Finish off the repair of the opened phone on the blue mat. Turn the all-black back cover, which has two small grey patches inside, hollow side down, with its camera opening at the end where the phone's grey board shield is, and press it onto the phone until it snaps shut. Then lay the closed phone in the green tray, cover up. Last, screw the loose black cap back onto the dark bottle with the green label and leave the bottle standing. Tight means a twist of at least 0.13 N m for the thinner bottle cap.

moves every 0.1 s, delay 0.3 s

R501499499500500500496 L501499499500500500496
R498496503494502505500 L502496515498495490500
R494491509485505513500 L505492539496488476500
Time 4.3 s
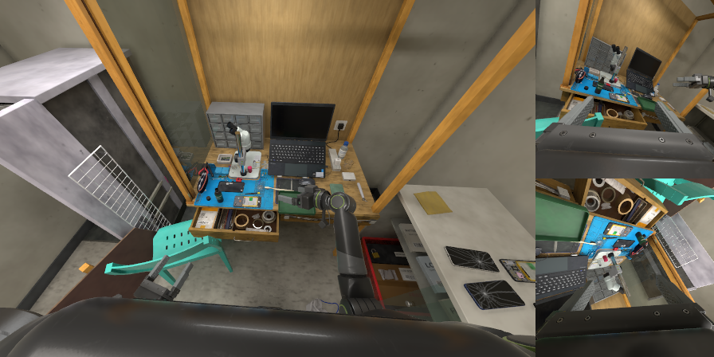C549 R525652359433550555426467441110e561642258 L428665298534507594589465470110e416620187

R492488513479507517500 L508490555494484466500
R492487514477507517500 L509489559493483462500
R492486513477507517496 L509488557494485461496
R492485512477508516500 L510488554494487461500
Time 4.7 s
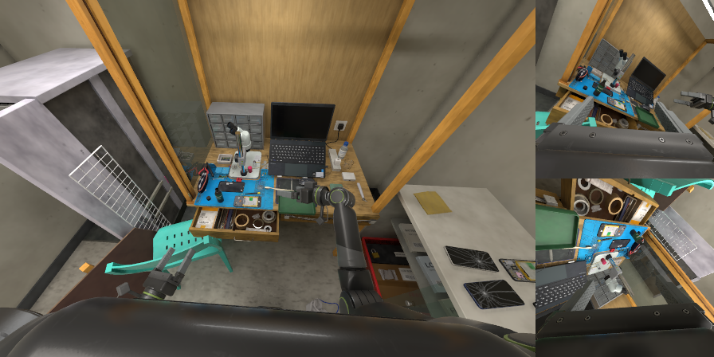C549 R523650362430549551429449451106e563641262 L430663310524504597580443482107e420625191

R493486509480506513496 L509489545495490467496
R495489506484504510500 L508491534496493475500
R496491505487504508500 L507493527497495480496
R496491504488504507500 L507494525497496481500
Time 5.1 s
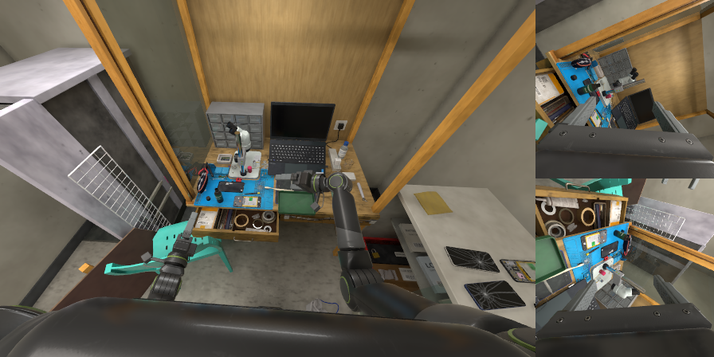C549 R519644367423548542441421482098e564637272 L433658335505505600536407503098e431637207

R496489506485504508500 L509493531496496477496
R495486509480505510500 L513490543493495470500
R493483511476507511497 L517487551491494466496
R493482512474507511500 L519486553491494466500
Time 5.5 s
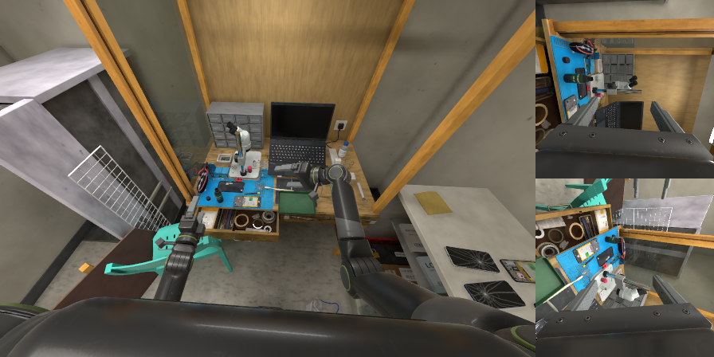C549 R517640370419546537451413504098e565634279 L436656348499509600503400509090e436642219

R494481510473507511500 L520485552490494467496
R495481509473507511500 L521484550488494469500
R494480508473507510500 L521483548486493470496
R494479508472507509500 L522483547484492472500
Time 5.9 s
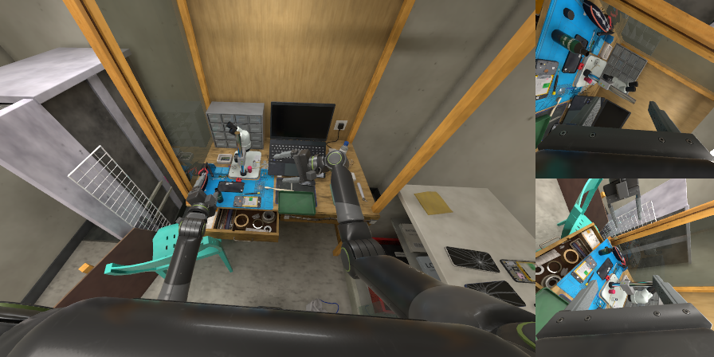C549 R514633375415545528468414541098e566628288 L444650371499523597453414519082e440645240

R495478509472506508500 L523483547482490473496
R496478508472506507500 L523483546479489475500
R496478508472507507500 L522482543477487478496
R495478507472507506500 L521481537475486482500
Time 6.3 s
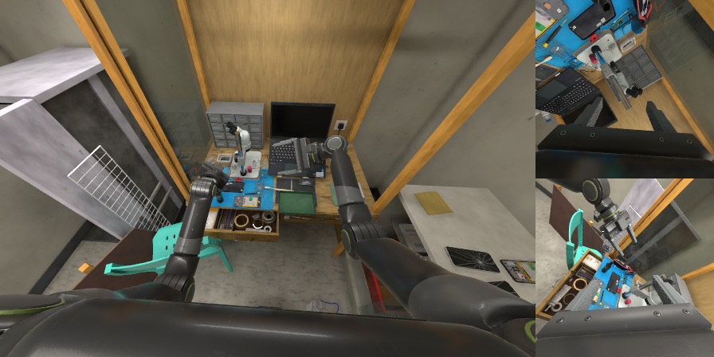C549 R512624379411542518485436576098e567620297 L453643393502543590419448527074e442641269

R495477506472507506500 L519480531475484485496
R496476505472506505500 L518478525476483487500
R497481504477505504500 L514481516481486491496
R499490501489503502500 L507489506490493496500
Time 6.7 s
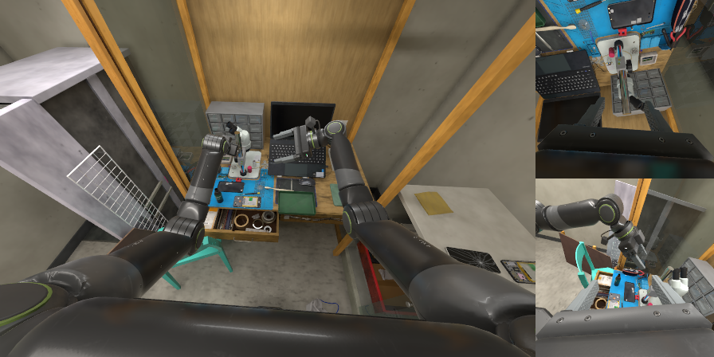C549 R509615383409539509499474596095e567611305 L463636411504571570403486519066e446623300

L501497499497498499496
hold
L499498498501500500496
R500499498500500500500
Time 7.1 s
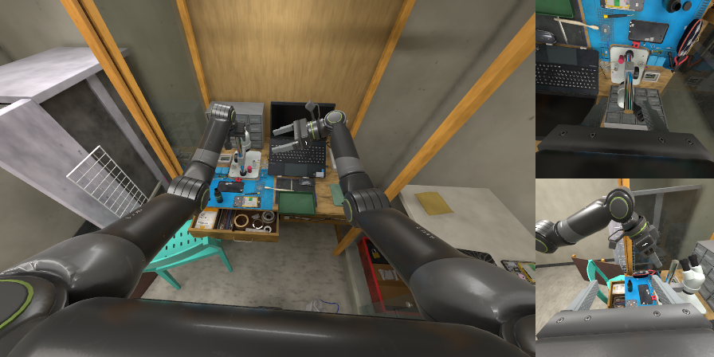C549 R508609385407537505505500600095e566604310 L467631417502585552400500504058e451602318

L500499499500500500496
R500499499
L500498497501500500496
hold
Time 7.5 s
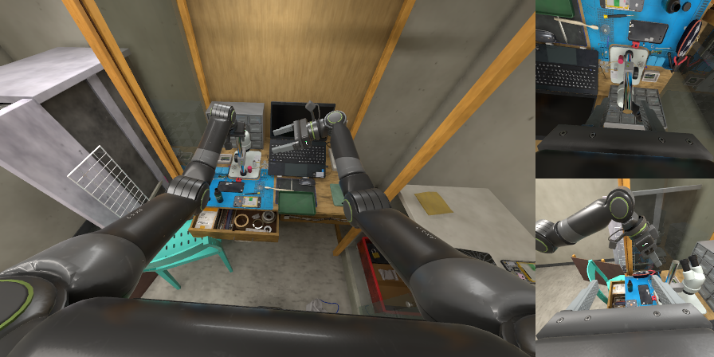C549 R508609385407537505505500600095e566604310 L467631418502585553400500504050e451602318

L500499497500500500496
hold
L501499499500501500496
hold
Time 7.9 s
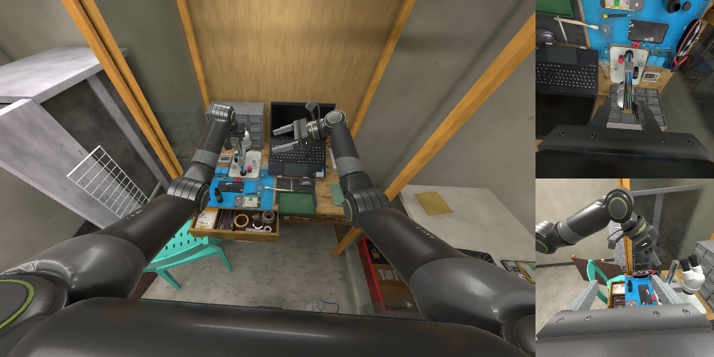C549 R508609385407537505505500600095e566604310 L467631417502585553400500504042e451603318

L500498498500500500496
hold
R500500497 L499500498500500500496
R500503498e500499503 L499503498e501499503
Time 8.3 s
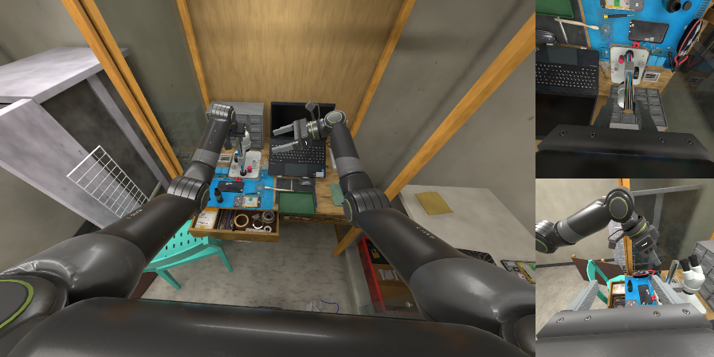C549 R508609385407537505505500600095e566604310 L467631417502585553400500505034e451602318

R500507498e499503504 L500507498500500500496e501504503
R500511498e500507504 L500511498e501508503
R500515498e500511503 L500515499e501512503
R500519498e500515503 L500519498e501515503
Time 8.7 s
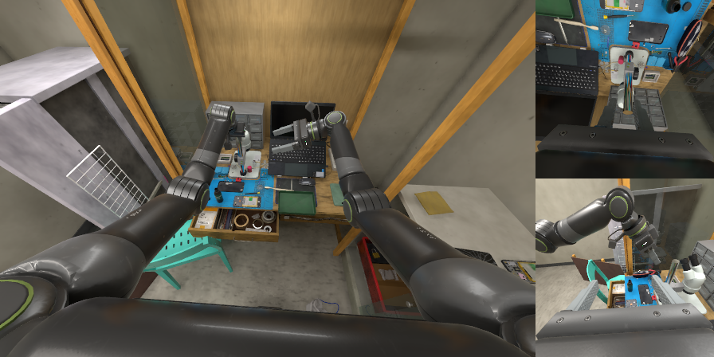C549 R508609385407537505505500600095e566604310 L467631417502585553400500505026e451602318

R500522498e499516503 L500522498e501517502
R500523498e499516503 L500523498e502517502
R500522498e499516503 L500522498500500500497e502517502
R500520498e500516503 L500520498e501516503
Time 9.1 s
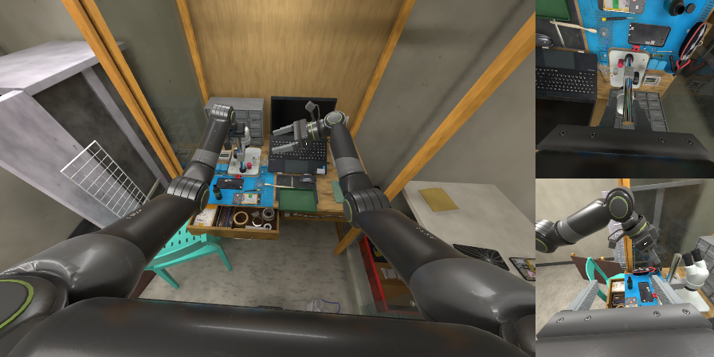C549 R508610385407537505505500600095e566603310 L467631417502585553400500505026e451601318

R500520498e499516503 L500520498500500500497e501516503
R500518498e500515504 L500518498e501516503
R500518498e500515504 L500518498e501516503
R500519498e500515503 L500519498e501516503
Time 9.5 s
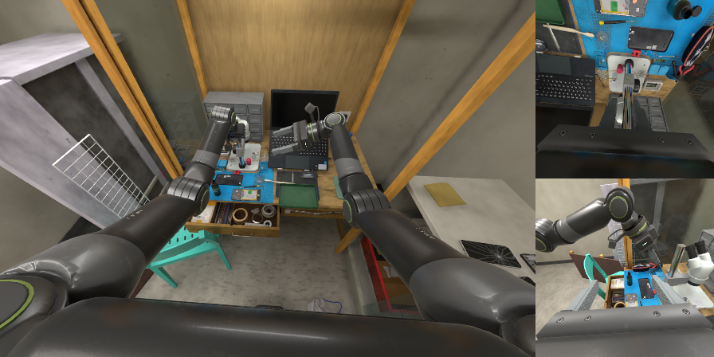C549 R508611385407537505505500600095e566603310 L467632417502585553400500505026e451602318

R500519498e500515503 L500519498e501516503
R500520498e500515503 L500520498e501516502
R500519498e500515503 L500519499e501515503
R500518498e500515503 L500518499e501515503
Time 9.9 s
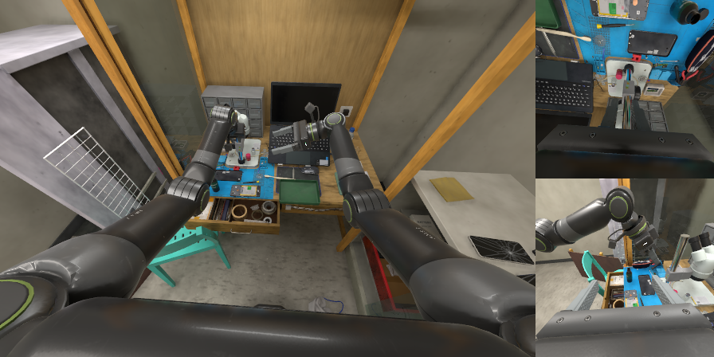C549 R508611385407537505505500600095e566603310 L467632417502585553400500505023e451602318

R500519498e500515503 L500518498e501516502
R500519498e500515503 L500518498e501516502
R500518498e500515503 L500518498e501516503
R500518498e500515503 L500519498e501516502
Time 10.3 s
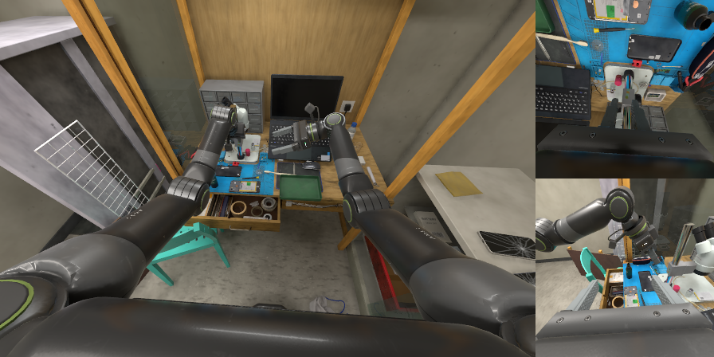C549 R508611385407537505505500600095e566603310 L467632418502585553400500505023e451602318

R500518498e500514503 L500518499e501515502
R500517498e500514503 L500517499e501515503
R500518499e500515503 L500517498e501516503
R500519499e500516503 L500518498e501517502
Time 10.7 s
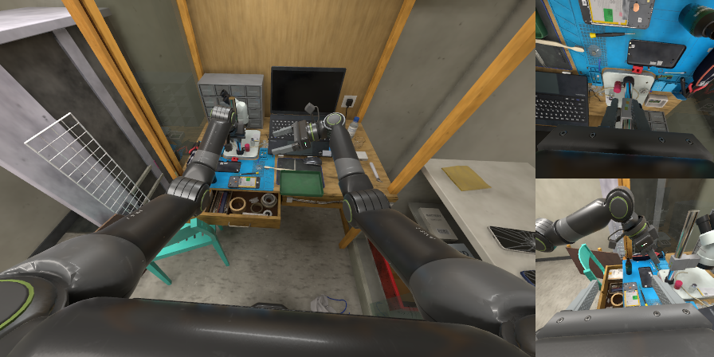C549 R508611385407537505505500600095e566604310 L467633418502585553400500505023e451602318

R501520498e500517503 L500520499e501517502
R501520498e500517503 L500520499e501517502
R500520498e499517503 L500520498e501518502
R500520498e499517503 L500519498e501518502
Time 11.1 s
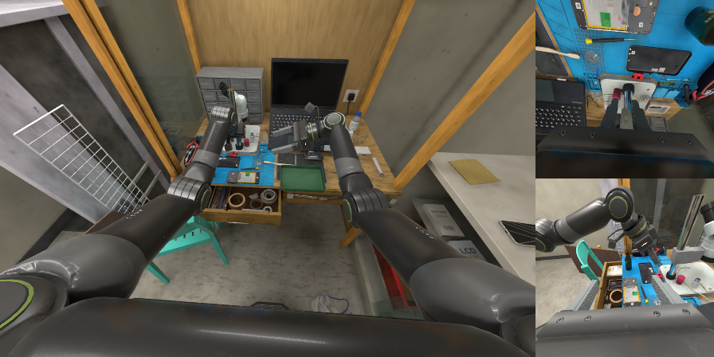C549 R508611386407537505505500600095e566603311 L467632418502585553400500505023e451601318

R500519498e499517503 L500519498e501517502
R500518498e499516503 L500518499e501516502
R500516498e500515503 L500516499e501516503
R500512499e500513504 L500512498e501514503
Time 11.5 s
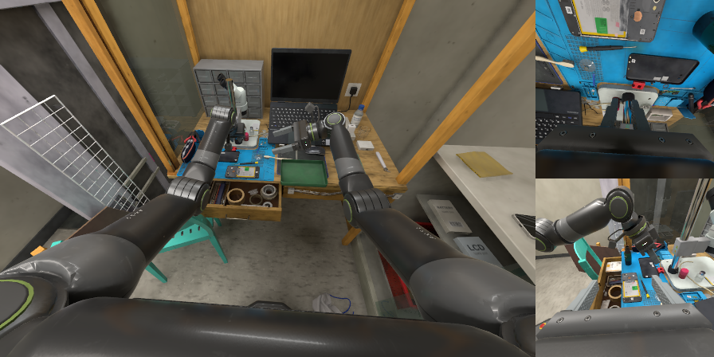C549 R508611386407537505505500600095e566603311 L467632418502585553400500505023e451601318

R500508499e500508504 L500508498e501509503
R500504498 L500503499
hold
hold
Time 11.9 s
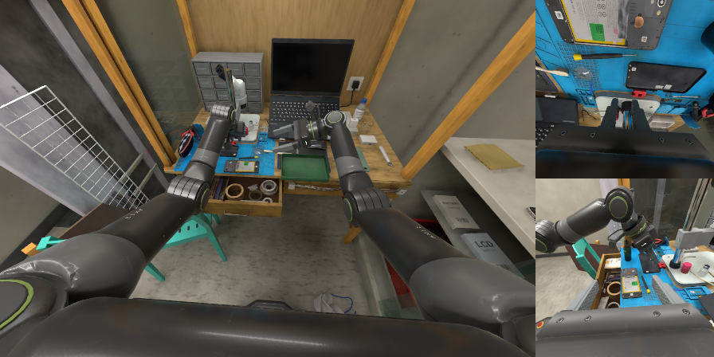C549 R508609386407537505505500600095e566603311 L467630418502585553400500505023e451601319

hold
hold
hold
L500510498
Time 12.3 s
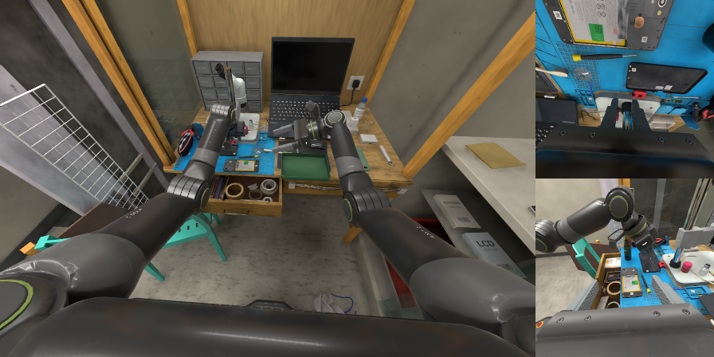C549 R508609386407537505505500600095e566604311 L467630418502585553400500505023e451602319

L500520498
L499524498
L499522498501501500500
L500519498
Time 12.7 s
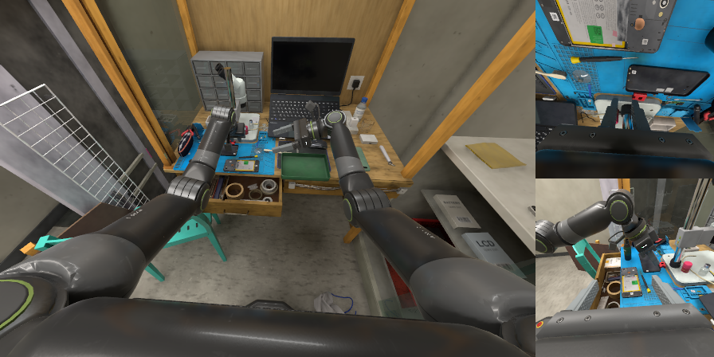C549 R508609386407537505505500600095e566604311 L467634418502585553400500505023e451602319

L500514498
L500510498
L500508498
hold
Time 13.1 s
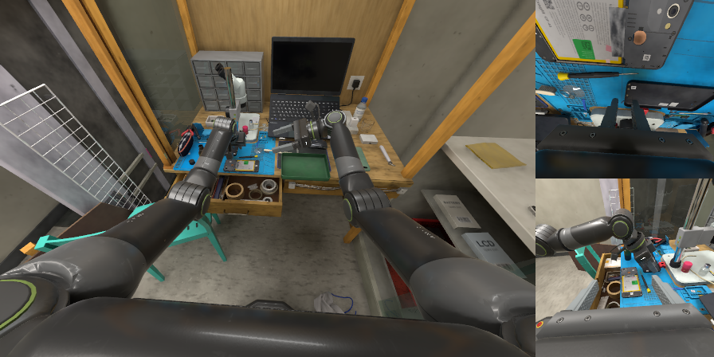C549 R508609386407537505505500600095e566604311 L467643418503585553400500505023e451605317

hold
hold
L500499499500500500496
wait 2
L500499498
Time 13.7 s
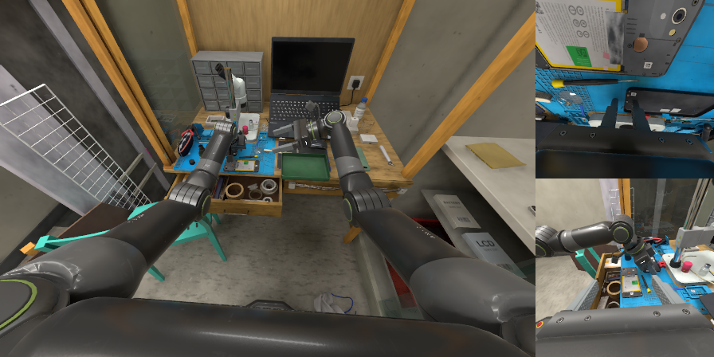C549 R508609386407537505505500600095e566604311 L467646418503585553400500505023e451606316

hold
L500499498500500500496
hold
L500499498500500500496
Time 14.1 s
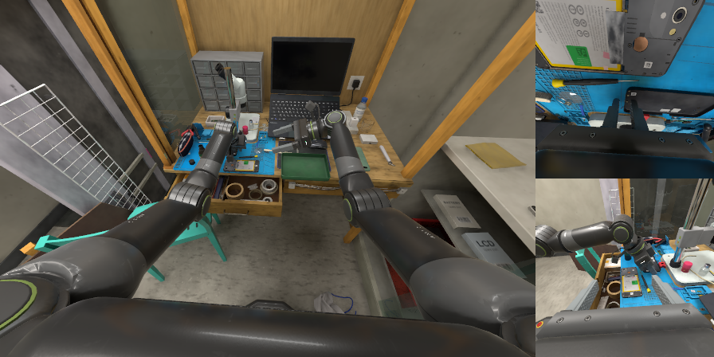C549 R508609386407537505505500600095e566604311 L467646418503585553400500505019e451606316

hold
L500499499500500500497
hold
L500499499500500500497
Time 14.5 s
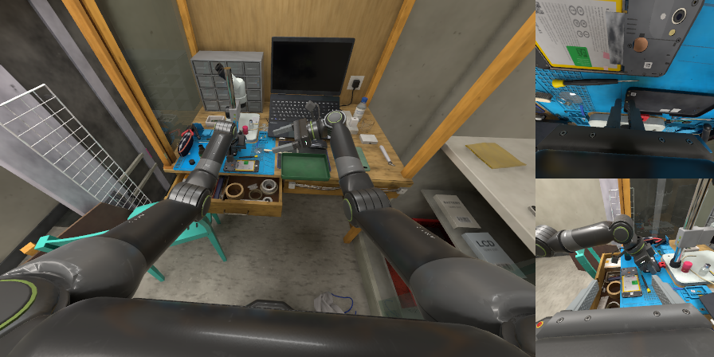C549 R508609386407537505505500600095e566604311 L467646418503585553400500505011e451606316

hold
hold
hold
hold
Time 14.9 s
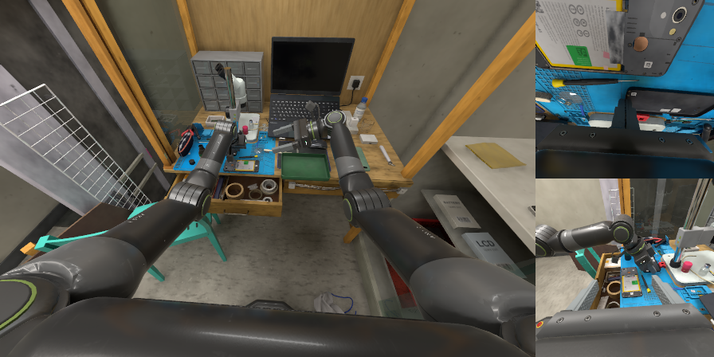C549 R508609386407537505505500600095e566604311 L467646418503585553400500505000e451606316

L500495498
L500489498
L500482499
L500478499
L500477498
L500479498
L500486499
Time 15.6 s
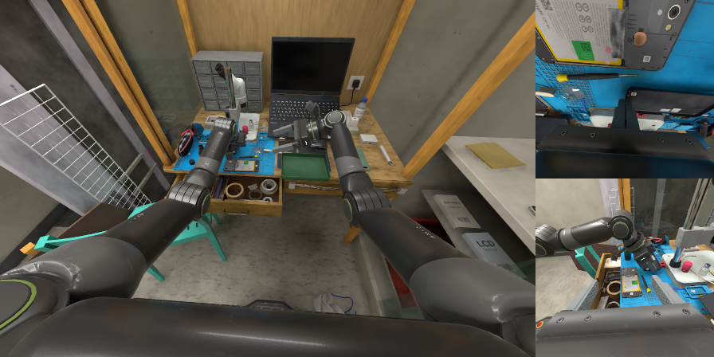C549 R508609386407537505505500600095e566604311 L467642418503585553400500505000e451605317

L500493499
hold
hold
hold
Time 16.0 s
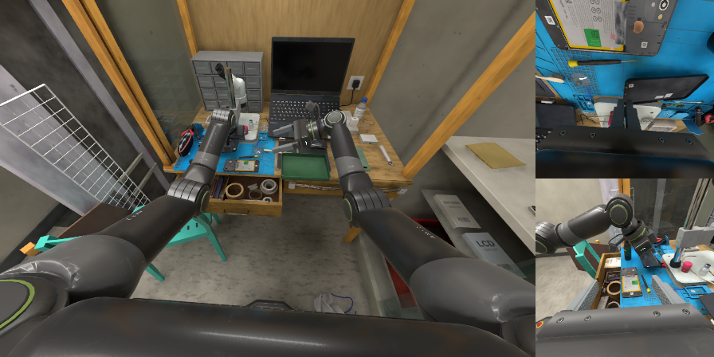C549 R508609386407537505505500600095e566604311 L467634418503585553400500505000e451603318

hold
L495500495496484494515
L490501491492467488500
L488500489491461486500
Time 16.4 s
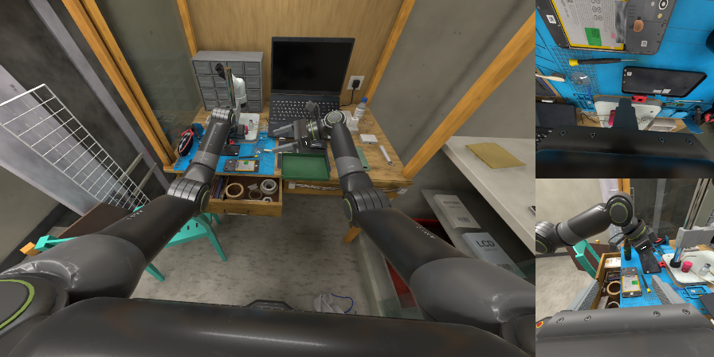C549 R508609386407537505505500600095e566604311 L467633418503585553400500505000e451603318

L488501489491461486500
L489502489491462486500
L490503488491462486500
L490506488491461486500
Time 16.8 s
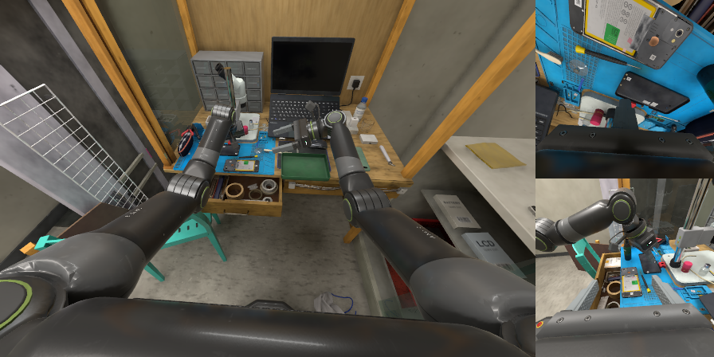C549 R508609386407537505505500600095e566604311 L463634415496589544407513466000e451600320

L491508489491462486500
L492510489492464487500
L493509490493468489500
L495506493495478492500
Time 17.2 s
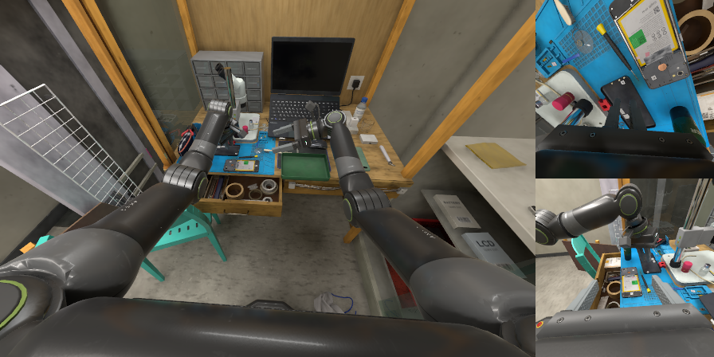C549 R508609386407537505505500600095e566604311 L459636411494596528446521419015e449595323

L498501496498489496500
hold
L500499497
L500500497500500500500
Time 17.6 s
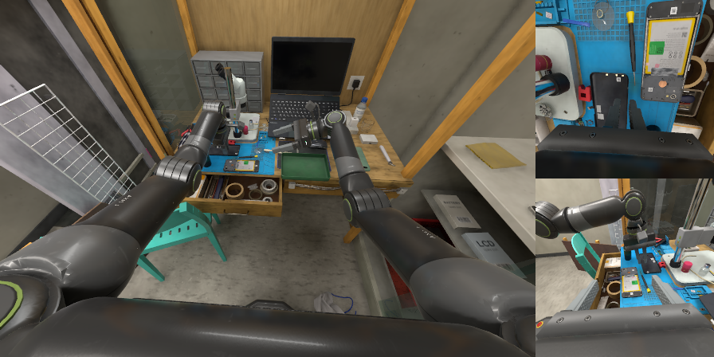C549 R508609386407537505505500600095e566604311 L456640407500599516491516402015e447590325

hold
L500500498
L500506497
L501513496
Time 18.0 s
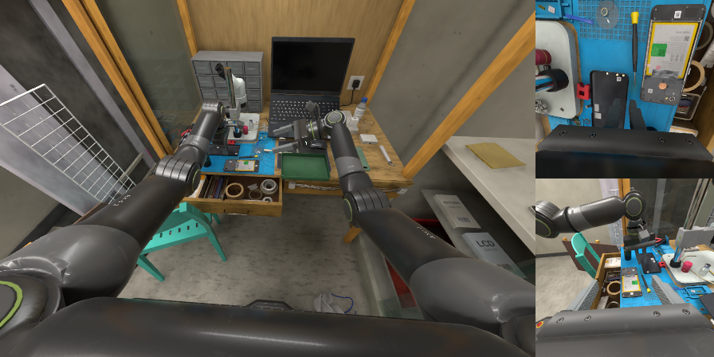C549 R508609386407537505505500600095e566604311 L456641407501599516495516401015e447590325

L501514496
L500509498500500500495
L500504497
L500499497500500500495
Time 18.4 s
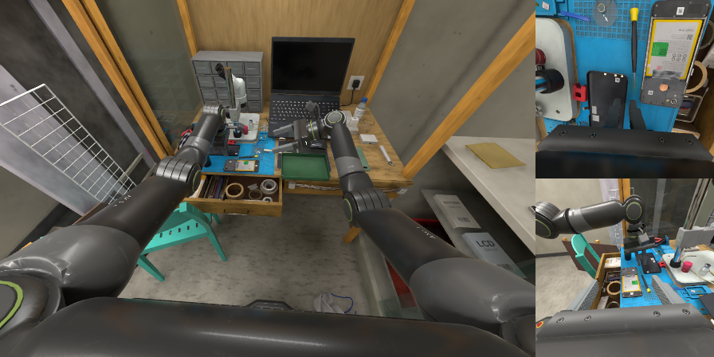C549 R508609386407537505505500600095e566604311 L456644407501599516495516401015e447591325

hold
L500500498500500500497
L500499498
hold
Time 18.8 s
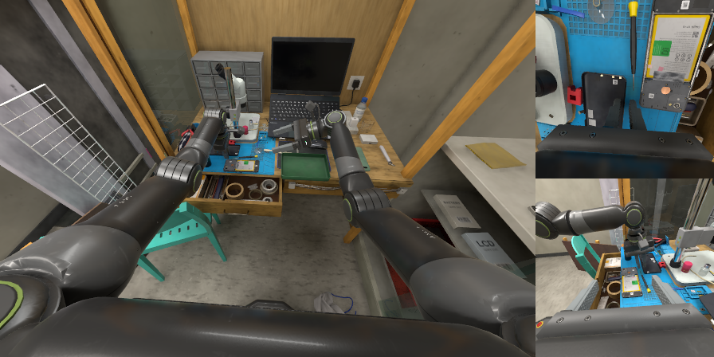C549 R508609386407537505505500600095e566604311 L456647407501599515495515401010e447591325

hold
hold
L500499497501500500497
hold
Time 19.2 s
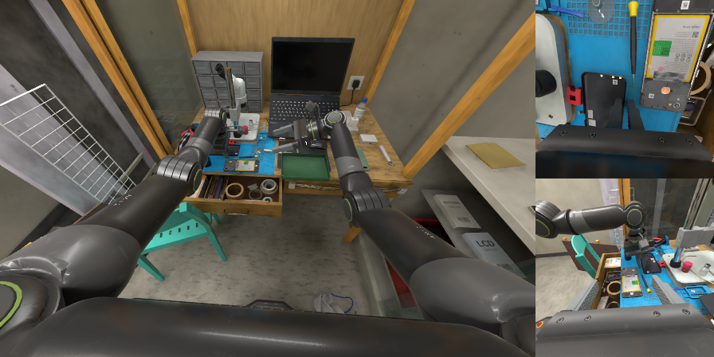C549 R508609386407537505505500600095e566604311 L456647407501599515495515401010e447590325

hold
hold
hold
hold
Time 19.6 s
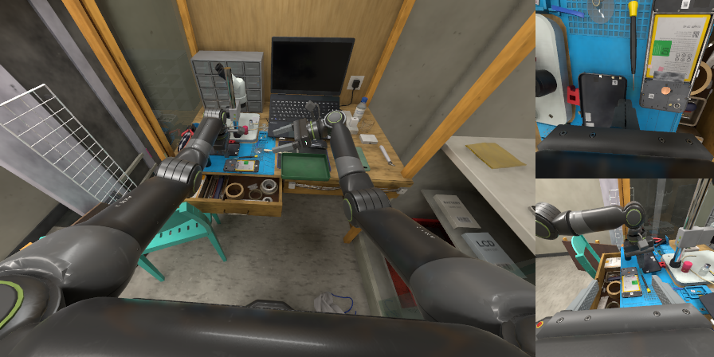C549 R508609386407537505505500600095e566604311 L456647407501599516495516401000e447591325

hold
L500498496
hold
L500498497
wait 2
R501499500503499499500 L500492497
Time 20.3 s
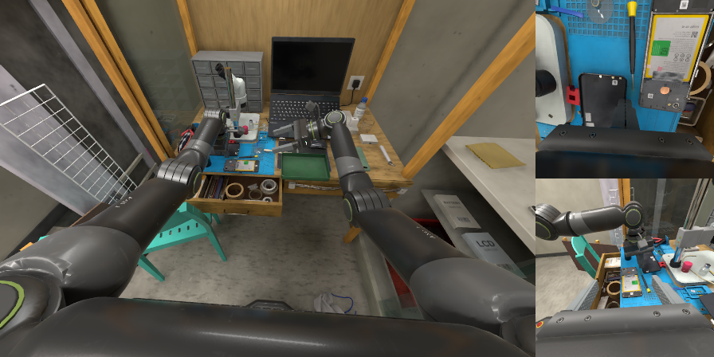C549 R508609386407537505505500600095e566604311 L456647407501599516495516401000e447592324

R503499503505498499500 L502484497500500499500
R504499504506498499500 L511476495500500495500
R503500503506498498500 L522472492501500492500
R503500503506498498500 L529472488501500490500
R503499503506498499500 L532474484501500488500
R503499503506498499500 L532478479502500488500
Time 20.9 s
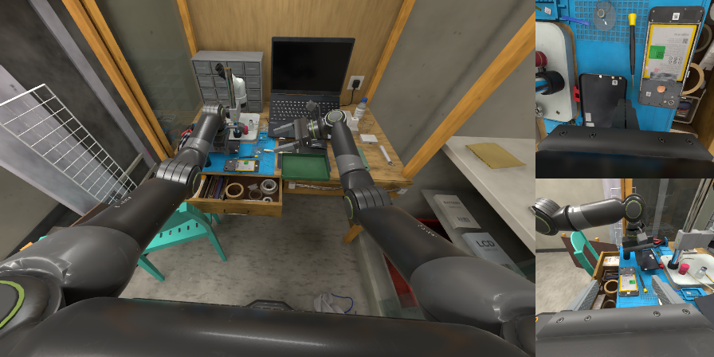C549 R509609387408538505503494600095e567602312 L458641406504599516495516401000e446592324

R503500503506498498500 L531484473502500489500
R503499504506498498500 L531487471501500489500
R502499503505498499500 L531487471501500489500
R501500501503499500500 L529488472501500490500
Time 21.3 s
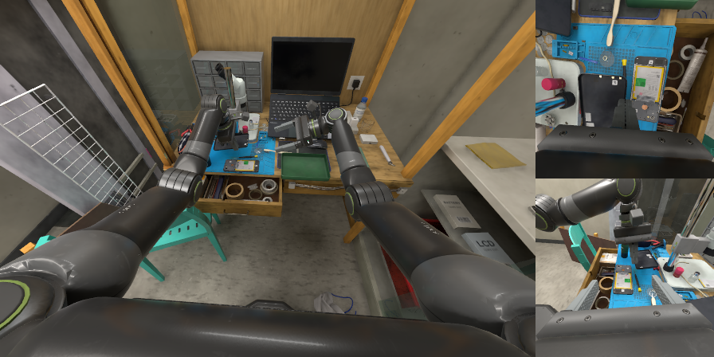C549 R510610389408539506500485599095e567600313 L471630400520596519498519402000e447599321

R501499499 L526490475500500491500
L517493484500500494500
L509496491500500497500
hold
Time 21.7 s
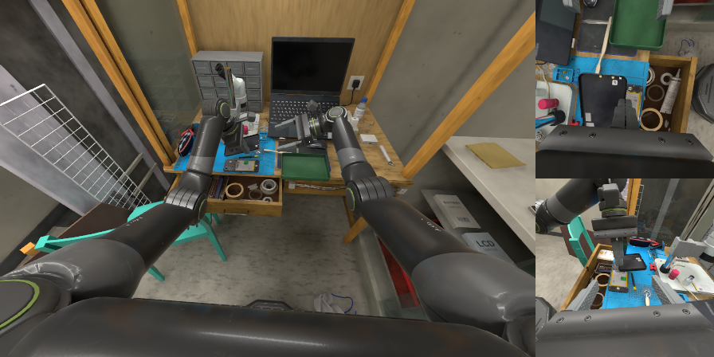C549 R511610391409540506497478597095e567597315 L484624388535591521502522402000e449609314

hold
hold
hold
hold
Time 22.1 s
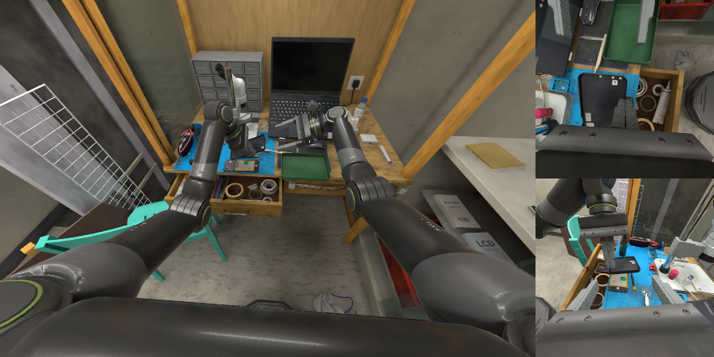C549 R512610391409540506497478597095e567597315 L489623383540589521503521402000e451612311

hold
R499498497 L500499500
hold
R500499497 L500499500
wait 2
R486505500
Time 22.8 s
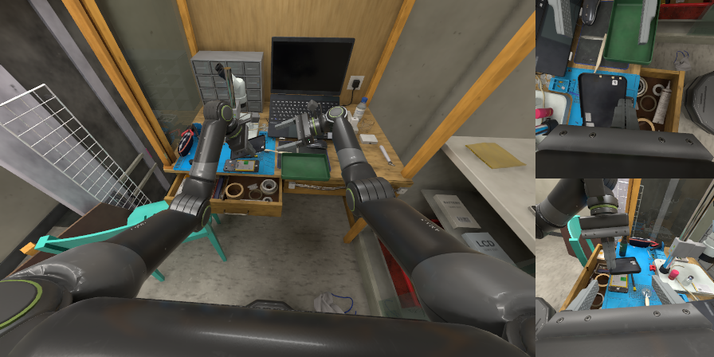C549 R511609391409540506497478597095e567598315 L489623384540589521503521402000e451612312

R473511501
R468513502499500499500
R471512502
R477510500
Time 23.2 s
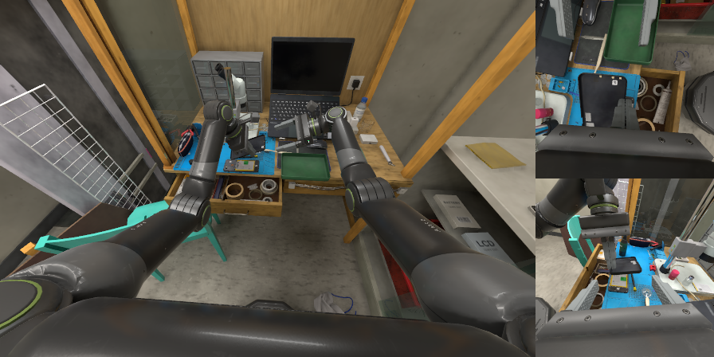C549 R509611391409540506497478597095e565598315 L489623384540589521503521402000e451612312

R484507499500501500496
R492503498
hold
hold
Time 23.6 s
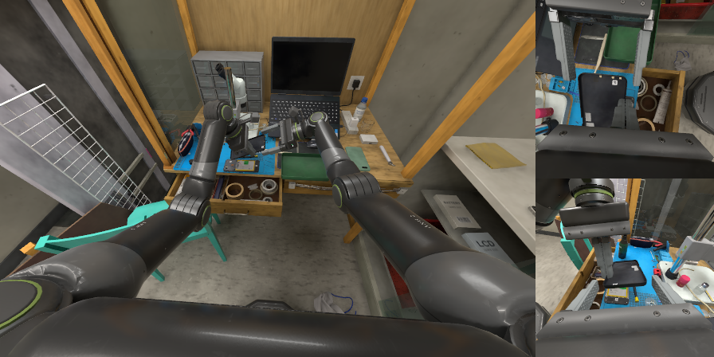C549 R497616392409541505496479598095e557595316 L489623384540589521503521402000e451612312

hold
R500498498500500500496
hold
R500498497500500500496
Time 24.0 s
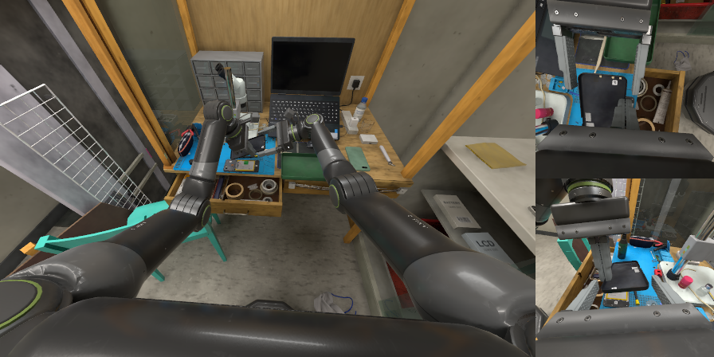C549 R495618393409541506497479598091e556595316 L489623384540589521503521402000e451612312

hold
R500499497500500500496
hold
R501499498501500500496
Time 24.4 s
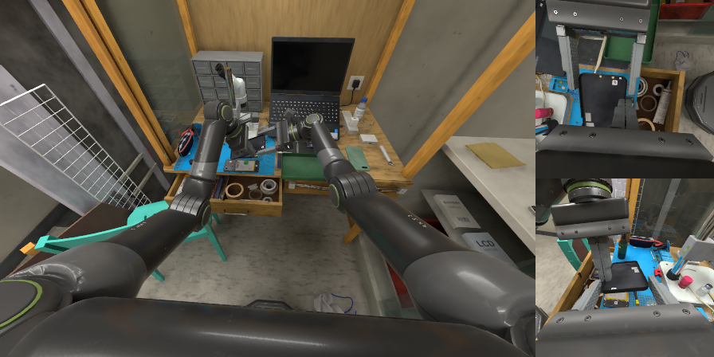C549 R494617393409541506497479598083e556595316 L489623384540589521503521402000e451612312

hold
hold
hold
R501499497500500500496
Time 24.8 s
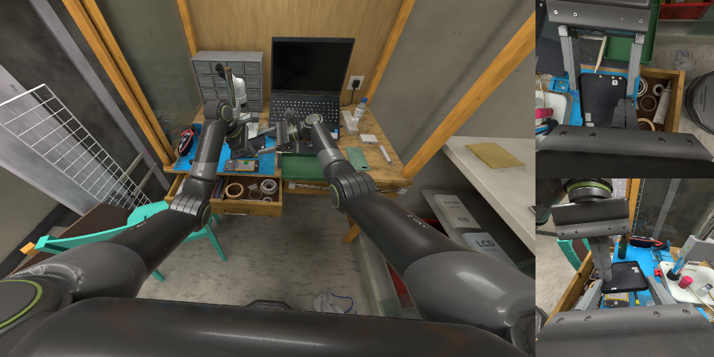C549 R494617393409541506497479598077e556595316 L489623384540589521503521402000e451612312

hold
hold
L499499499500500500520
R500499498
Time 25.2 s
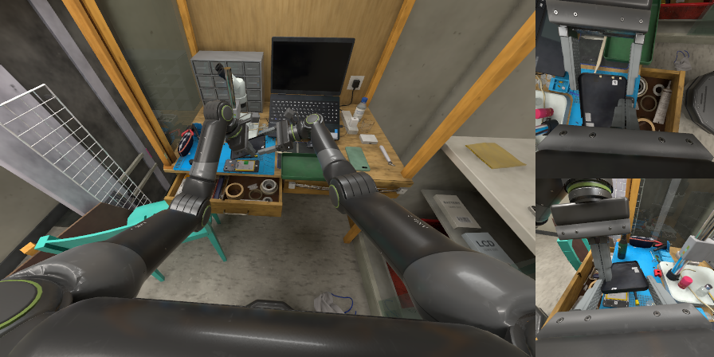C549 R494617393409541506497479598077e556595316 L490623384540589521503521402000e451612312

hold
hold
hold
hold
L498493497500500500540
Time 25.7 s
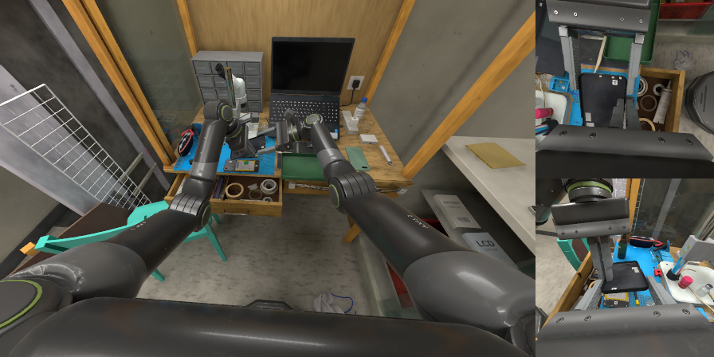C549 R494618393409541506497479598077e556595316 L489623384540589521503521402011e451612312

L493483495500500500540
R500498497506497500500 L488475495500501497540
R500498497516493499500 L485471498498502492540
R500498498528487498500 L485477504495504486536
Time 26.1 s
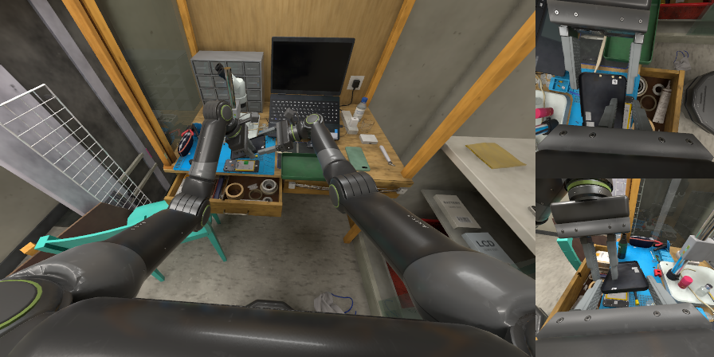C549 R494618393409541506497479598077e556595316 L489622383540589521503521402034e450611312

R500499498540482497500 L489488511492506480500
R501499498548479497500 L492496515491507477500
R501499497550477497500 L493497516491506476500
R501498497549477496500 L493496515492505477500
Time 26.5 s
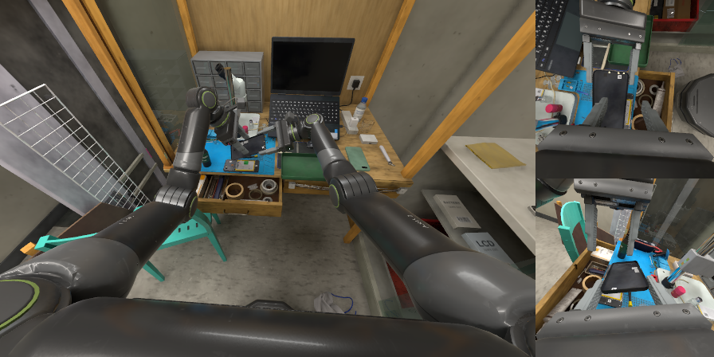C549 R494617393409541506486456589077e556594317 L483611384551584516502518402067e440606316

R501498497549478496500 L493495514493505479500
R501499497549478497500 L495498509495504484500
R501499497549478497500 L500502503498502492500
R501498497549478497500 L504507499
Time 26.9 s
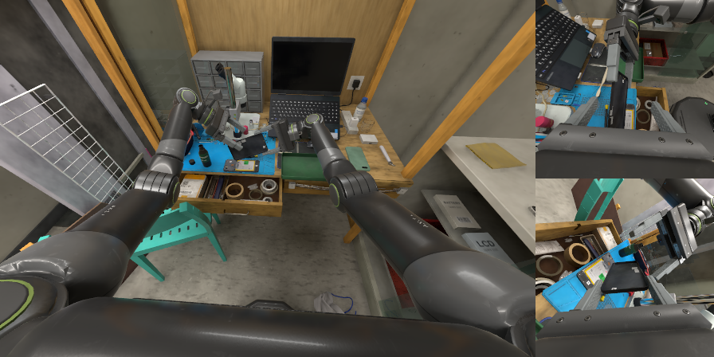C549 R495617393409541506462412529077e556594316 L479610391578562500496504400096e431597320

R501498497549478497500 L507511497
R501498497548479497500 L508514496
R501499498546480497500 L509516497
R501499498541482497500 L509517497
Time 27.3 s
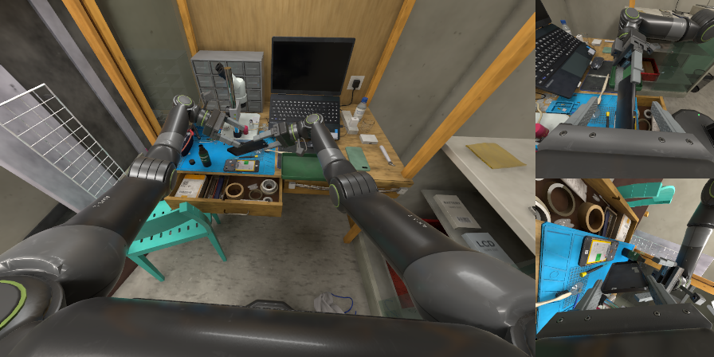C549 R495618393409541506462423449077e556594316 L478611394587549494493500400096e432590324

R501498497535484497500 L508515497
R501499497526489498500 L506510497
R500499497513495500500 L504504497
R500499497 L502501497
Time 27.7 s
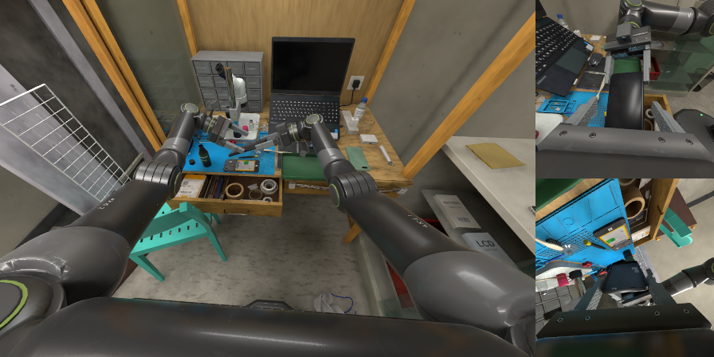C549 R495617393409541506483476404077e556594316 L482618394587550494493500400096e434593323

hold
hold
hold
L501498498
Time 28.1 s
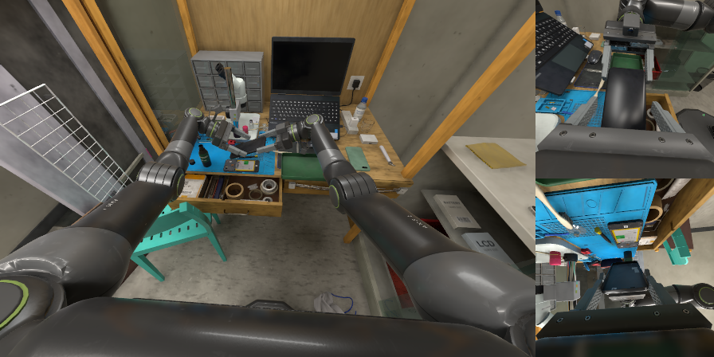C549 R494618393409540506493500400077e556595316 L483621394586550494493500400096e436593323

hold
R502498497
hold
hold
hold
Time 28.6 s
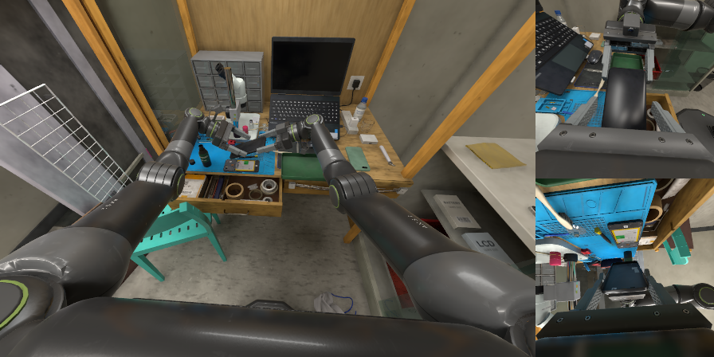C549 R494618393409540506493500400077e556595316 L483622394586550494493500400096e436593323

L501498496500500501500
L502498496500500502496
hold
hold
hold
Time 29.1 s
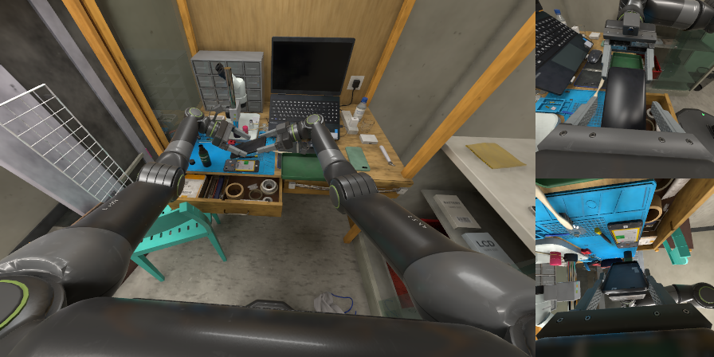C549 R495617393409540506493500400077e556595316 L483621393586551494493500400096e436594323

hold
L501498497500500500496
hold
L501499497500499500496
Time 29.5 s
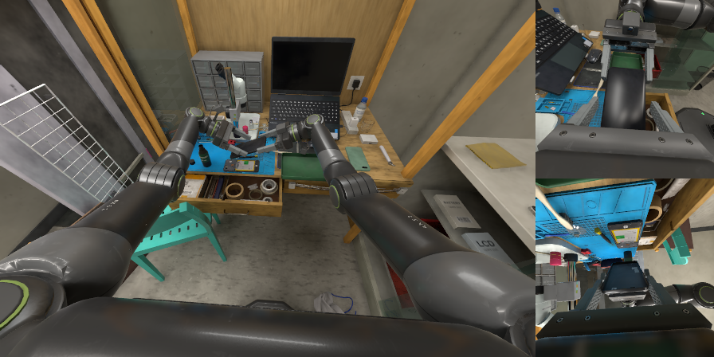C549 R495617393409540506493500400077e556595316 L484621393586551494493500400092e436594323

hold
L500499498500500500496
hold
L500498498500500500496
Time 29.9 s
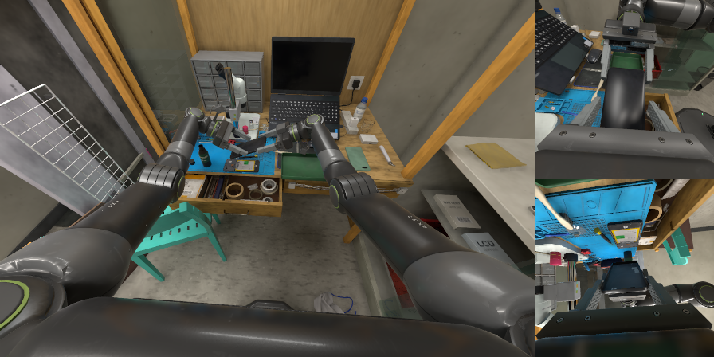C549 R495617393409540506493500400077e556595316 L484621393586551494493500400084e436595322

hold
L501498498500500500496
hold
hold
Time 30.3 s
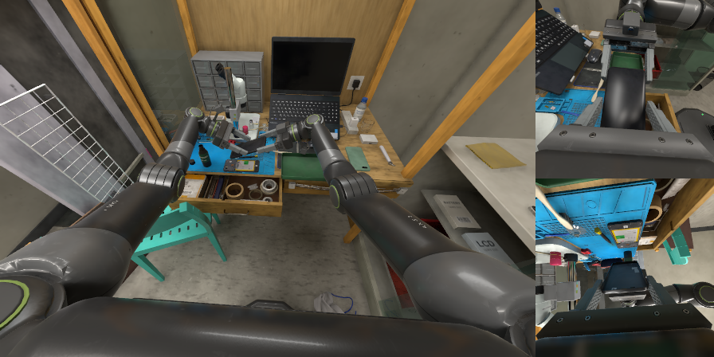C549 R495617393409540506493500400077e556595316 L484621393586551494493500400078e436594323

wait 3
L501499497
L502498496
hold
hold
R500499498500500499500
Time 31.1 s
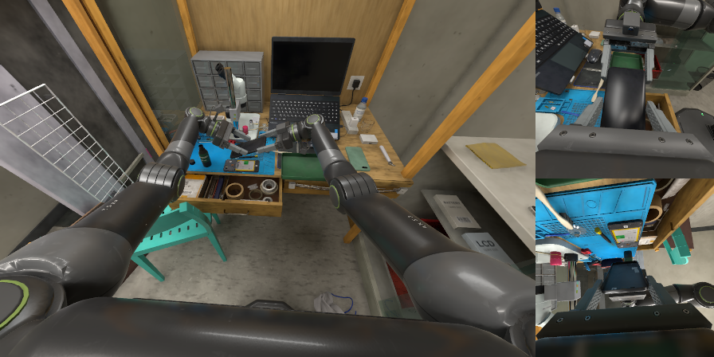C549 R495617393409540507493500400077e556595316 L484621393586551494493500400077e436594323

hold
R500499498500500500519
hold
hold
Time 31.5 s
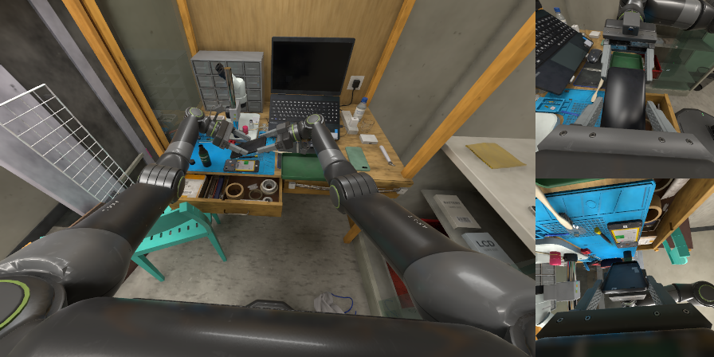C549 R495617392409540506493500400077e556595316 L484621393586551494493500400077e436595322

hold
hold
hold
R504497496 L498500498
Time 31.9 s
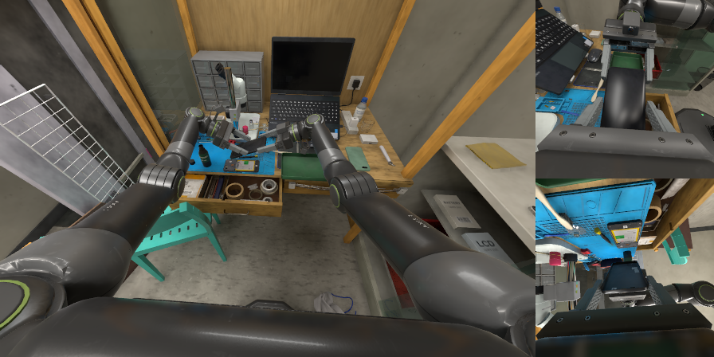C549 R495617393409540506493500400082e556595316 L484621393586551494493500400077e436595322

R520491491500502500500 L488508498
R537486485500504500500 L479515496501500502500
R538488480500506500500 L486514486501500506500
R530492478500507500500 L497509476501501510500
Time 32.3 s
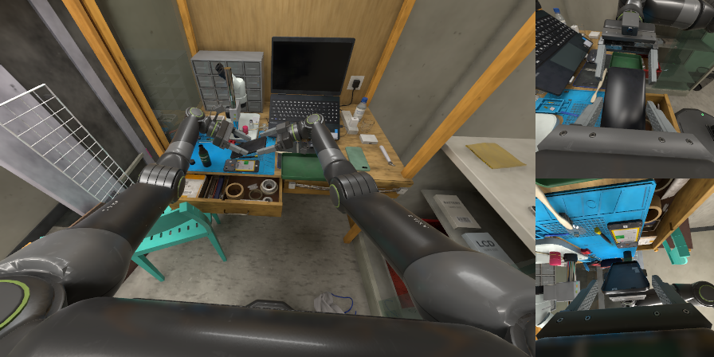C549 R495617392409541506493500400096e556595316 L484621393586551494493500400077e436595322

R527494476500507500500 L502508470501501512500
R531494472500509501500 L506507464502501515500
R537494468500511501500 L510508458502501518500
R540493466500511501500 L510510462501501517500
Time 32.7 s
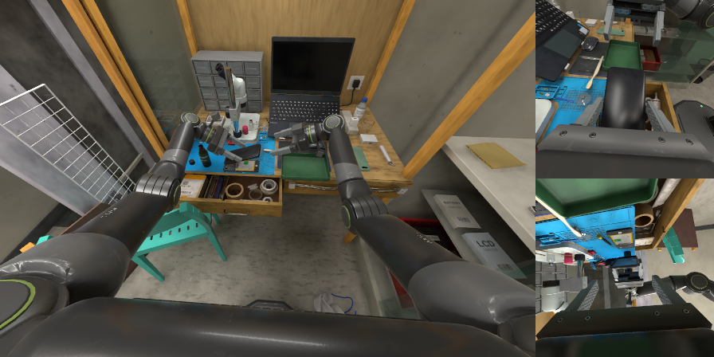C549 R510613385410541514484500401096e567610307 L478627388581558494492500400077e432602318

R540492466500511500500 L508512470501501514500
R540493467500511500500 L505509481500501509500
R540493467500511501500 L502505490500501504500
R539492467500511501500
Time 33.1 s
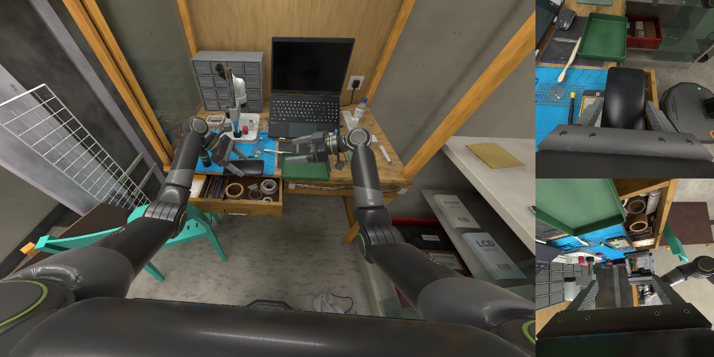C549 R525610372413541528469500405096e579623293 L481632372564577495492501400077e435616307

R537493467500511500500 L500500498
R523495478500507500500
R508498492
hold
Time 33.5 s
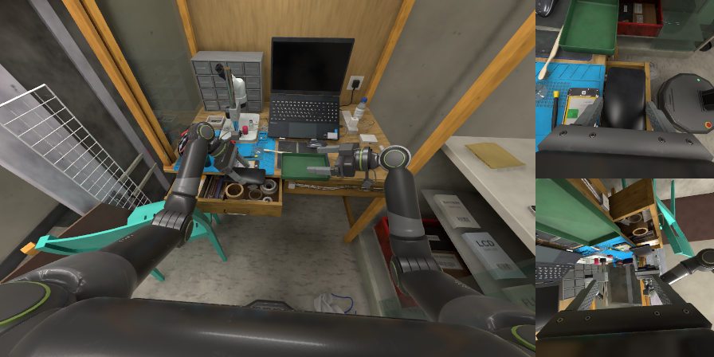C549 R543607358420541543453500412096e598627276 L482635367557582495490501400077e438620304

hold
hold
hold
R499499499
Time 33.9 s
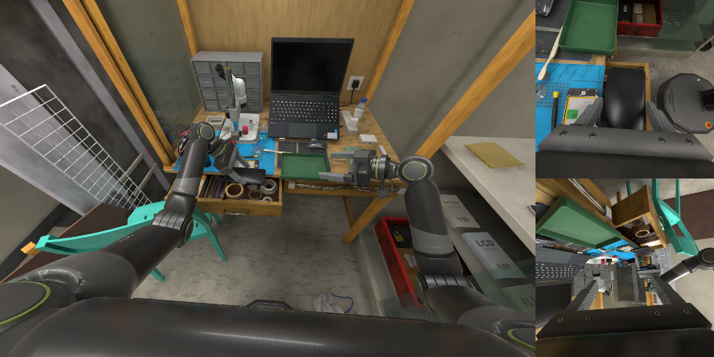C549 R549606353422541548447499415096e606626269 L482635367557582495490501400077e438620304

R498499500 L499500500
hold
R499499500
hold
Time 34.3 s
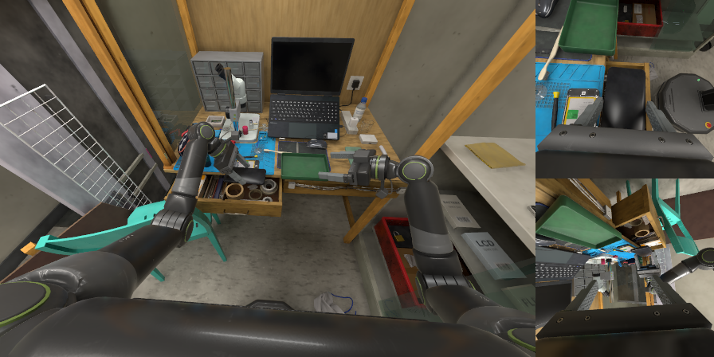C549 R549606353422541548447499415096e606626269 L482635367557582495490501400077e438620304

hold
L493502519500498500500
L487506540500497500500
L485507548500496500500
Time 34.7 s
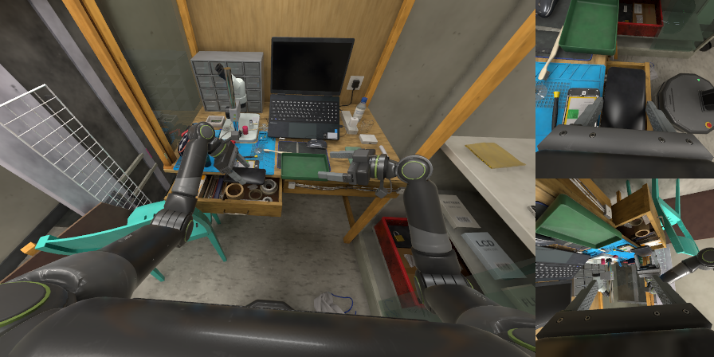C549 R549606353422541548447500415096e605626269 L482635368557582495490501400077e438620305

L486508545500496501500
L490511532
L494513517501498500500
L497512506
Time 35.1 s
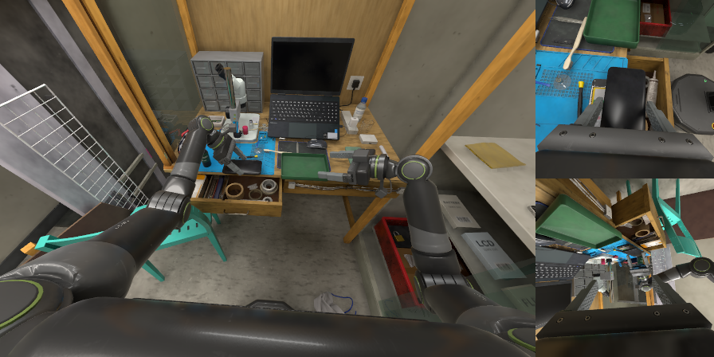C549 R549606353422541548447499415096e605626269 L477638384558582496494499400077e437610313

L498509501
L500506499
L500504499500500501510
L500502499500500500509
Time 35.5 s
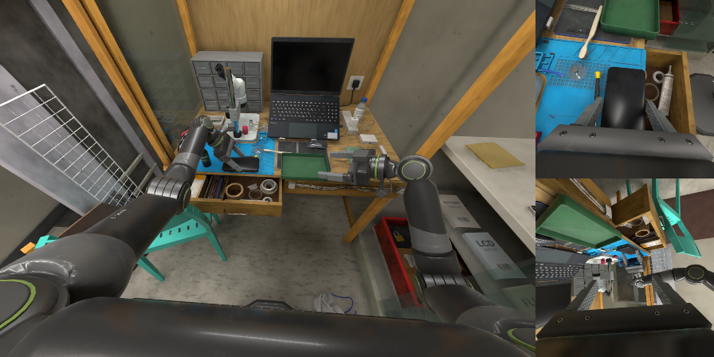C549 R549606353422541548447500415096e605626269 L475643391558582498497500400077e438602319

L500501498500500500500
hold
hold
hold
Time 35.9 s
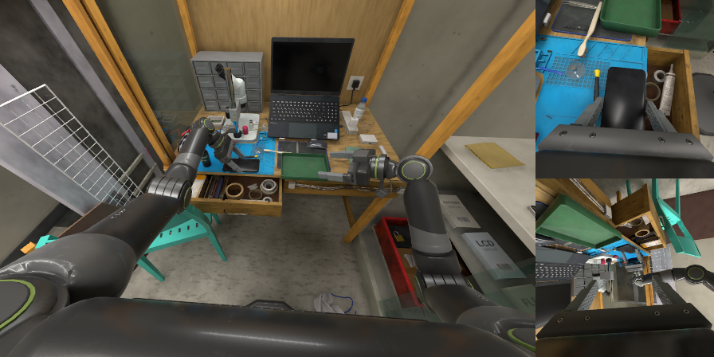C549 R549606353422541548447500415096e605626269 L475645392558582498497500400077e438602319

L499497499
L499491498
L500485498500500500496
L500489499
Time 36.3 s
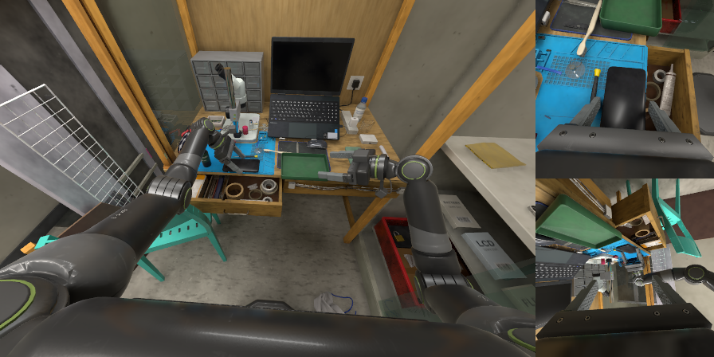C549 R549606353422541548447499415096e605626269 L475645391557582498497499400086e439602319

L500495499500500500496
hold
L499499498500500500496
hold
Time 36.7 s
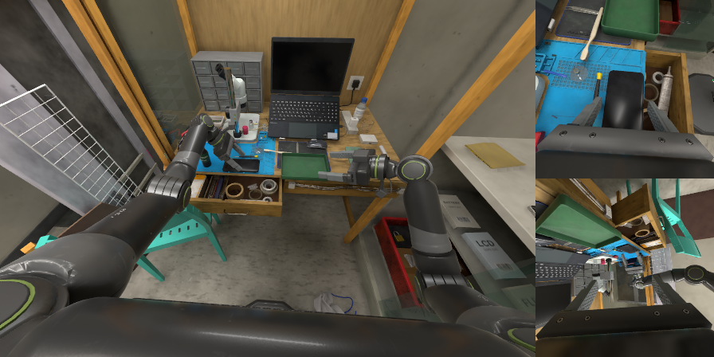C549 R549606353422541548447500415096e605626269 L475641391557582498497499400078e438601319

L500499498501500500496
hold
L500499499500500500496
hold
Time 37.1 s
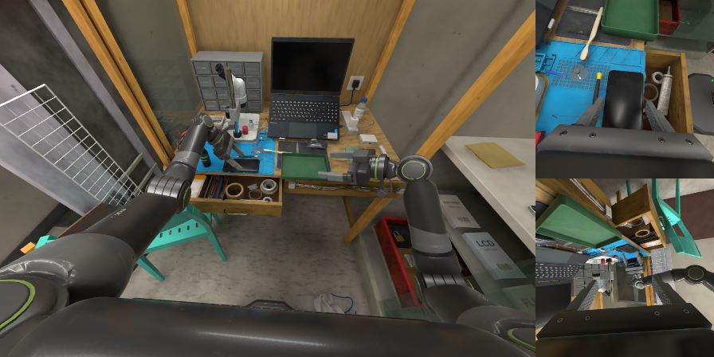C549 R549606353422541548447499415096e605626269 L475641391557582498497500400070e438601319

L499499499500500500496
hold
L500499498500500499496
L500499498
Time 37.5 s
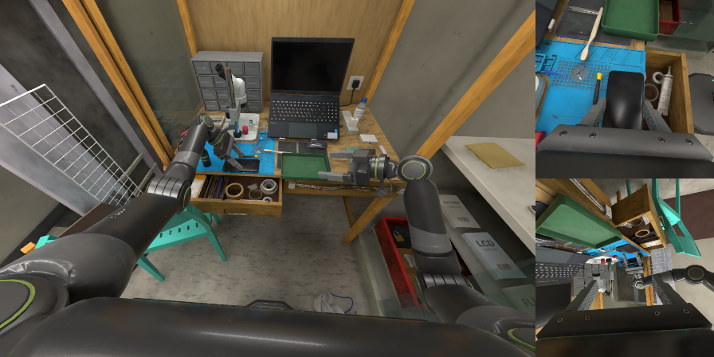C549 R549606353422541548447499415096e605626269 L475641391557582498497500400062e438602319

L499499498500500500496
hold
L500499499
hold
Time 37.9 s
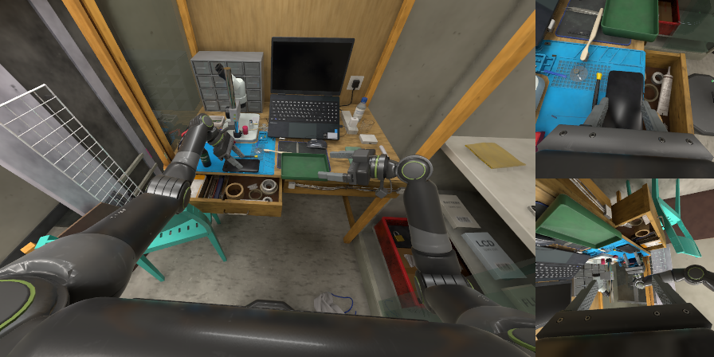C549 R549606353422541548447500415096e605626269 L475641391558582498497500400054e438602319

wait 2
L500500498
L501502498
L502504498501500500500
L502505498
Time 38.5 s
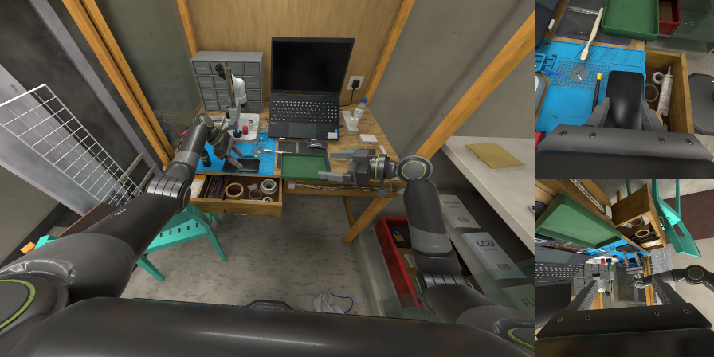C549 R549606353422541548447500415096e605626269 L475641391557582498497500400054e438601319

L501504499
L500504499
L500506499
L500508499
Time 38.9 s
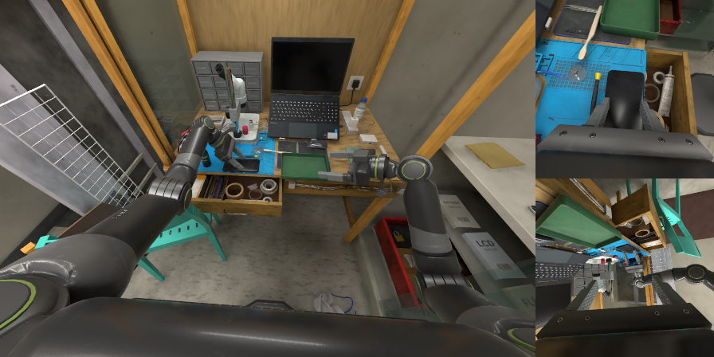C549 R549606353422541548447500415096e605626269 L476643391557582498497500400054e439602319

L499510499
L499512499
L499515499
L500517499
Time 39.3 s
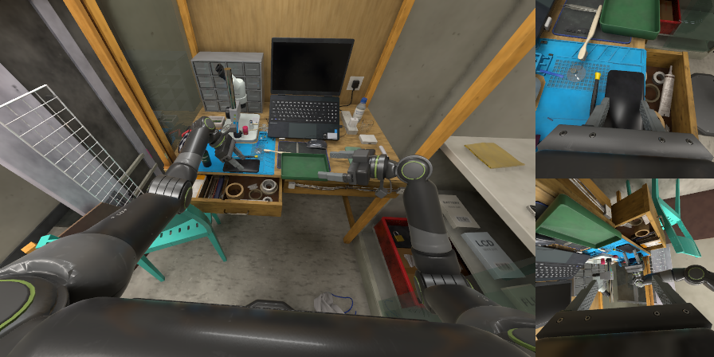C549 R549606354422541548447500415096e605627270 L476644392558582498496500400054e439602320

L499501500500500500500
hold
hold
R499498497 L500501498
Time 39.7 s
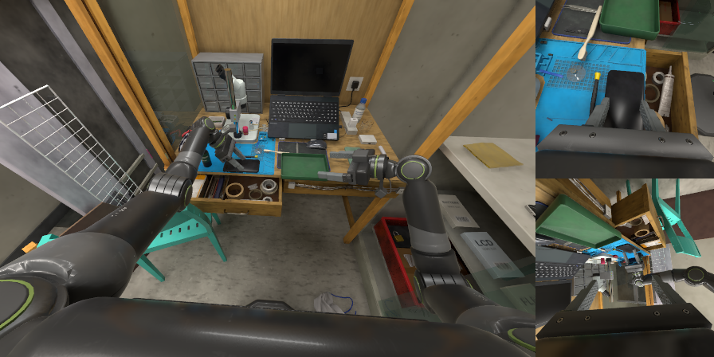C549 R549606354422541548447500415096e605627271 L476644393558581498496500400054e439601322

hold
hold
L500498498501500501500
R500499499 L500495498501500501532
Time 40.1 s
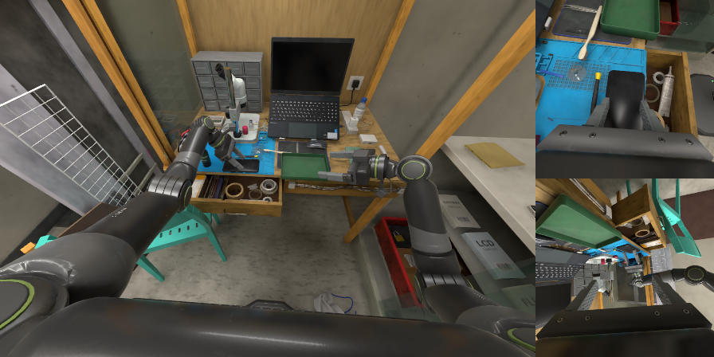C549 R549606353422541548447499415096e605626269 L476643392558581497496499400054e439601320

hold
hold
hold
hold
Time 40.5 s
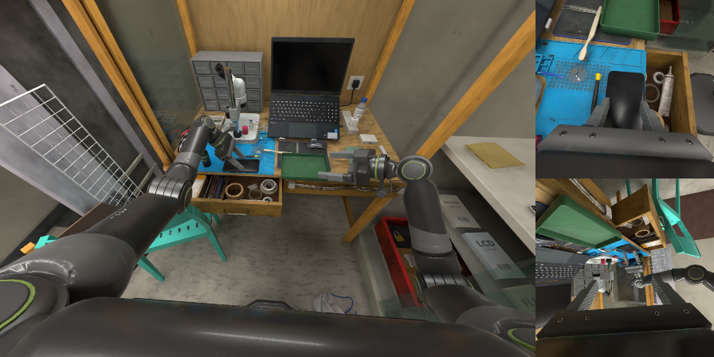C549 R549606353422541548447499415096e605626269 L476643391557582498496500400054e439602319

hold
hold
hold
L498502498
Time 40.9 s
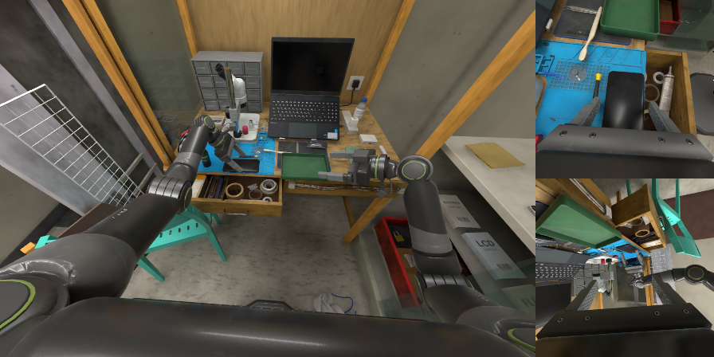C549 R549606353422541548447500415096e605626269 L476643391557582498496500400086e439602319

L497505498500499500500
L497506499
L497505499500500500494
hold
L500500498
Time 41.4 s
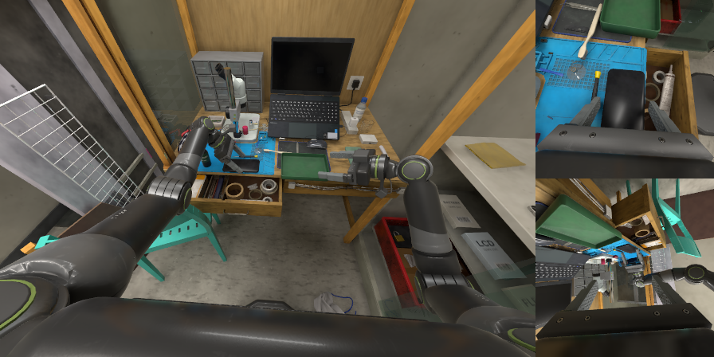C549 R549606353422541548447500415096e605626269 L475644391557582498497500400086e438602319

hold
hold
L499499499500500500494
hold
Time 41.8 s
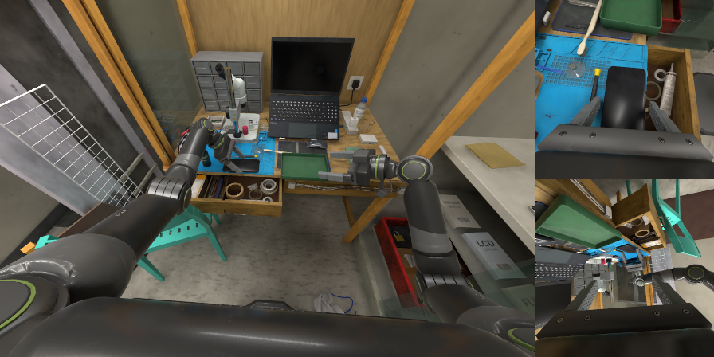C549 R549606353422541548447499415096e605626269 L475645391557582498497500400082e438602319

L499499499500500500494
hold
hold
L500497498
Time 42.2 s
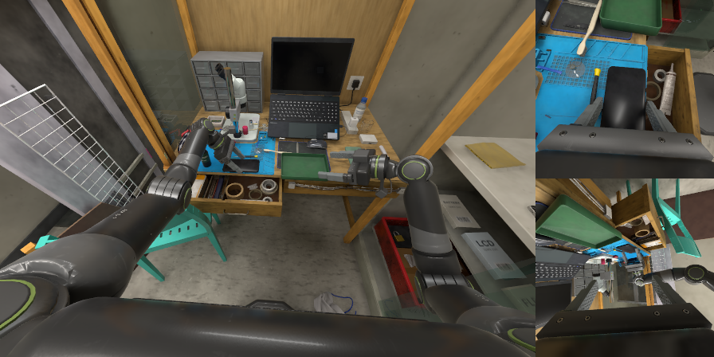C549 R549606353422541548447500415096e605626269 L475645391557582498497500400077e438602319

L500483498
L501467498
L508459498500499500500
L519462498500498500500
L538476497501498499500
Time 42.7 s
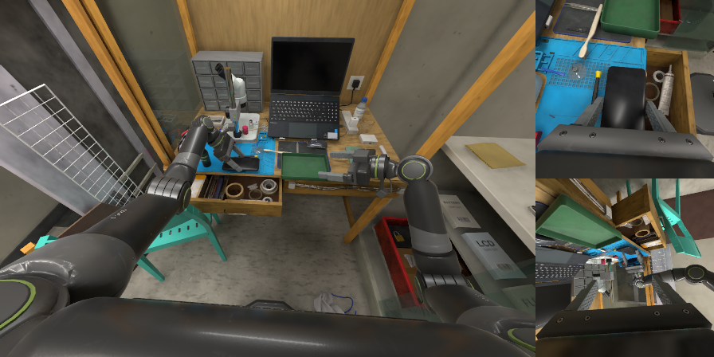C549 R549606353422541548447499415096e606626269 L475641391557582498497500400077e438602319

L554490496501497499500
L561497496500496500500
L561498496501495500500
L560499496501495499500
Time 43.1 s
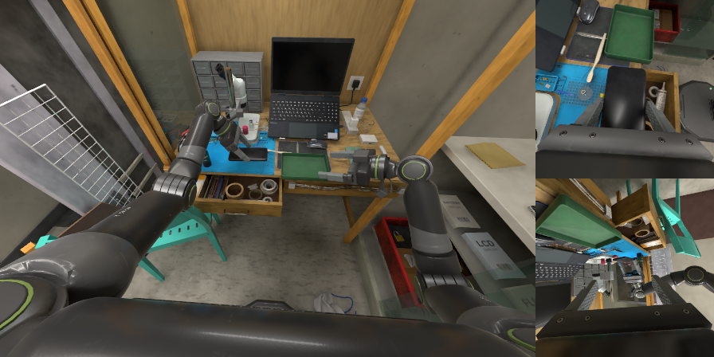C549 R549606353422541548447500415096e606626269 L487628391557582500500500400077e442600320

L560499496501495499500
L560499496501496499500
L558500495501496500500
L548504496501496500500
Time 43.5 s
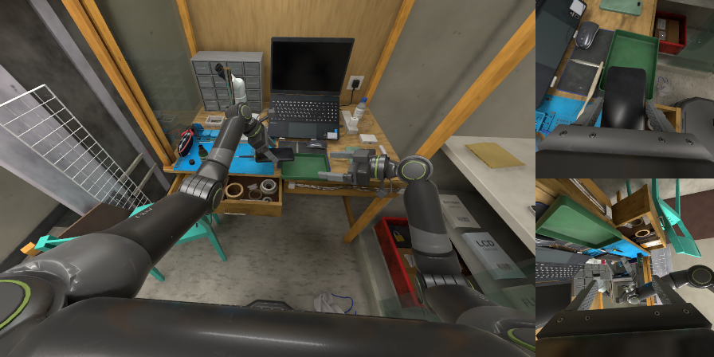C549 R549606353422541548447499415096e605626269 L514628390557582505507501400077e459601319

L535509497
R498499499 L520508498500498499500
L508503498
L501500498
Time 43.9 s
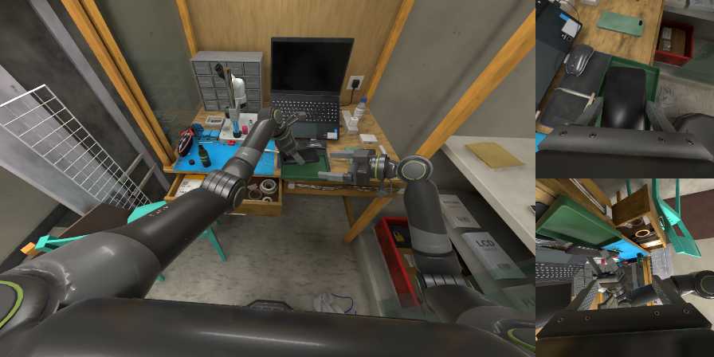C549 R549606353422541548447499415096e605626269 L538630389557582509513502401077e475595318

hold
hold
hold
hold
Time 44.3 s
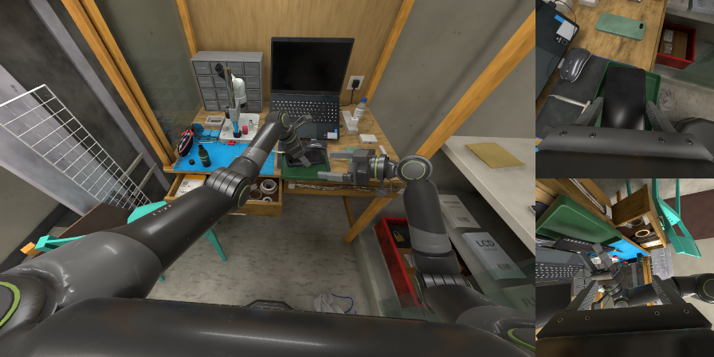C549 R548606353422541548447499415096e605626269 L542632389557582510514502401077e479593317

L498498498
L497498498
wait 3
L499512499
L499525499501501499500
L498525499
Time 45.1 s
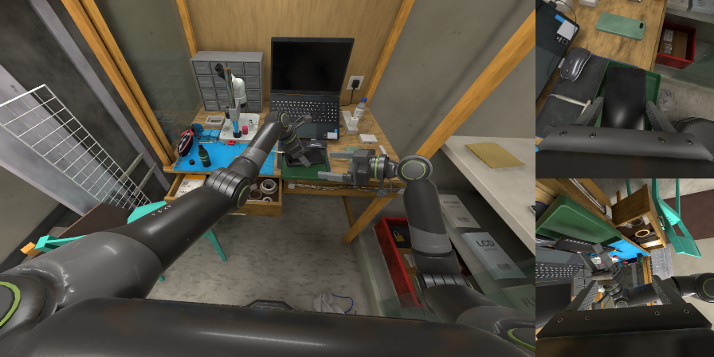C549 R549606353422541548447499415096e605626269 L542632389557582510514502401077e478593317

L498519499
L498512498501500500500
L499507497501500500510
L499503497
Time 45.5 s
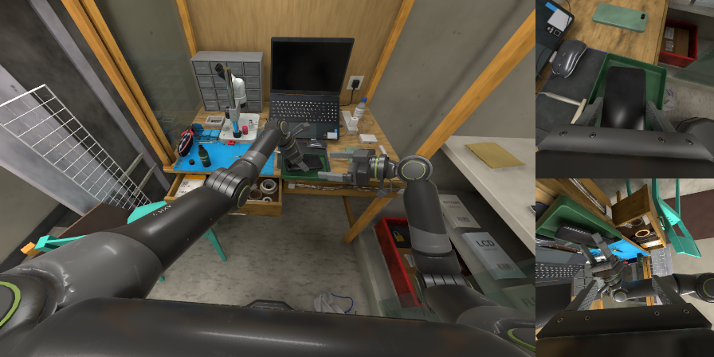C549 R549606353422541548447499415096e605626269 L542641389558581509513502401077e478593317

hold
hold
L498497498
L498482497
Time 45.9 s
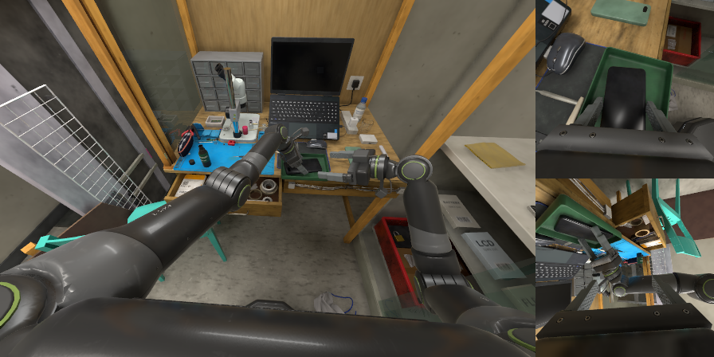C549 R549606353422541548447500415096e605626269 L542645390558581511513504401081e479593318

L498469497
L499476497
hold
hold
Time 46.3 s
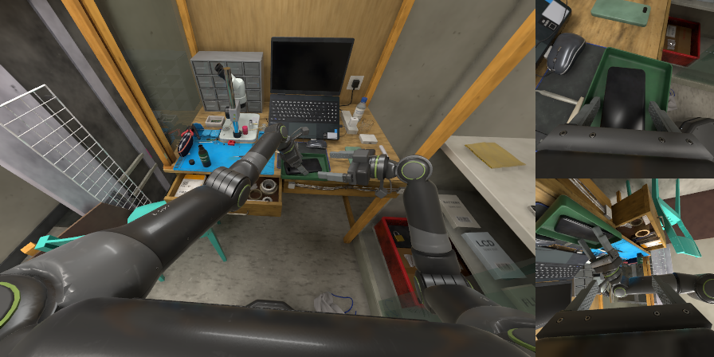C549 R549606353422541548447499415096e605626269 L542642389558581510513503401087e478593317

L498499498
hold
hold
L483482506504504502500
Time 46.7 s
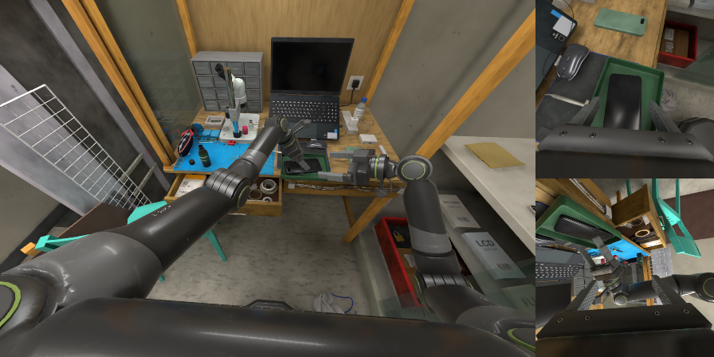C549 R549606353422541548447499415096e605626269 L542636389558581510513503401087e478594317

L467465514508508505460
L459460517510509506460
L457464516510509506460
L454467514510508506460
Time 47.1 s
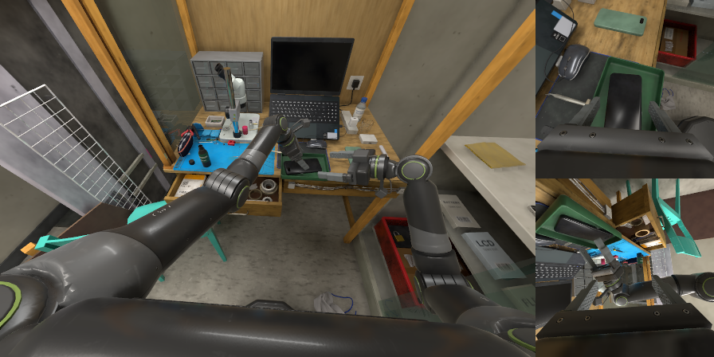C549 R548606353422541548447499415096e605626269 L539634390557582511511505401087e477594318

L452469513510507507471
L450473511509507508500
L448476510508506509500
L445480508507505510500
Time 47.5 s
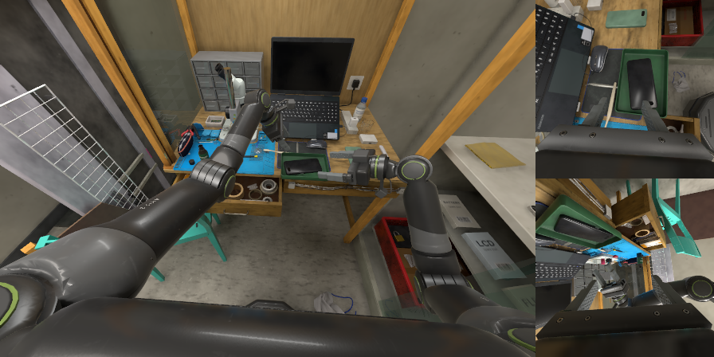C549 R549606353422541548447499415096e605626269 L520618398551585516497521402054e468590322

L443483507505505511500
L442488505503505511500
L442492503501504511500
L441497500499503512500
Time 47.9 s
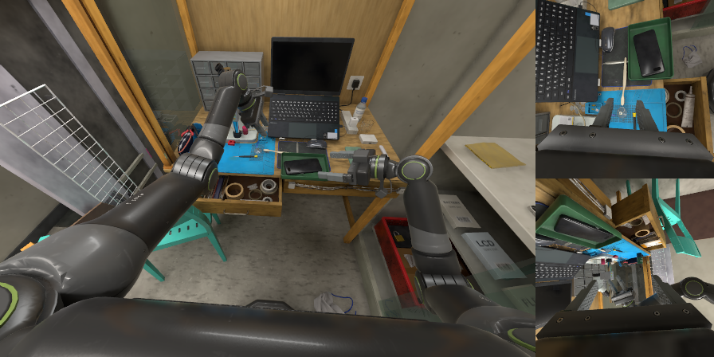C549 R549606353422541548447499415096e605626269 L498607403541588523484532407040e456588326

L441501498497503511500
L441507496496503510500
L441512494495502510500
L443516491493502509500
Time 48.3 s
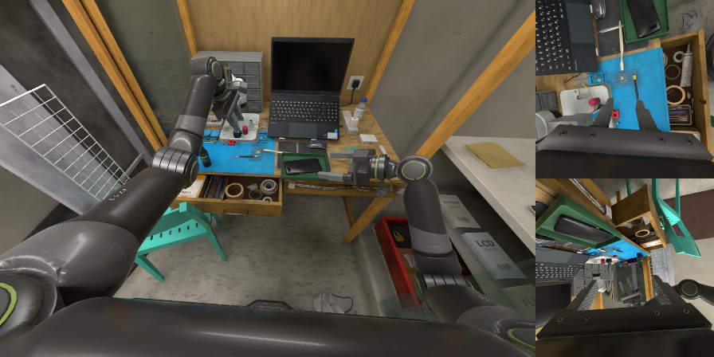C549 R549606353422541548447499415096e605626269 L472604405526594523472530409040e445585328

L446519489493502508500
L448523487493502508500
L450526485493502507500
L455527485494502506500
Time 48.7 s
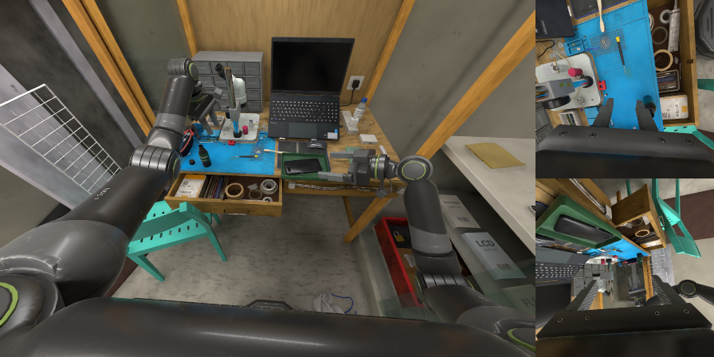C549 R549606353422541548447499415096e605626269 L447609403513598514465517408040e434583327

L463527486495502505500
L477518490497501504500
L489508494
L497501497
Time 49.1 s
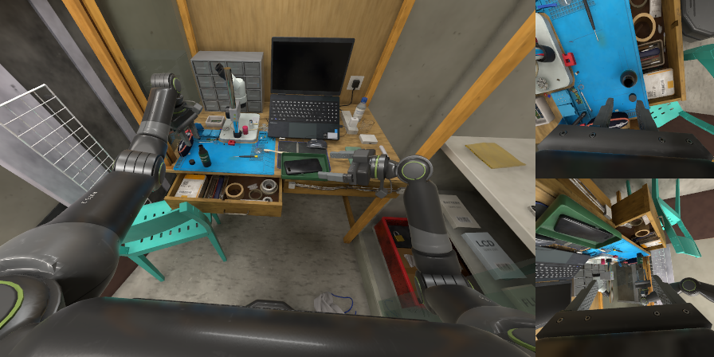C549 R549606353422541548447500415096e606626269 L425620397503600503461504408040e425586324

L499500498500500500500
hold
hold
hold
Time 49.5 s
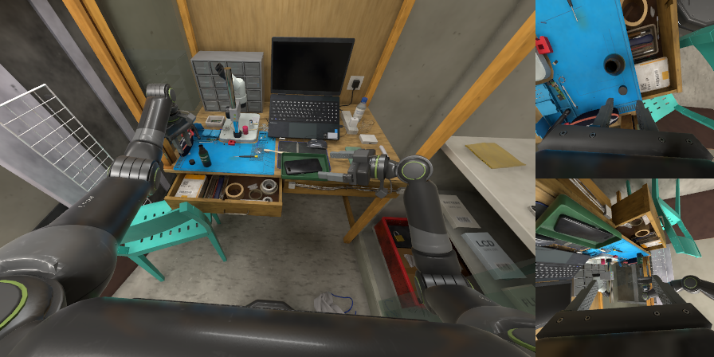C549 R549606353422541548447500415096e606626269 L418625394500600500460500408040e422588323

hold
L502499499
L503499499
hold
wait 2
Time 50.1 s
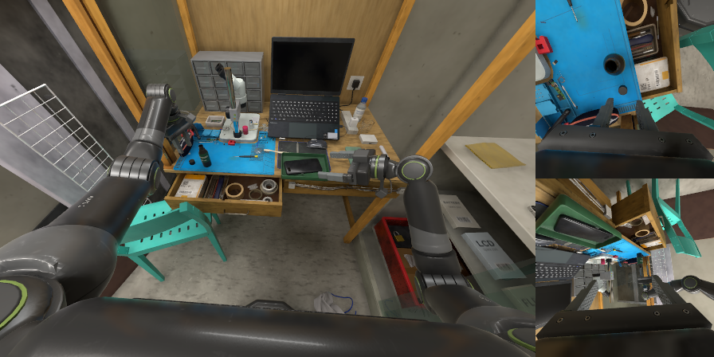C549 R549606353422541548447500415096e606626269 L418626395500600500460500408040e422588323

L500515499
L499531501
L499537501
L499532501500500500500
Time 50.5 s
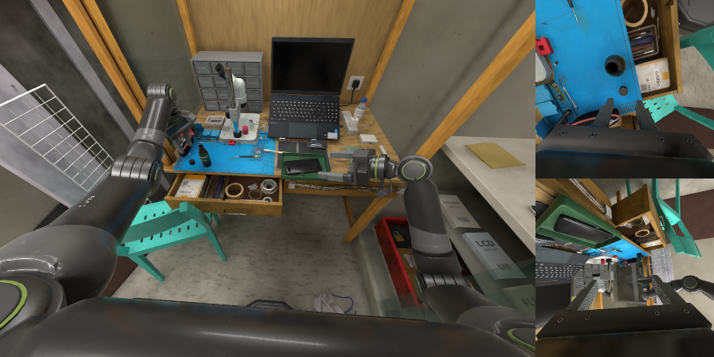C549 R549606353422541548447500415096e606626269 L419626395500600500460500408040e423588323

L500524500
L501516499
L501511498
L500508498500500500460
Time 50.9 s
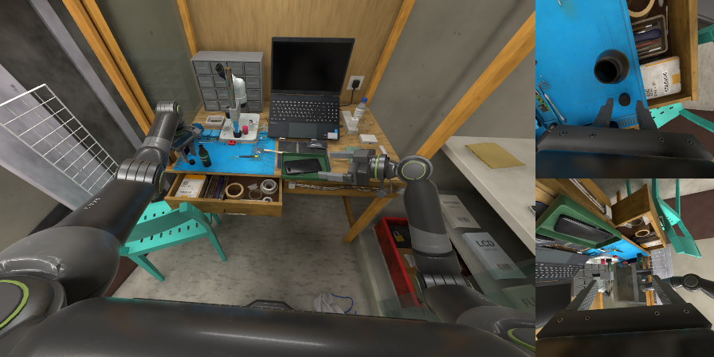C549 R549606353422541548447499415096e606626269 L418642396500600499460499408040e425590322

L499504498
hold
hold
hold
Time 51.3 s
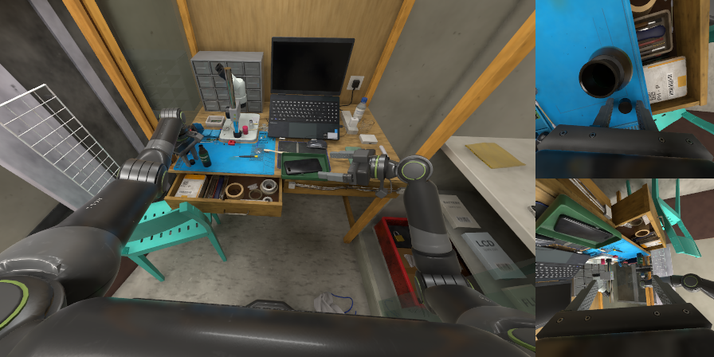C549 R549606353422541548447500415096e606626269 L418647396500600499460499408040e426590323

hold
hold
hold
hold
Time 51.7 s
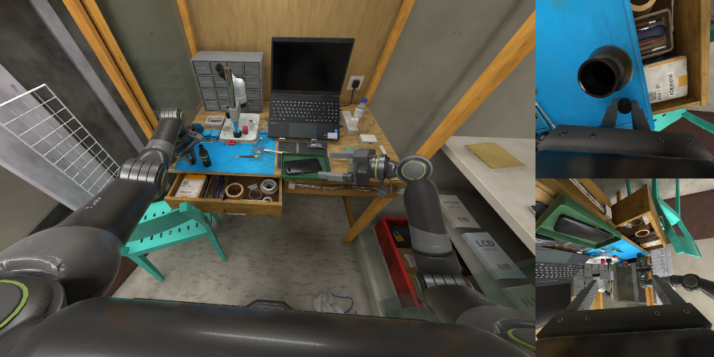C549 R549606353422541548447500415096e606626269 L418647396500600499460499408022e426590323

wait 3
R500497499 L500497497
R500491499e498492502 L500491497e502491501
R500484499e498484501 L500484498e502481502
R500477498e499479503 L500476498e502476502
R500475498e500478504 L501473497e501477502
R500477499e499479504 L501476498e502477502
R500480499e498481502 L500481498e502477502
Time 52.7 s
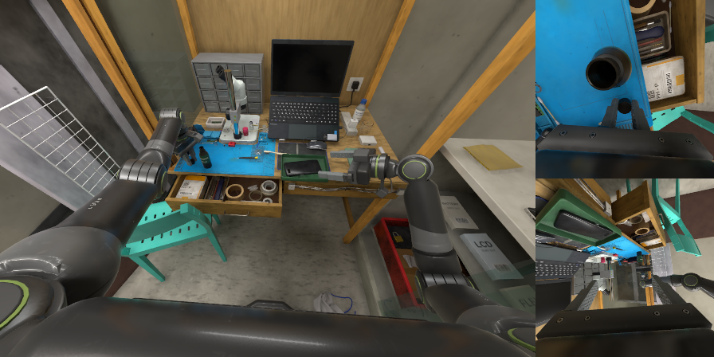C549 R549606353422541548447500415096e606626269 L418647396500600499460500408022e426591322

R500482499e497482501 L500482498e502477502
R500481499e497481501 L500480498e502477502
R500481499e497481501 L500480497e502477502
R500481499e497481501 L500480497e503477502
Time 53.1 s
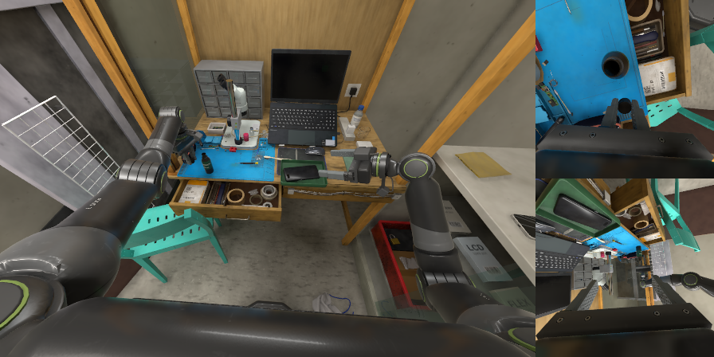C549 R549604353422541548447499415096e606625270 L418645396500600500460500408022e425591323

R500484499e496482500 L500483498e503476502
R500490499e496487499 L501490498e504480503
R500496499 L501496498
hold
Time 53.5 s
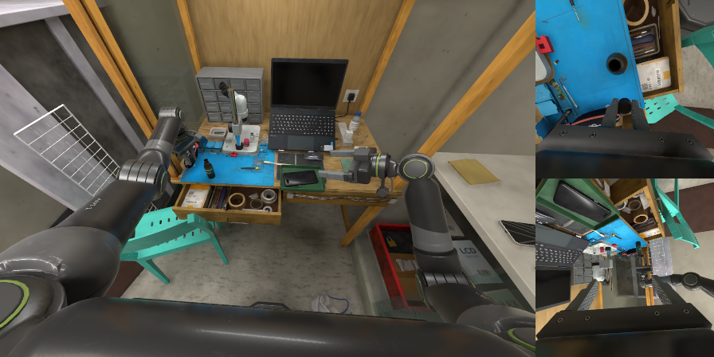C549 R549605353422541548447500415096e606626269 L418645396500600500460500408022e425591322

hold
hold
hold
L501486497501479500500
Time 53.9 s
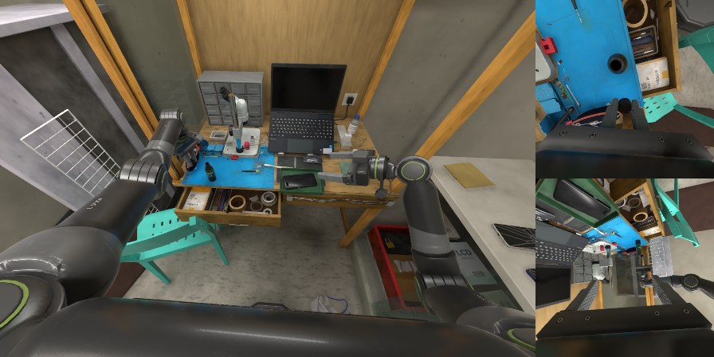C549 R549607353422541548447499415096e605627269 L418647396500600499460499408022e426591323

L505477497500458500500
L514482495500450500500
L524492494500450500500
L528498494500450500500
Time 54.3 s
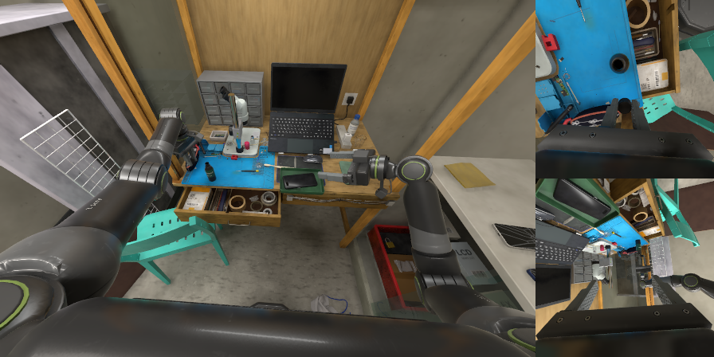C549 R549606353422541548447499415096e605626268 L418645396500600500472500404022e425591322

L528499494500451500500
L524503494500454500500
L519505496500458500500
L511504497501472500500
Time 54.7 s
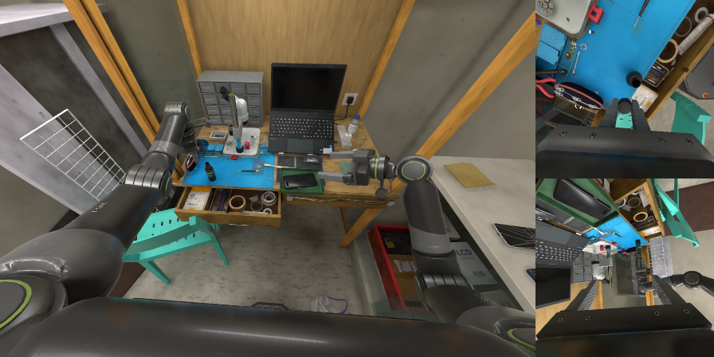C549 R549606353422541548447500415096e606626269 L427640394500600500546500411022e428595321

L505501498501486500500
L501500498
hold
L500499498500500500500
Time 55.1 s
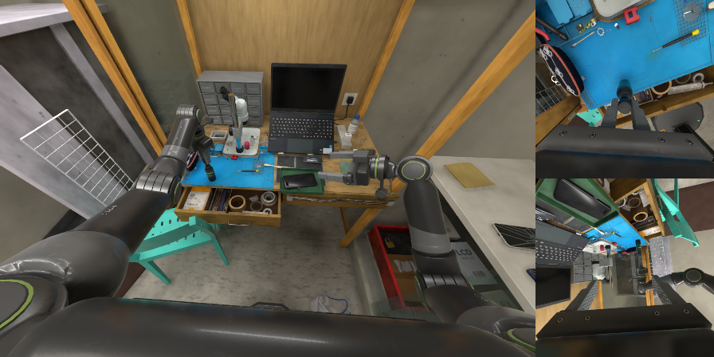C549 R549606353422541548447499415096e605626269 L435642393500600500587501451022e432599320

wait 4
L499499499
hold
L499499499
hold
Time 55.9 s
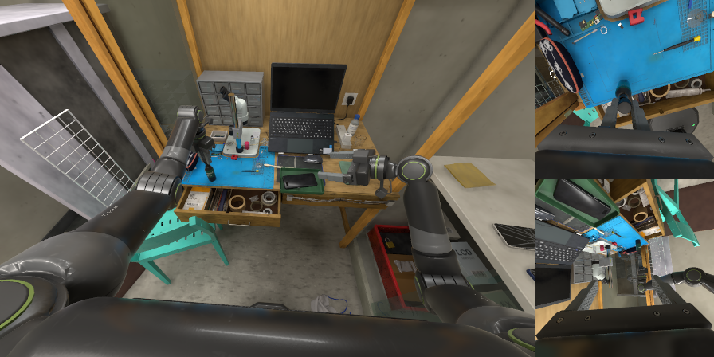C549 R549606353422541548447500415096e605626269 L436642393500600500589500455022e433599320

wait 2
L499501499
L498503500
L499504500
L499504499
L500504499
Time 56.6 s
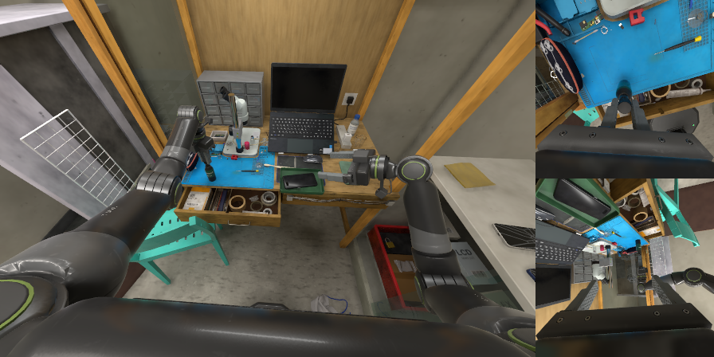C549 R549606353422541548447500415096e605626269 L436643393500600500589500455022e433599320

L500504498
L500504498
L500505498
L500504498
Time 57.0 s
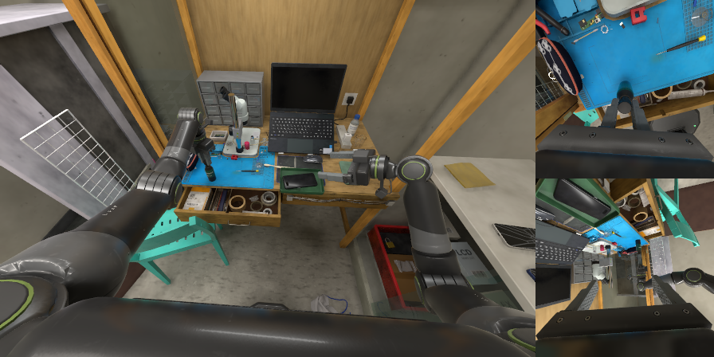C549 R549606353422541548447500415096e605626269 L435645394500600500589500455022e433598320

L500503498
hold
hold
hold
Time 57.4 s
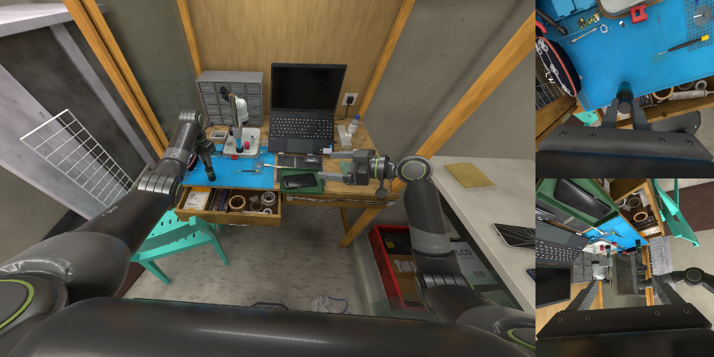C549 R549606353422541548447500415096e605626269 L435647394500600501589501455022e433599320

L500506498
L500509498500501500500
L500512498500516500500
L500514498500534499500
L499517498499544499500
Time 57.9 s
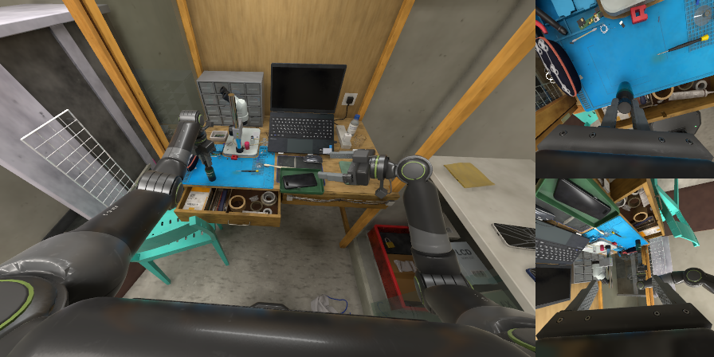C549 R549606353422541548447500415096e605627269 L435647394499600501589501455022e433599321

L499518498499547500500
L499519498499548500500
L499520498499548500500
L499521497500547500500
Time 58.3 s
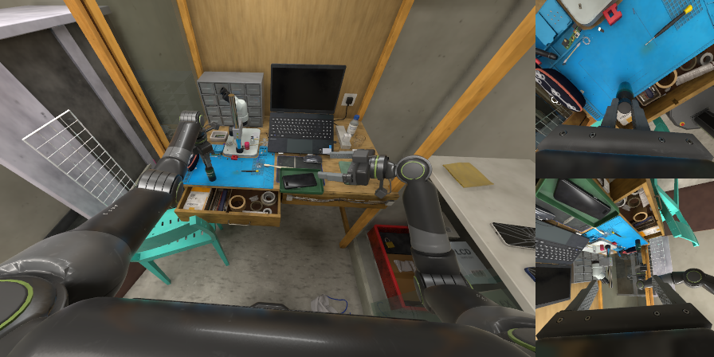C549 R549606354422541548447500415096e605627270 L435647396499600501563501422022e433598323

L498521497500547500500
L498521497499547500500
L498520498499547500500
L499520497500548500500
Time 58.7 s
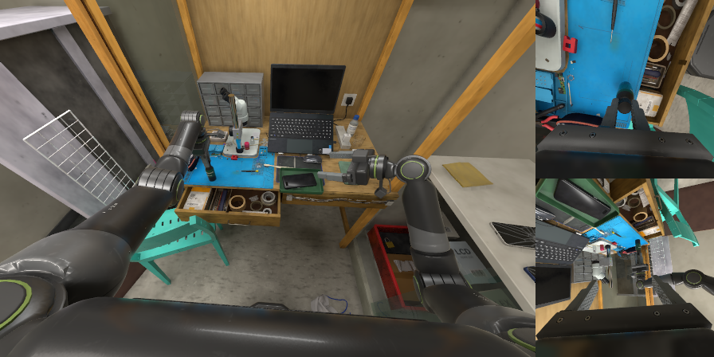C549 R549606354422541548447500415096e604627271 L435647396499600501497501400022e433597323

L499520497500548500500
L499519497499547500500
L499519497499547500500
L499519497499547500500
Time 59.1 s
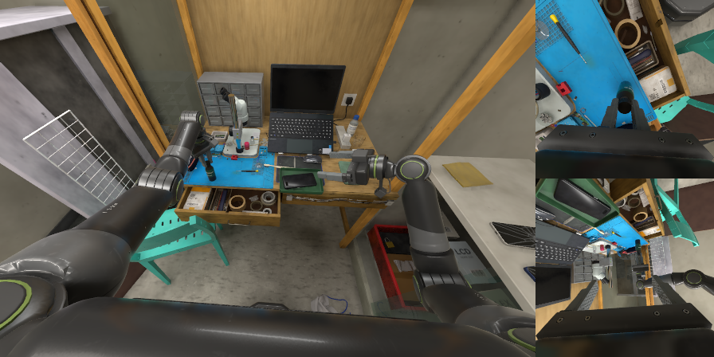C549 R549606354422541548447500415096e604627271 L435647396499600501432500427022e433597323

L499519496499547500500
L499519496499548500500
L499519496499548500500
L498518496499547500500
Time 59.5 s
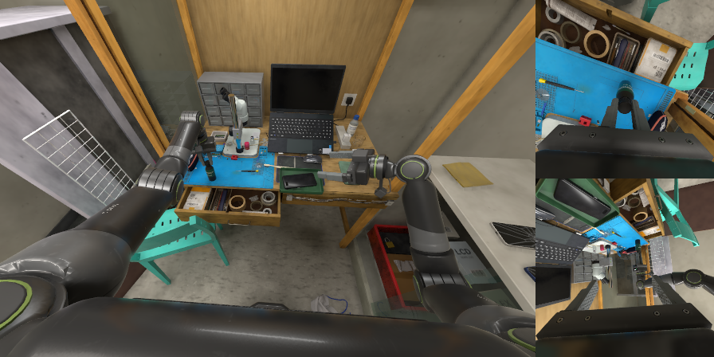C549 R549606354422541548447500415096e604627271 L435648396499600501401500489022e434597323

L498519496499547500500
L498519496499547501500
L498518496499547501500
L498519496499547501500
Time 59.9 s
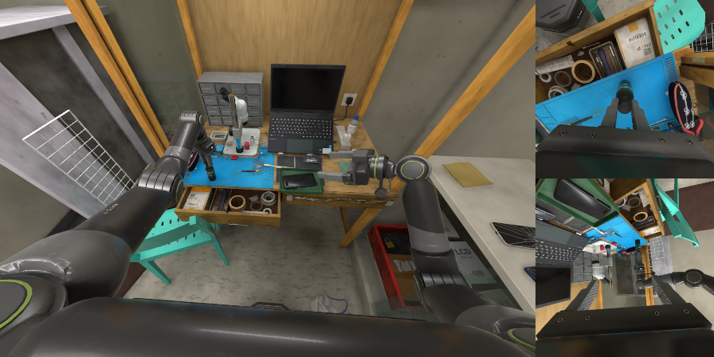C549 R549606354422541548447500415096e604627271 L435648396500600501418499557022e433597323

L498519496500541501500
L498519496500532501500
L497519497500527501500
L498519497499525501500
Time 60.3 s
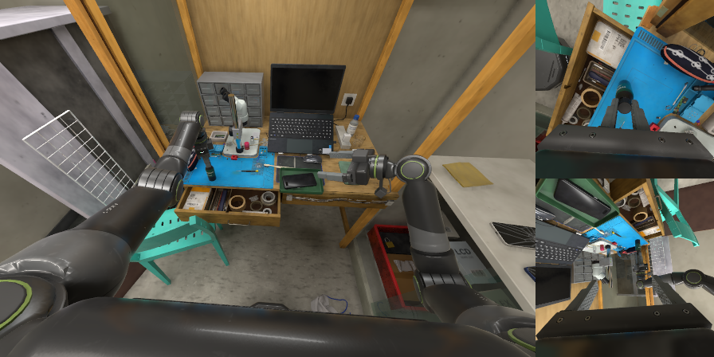C549 R549606354422541548447500415096e604627271 L435648396501600501474499597022e433597323

L498519497499525501500
L498520497500525501500
L498520496500525500500
L499520496500525500500
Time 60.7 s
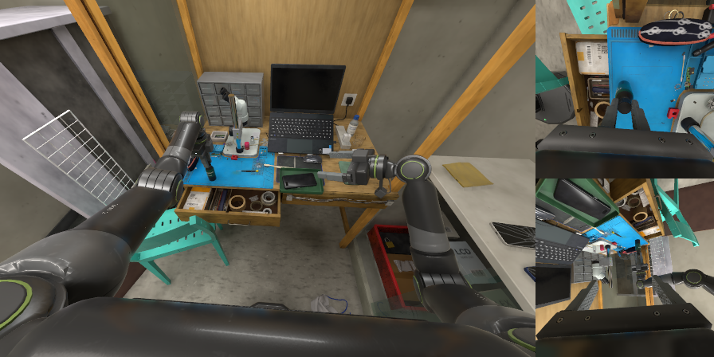C549 R549606354422541548447500415096e604627271 L435648396500600501518499598022e433597323

L499520496499526500500
L499520496499526500500
L499521496499518500500
hold
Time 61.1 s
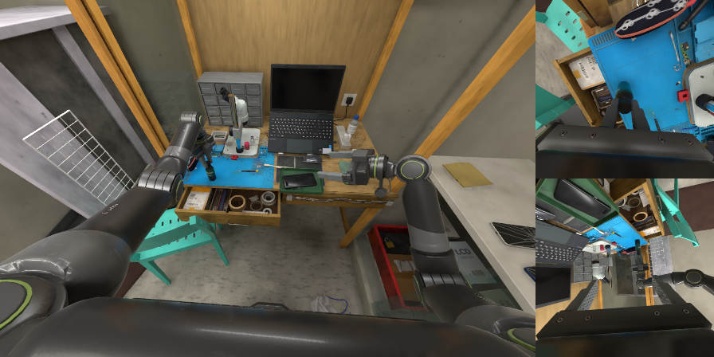C549 R549606354422541548447500415096e604627271 L435648396500600501552499585022e433597323

hold
L499513495
L499507495498501500528
L499506495
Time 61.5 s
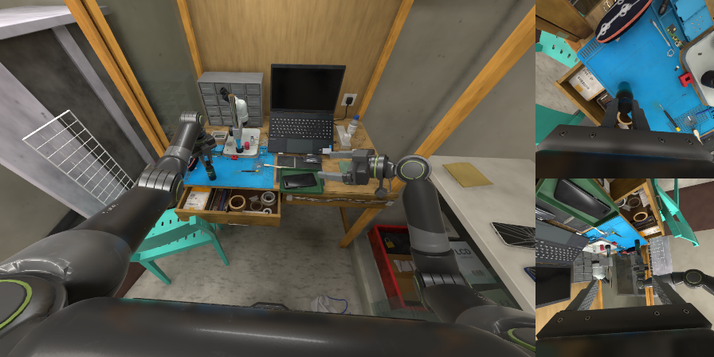C549 R549606354422541548447500415096e604627271 L435648397500600502572499570022e433597323

hold
hold
L499505495
hold
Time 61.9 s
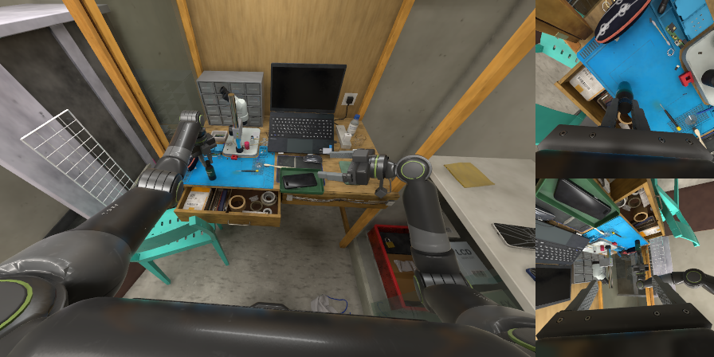C549 R549606354422541548447499415096e605626269 L435648395500600501572500569022e434597321

L500496498501500500500
L500486497502500500500
L500475496503500500500
L500473493509500500500
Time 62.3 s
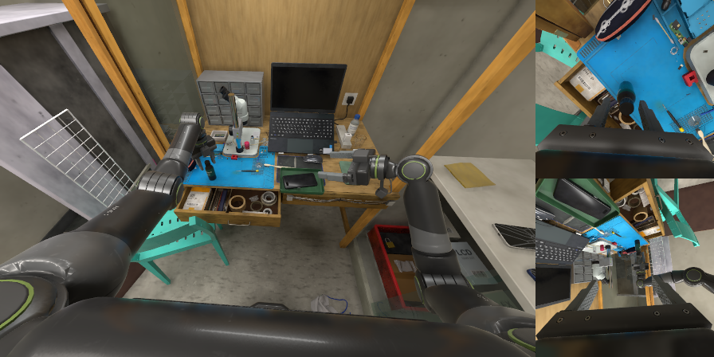C549 R549606353422541548447499415096e606626269 L435649394500600500572500569050e434599320

L500476488514500501500
L499477484518500501500
L500474483521500501500
L501477484519500501500
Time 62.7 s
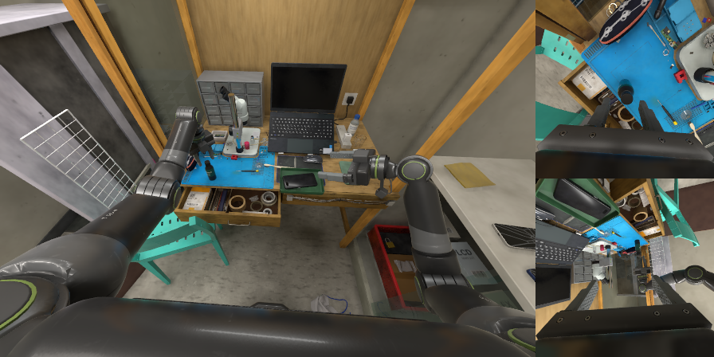C549 R549606353422541548447499415096e605626269 L436641393500600508573495569050e431603317

L500487491510500501500
L500497498503500500500
hold
hold
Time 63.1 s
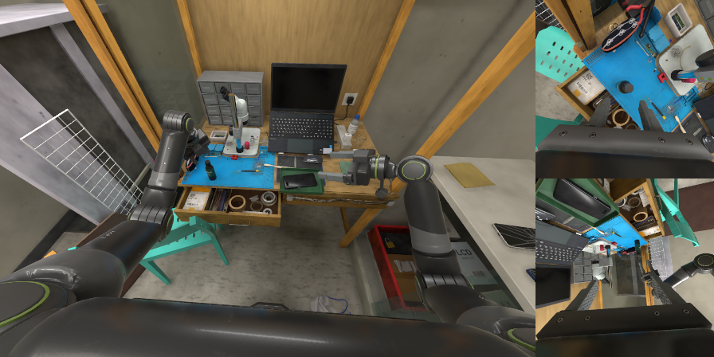C549 R549606353422541548447500415096e606626269 L436630386498593536573477565050e425616305

hold
hold
hold
hold
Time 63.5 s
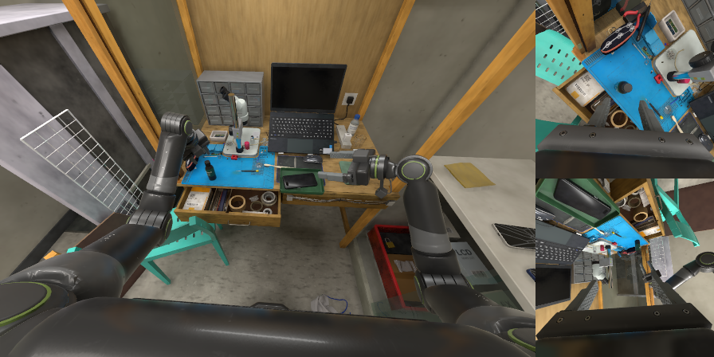C549 R549606353422541548447499415096e605626269 L436630386498593538573476564050e424617304

hold
hold
hold
hold
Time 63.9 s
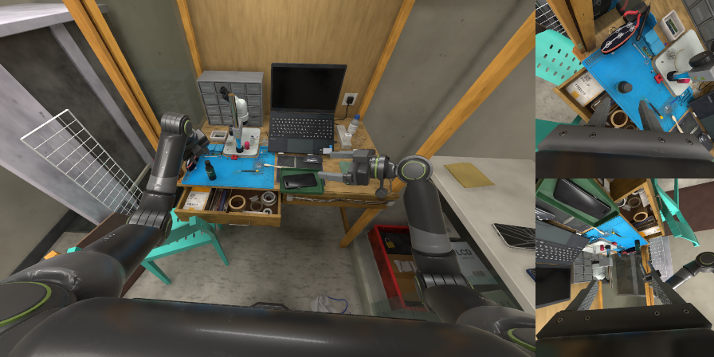C549 R549606353422541548447500415096e605626269 L436630386498593538573476564050e424617304

hold
hold
hold
hold
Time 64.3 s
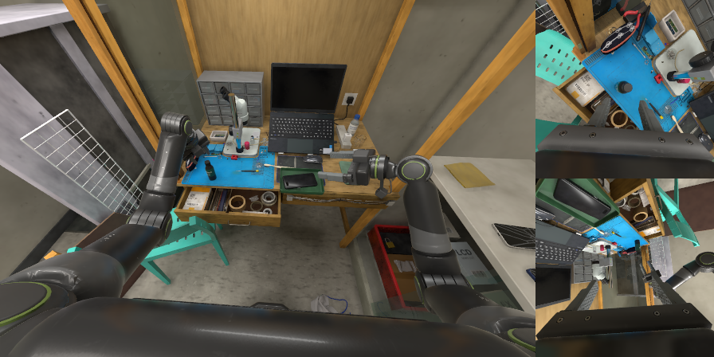C549 R549606353422541548447500415096e605626269 L436630386498593538573476564050e424617304

done
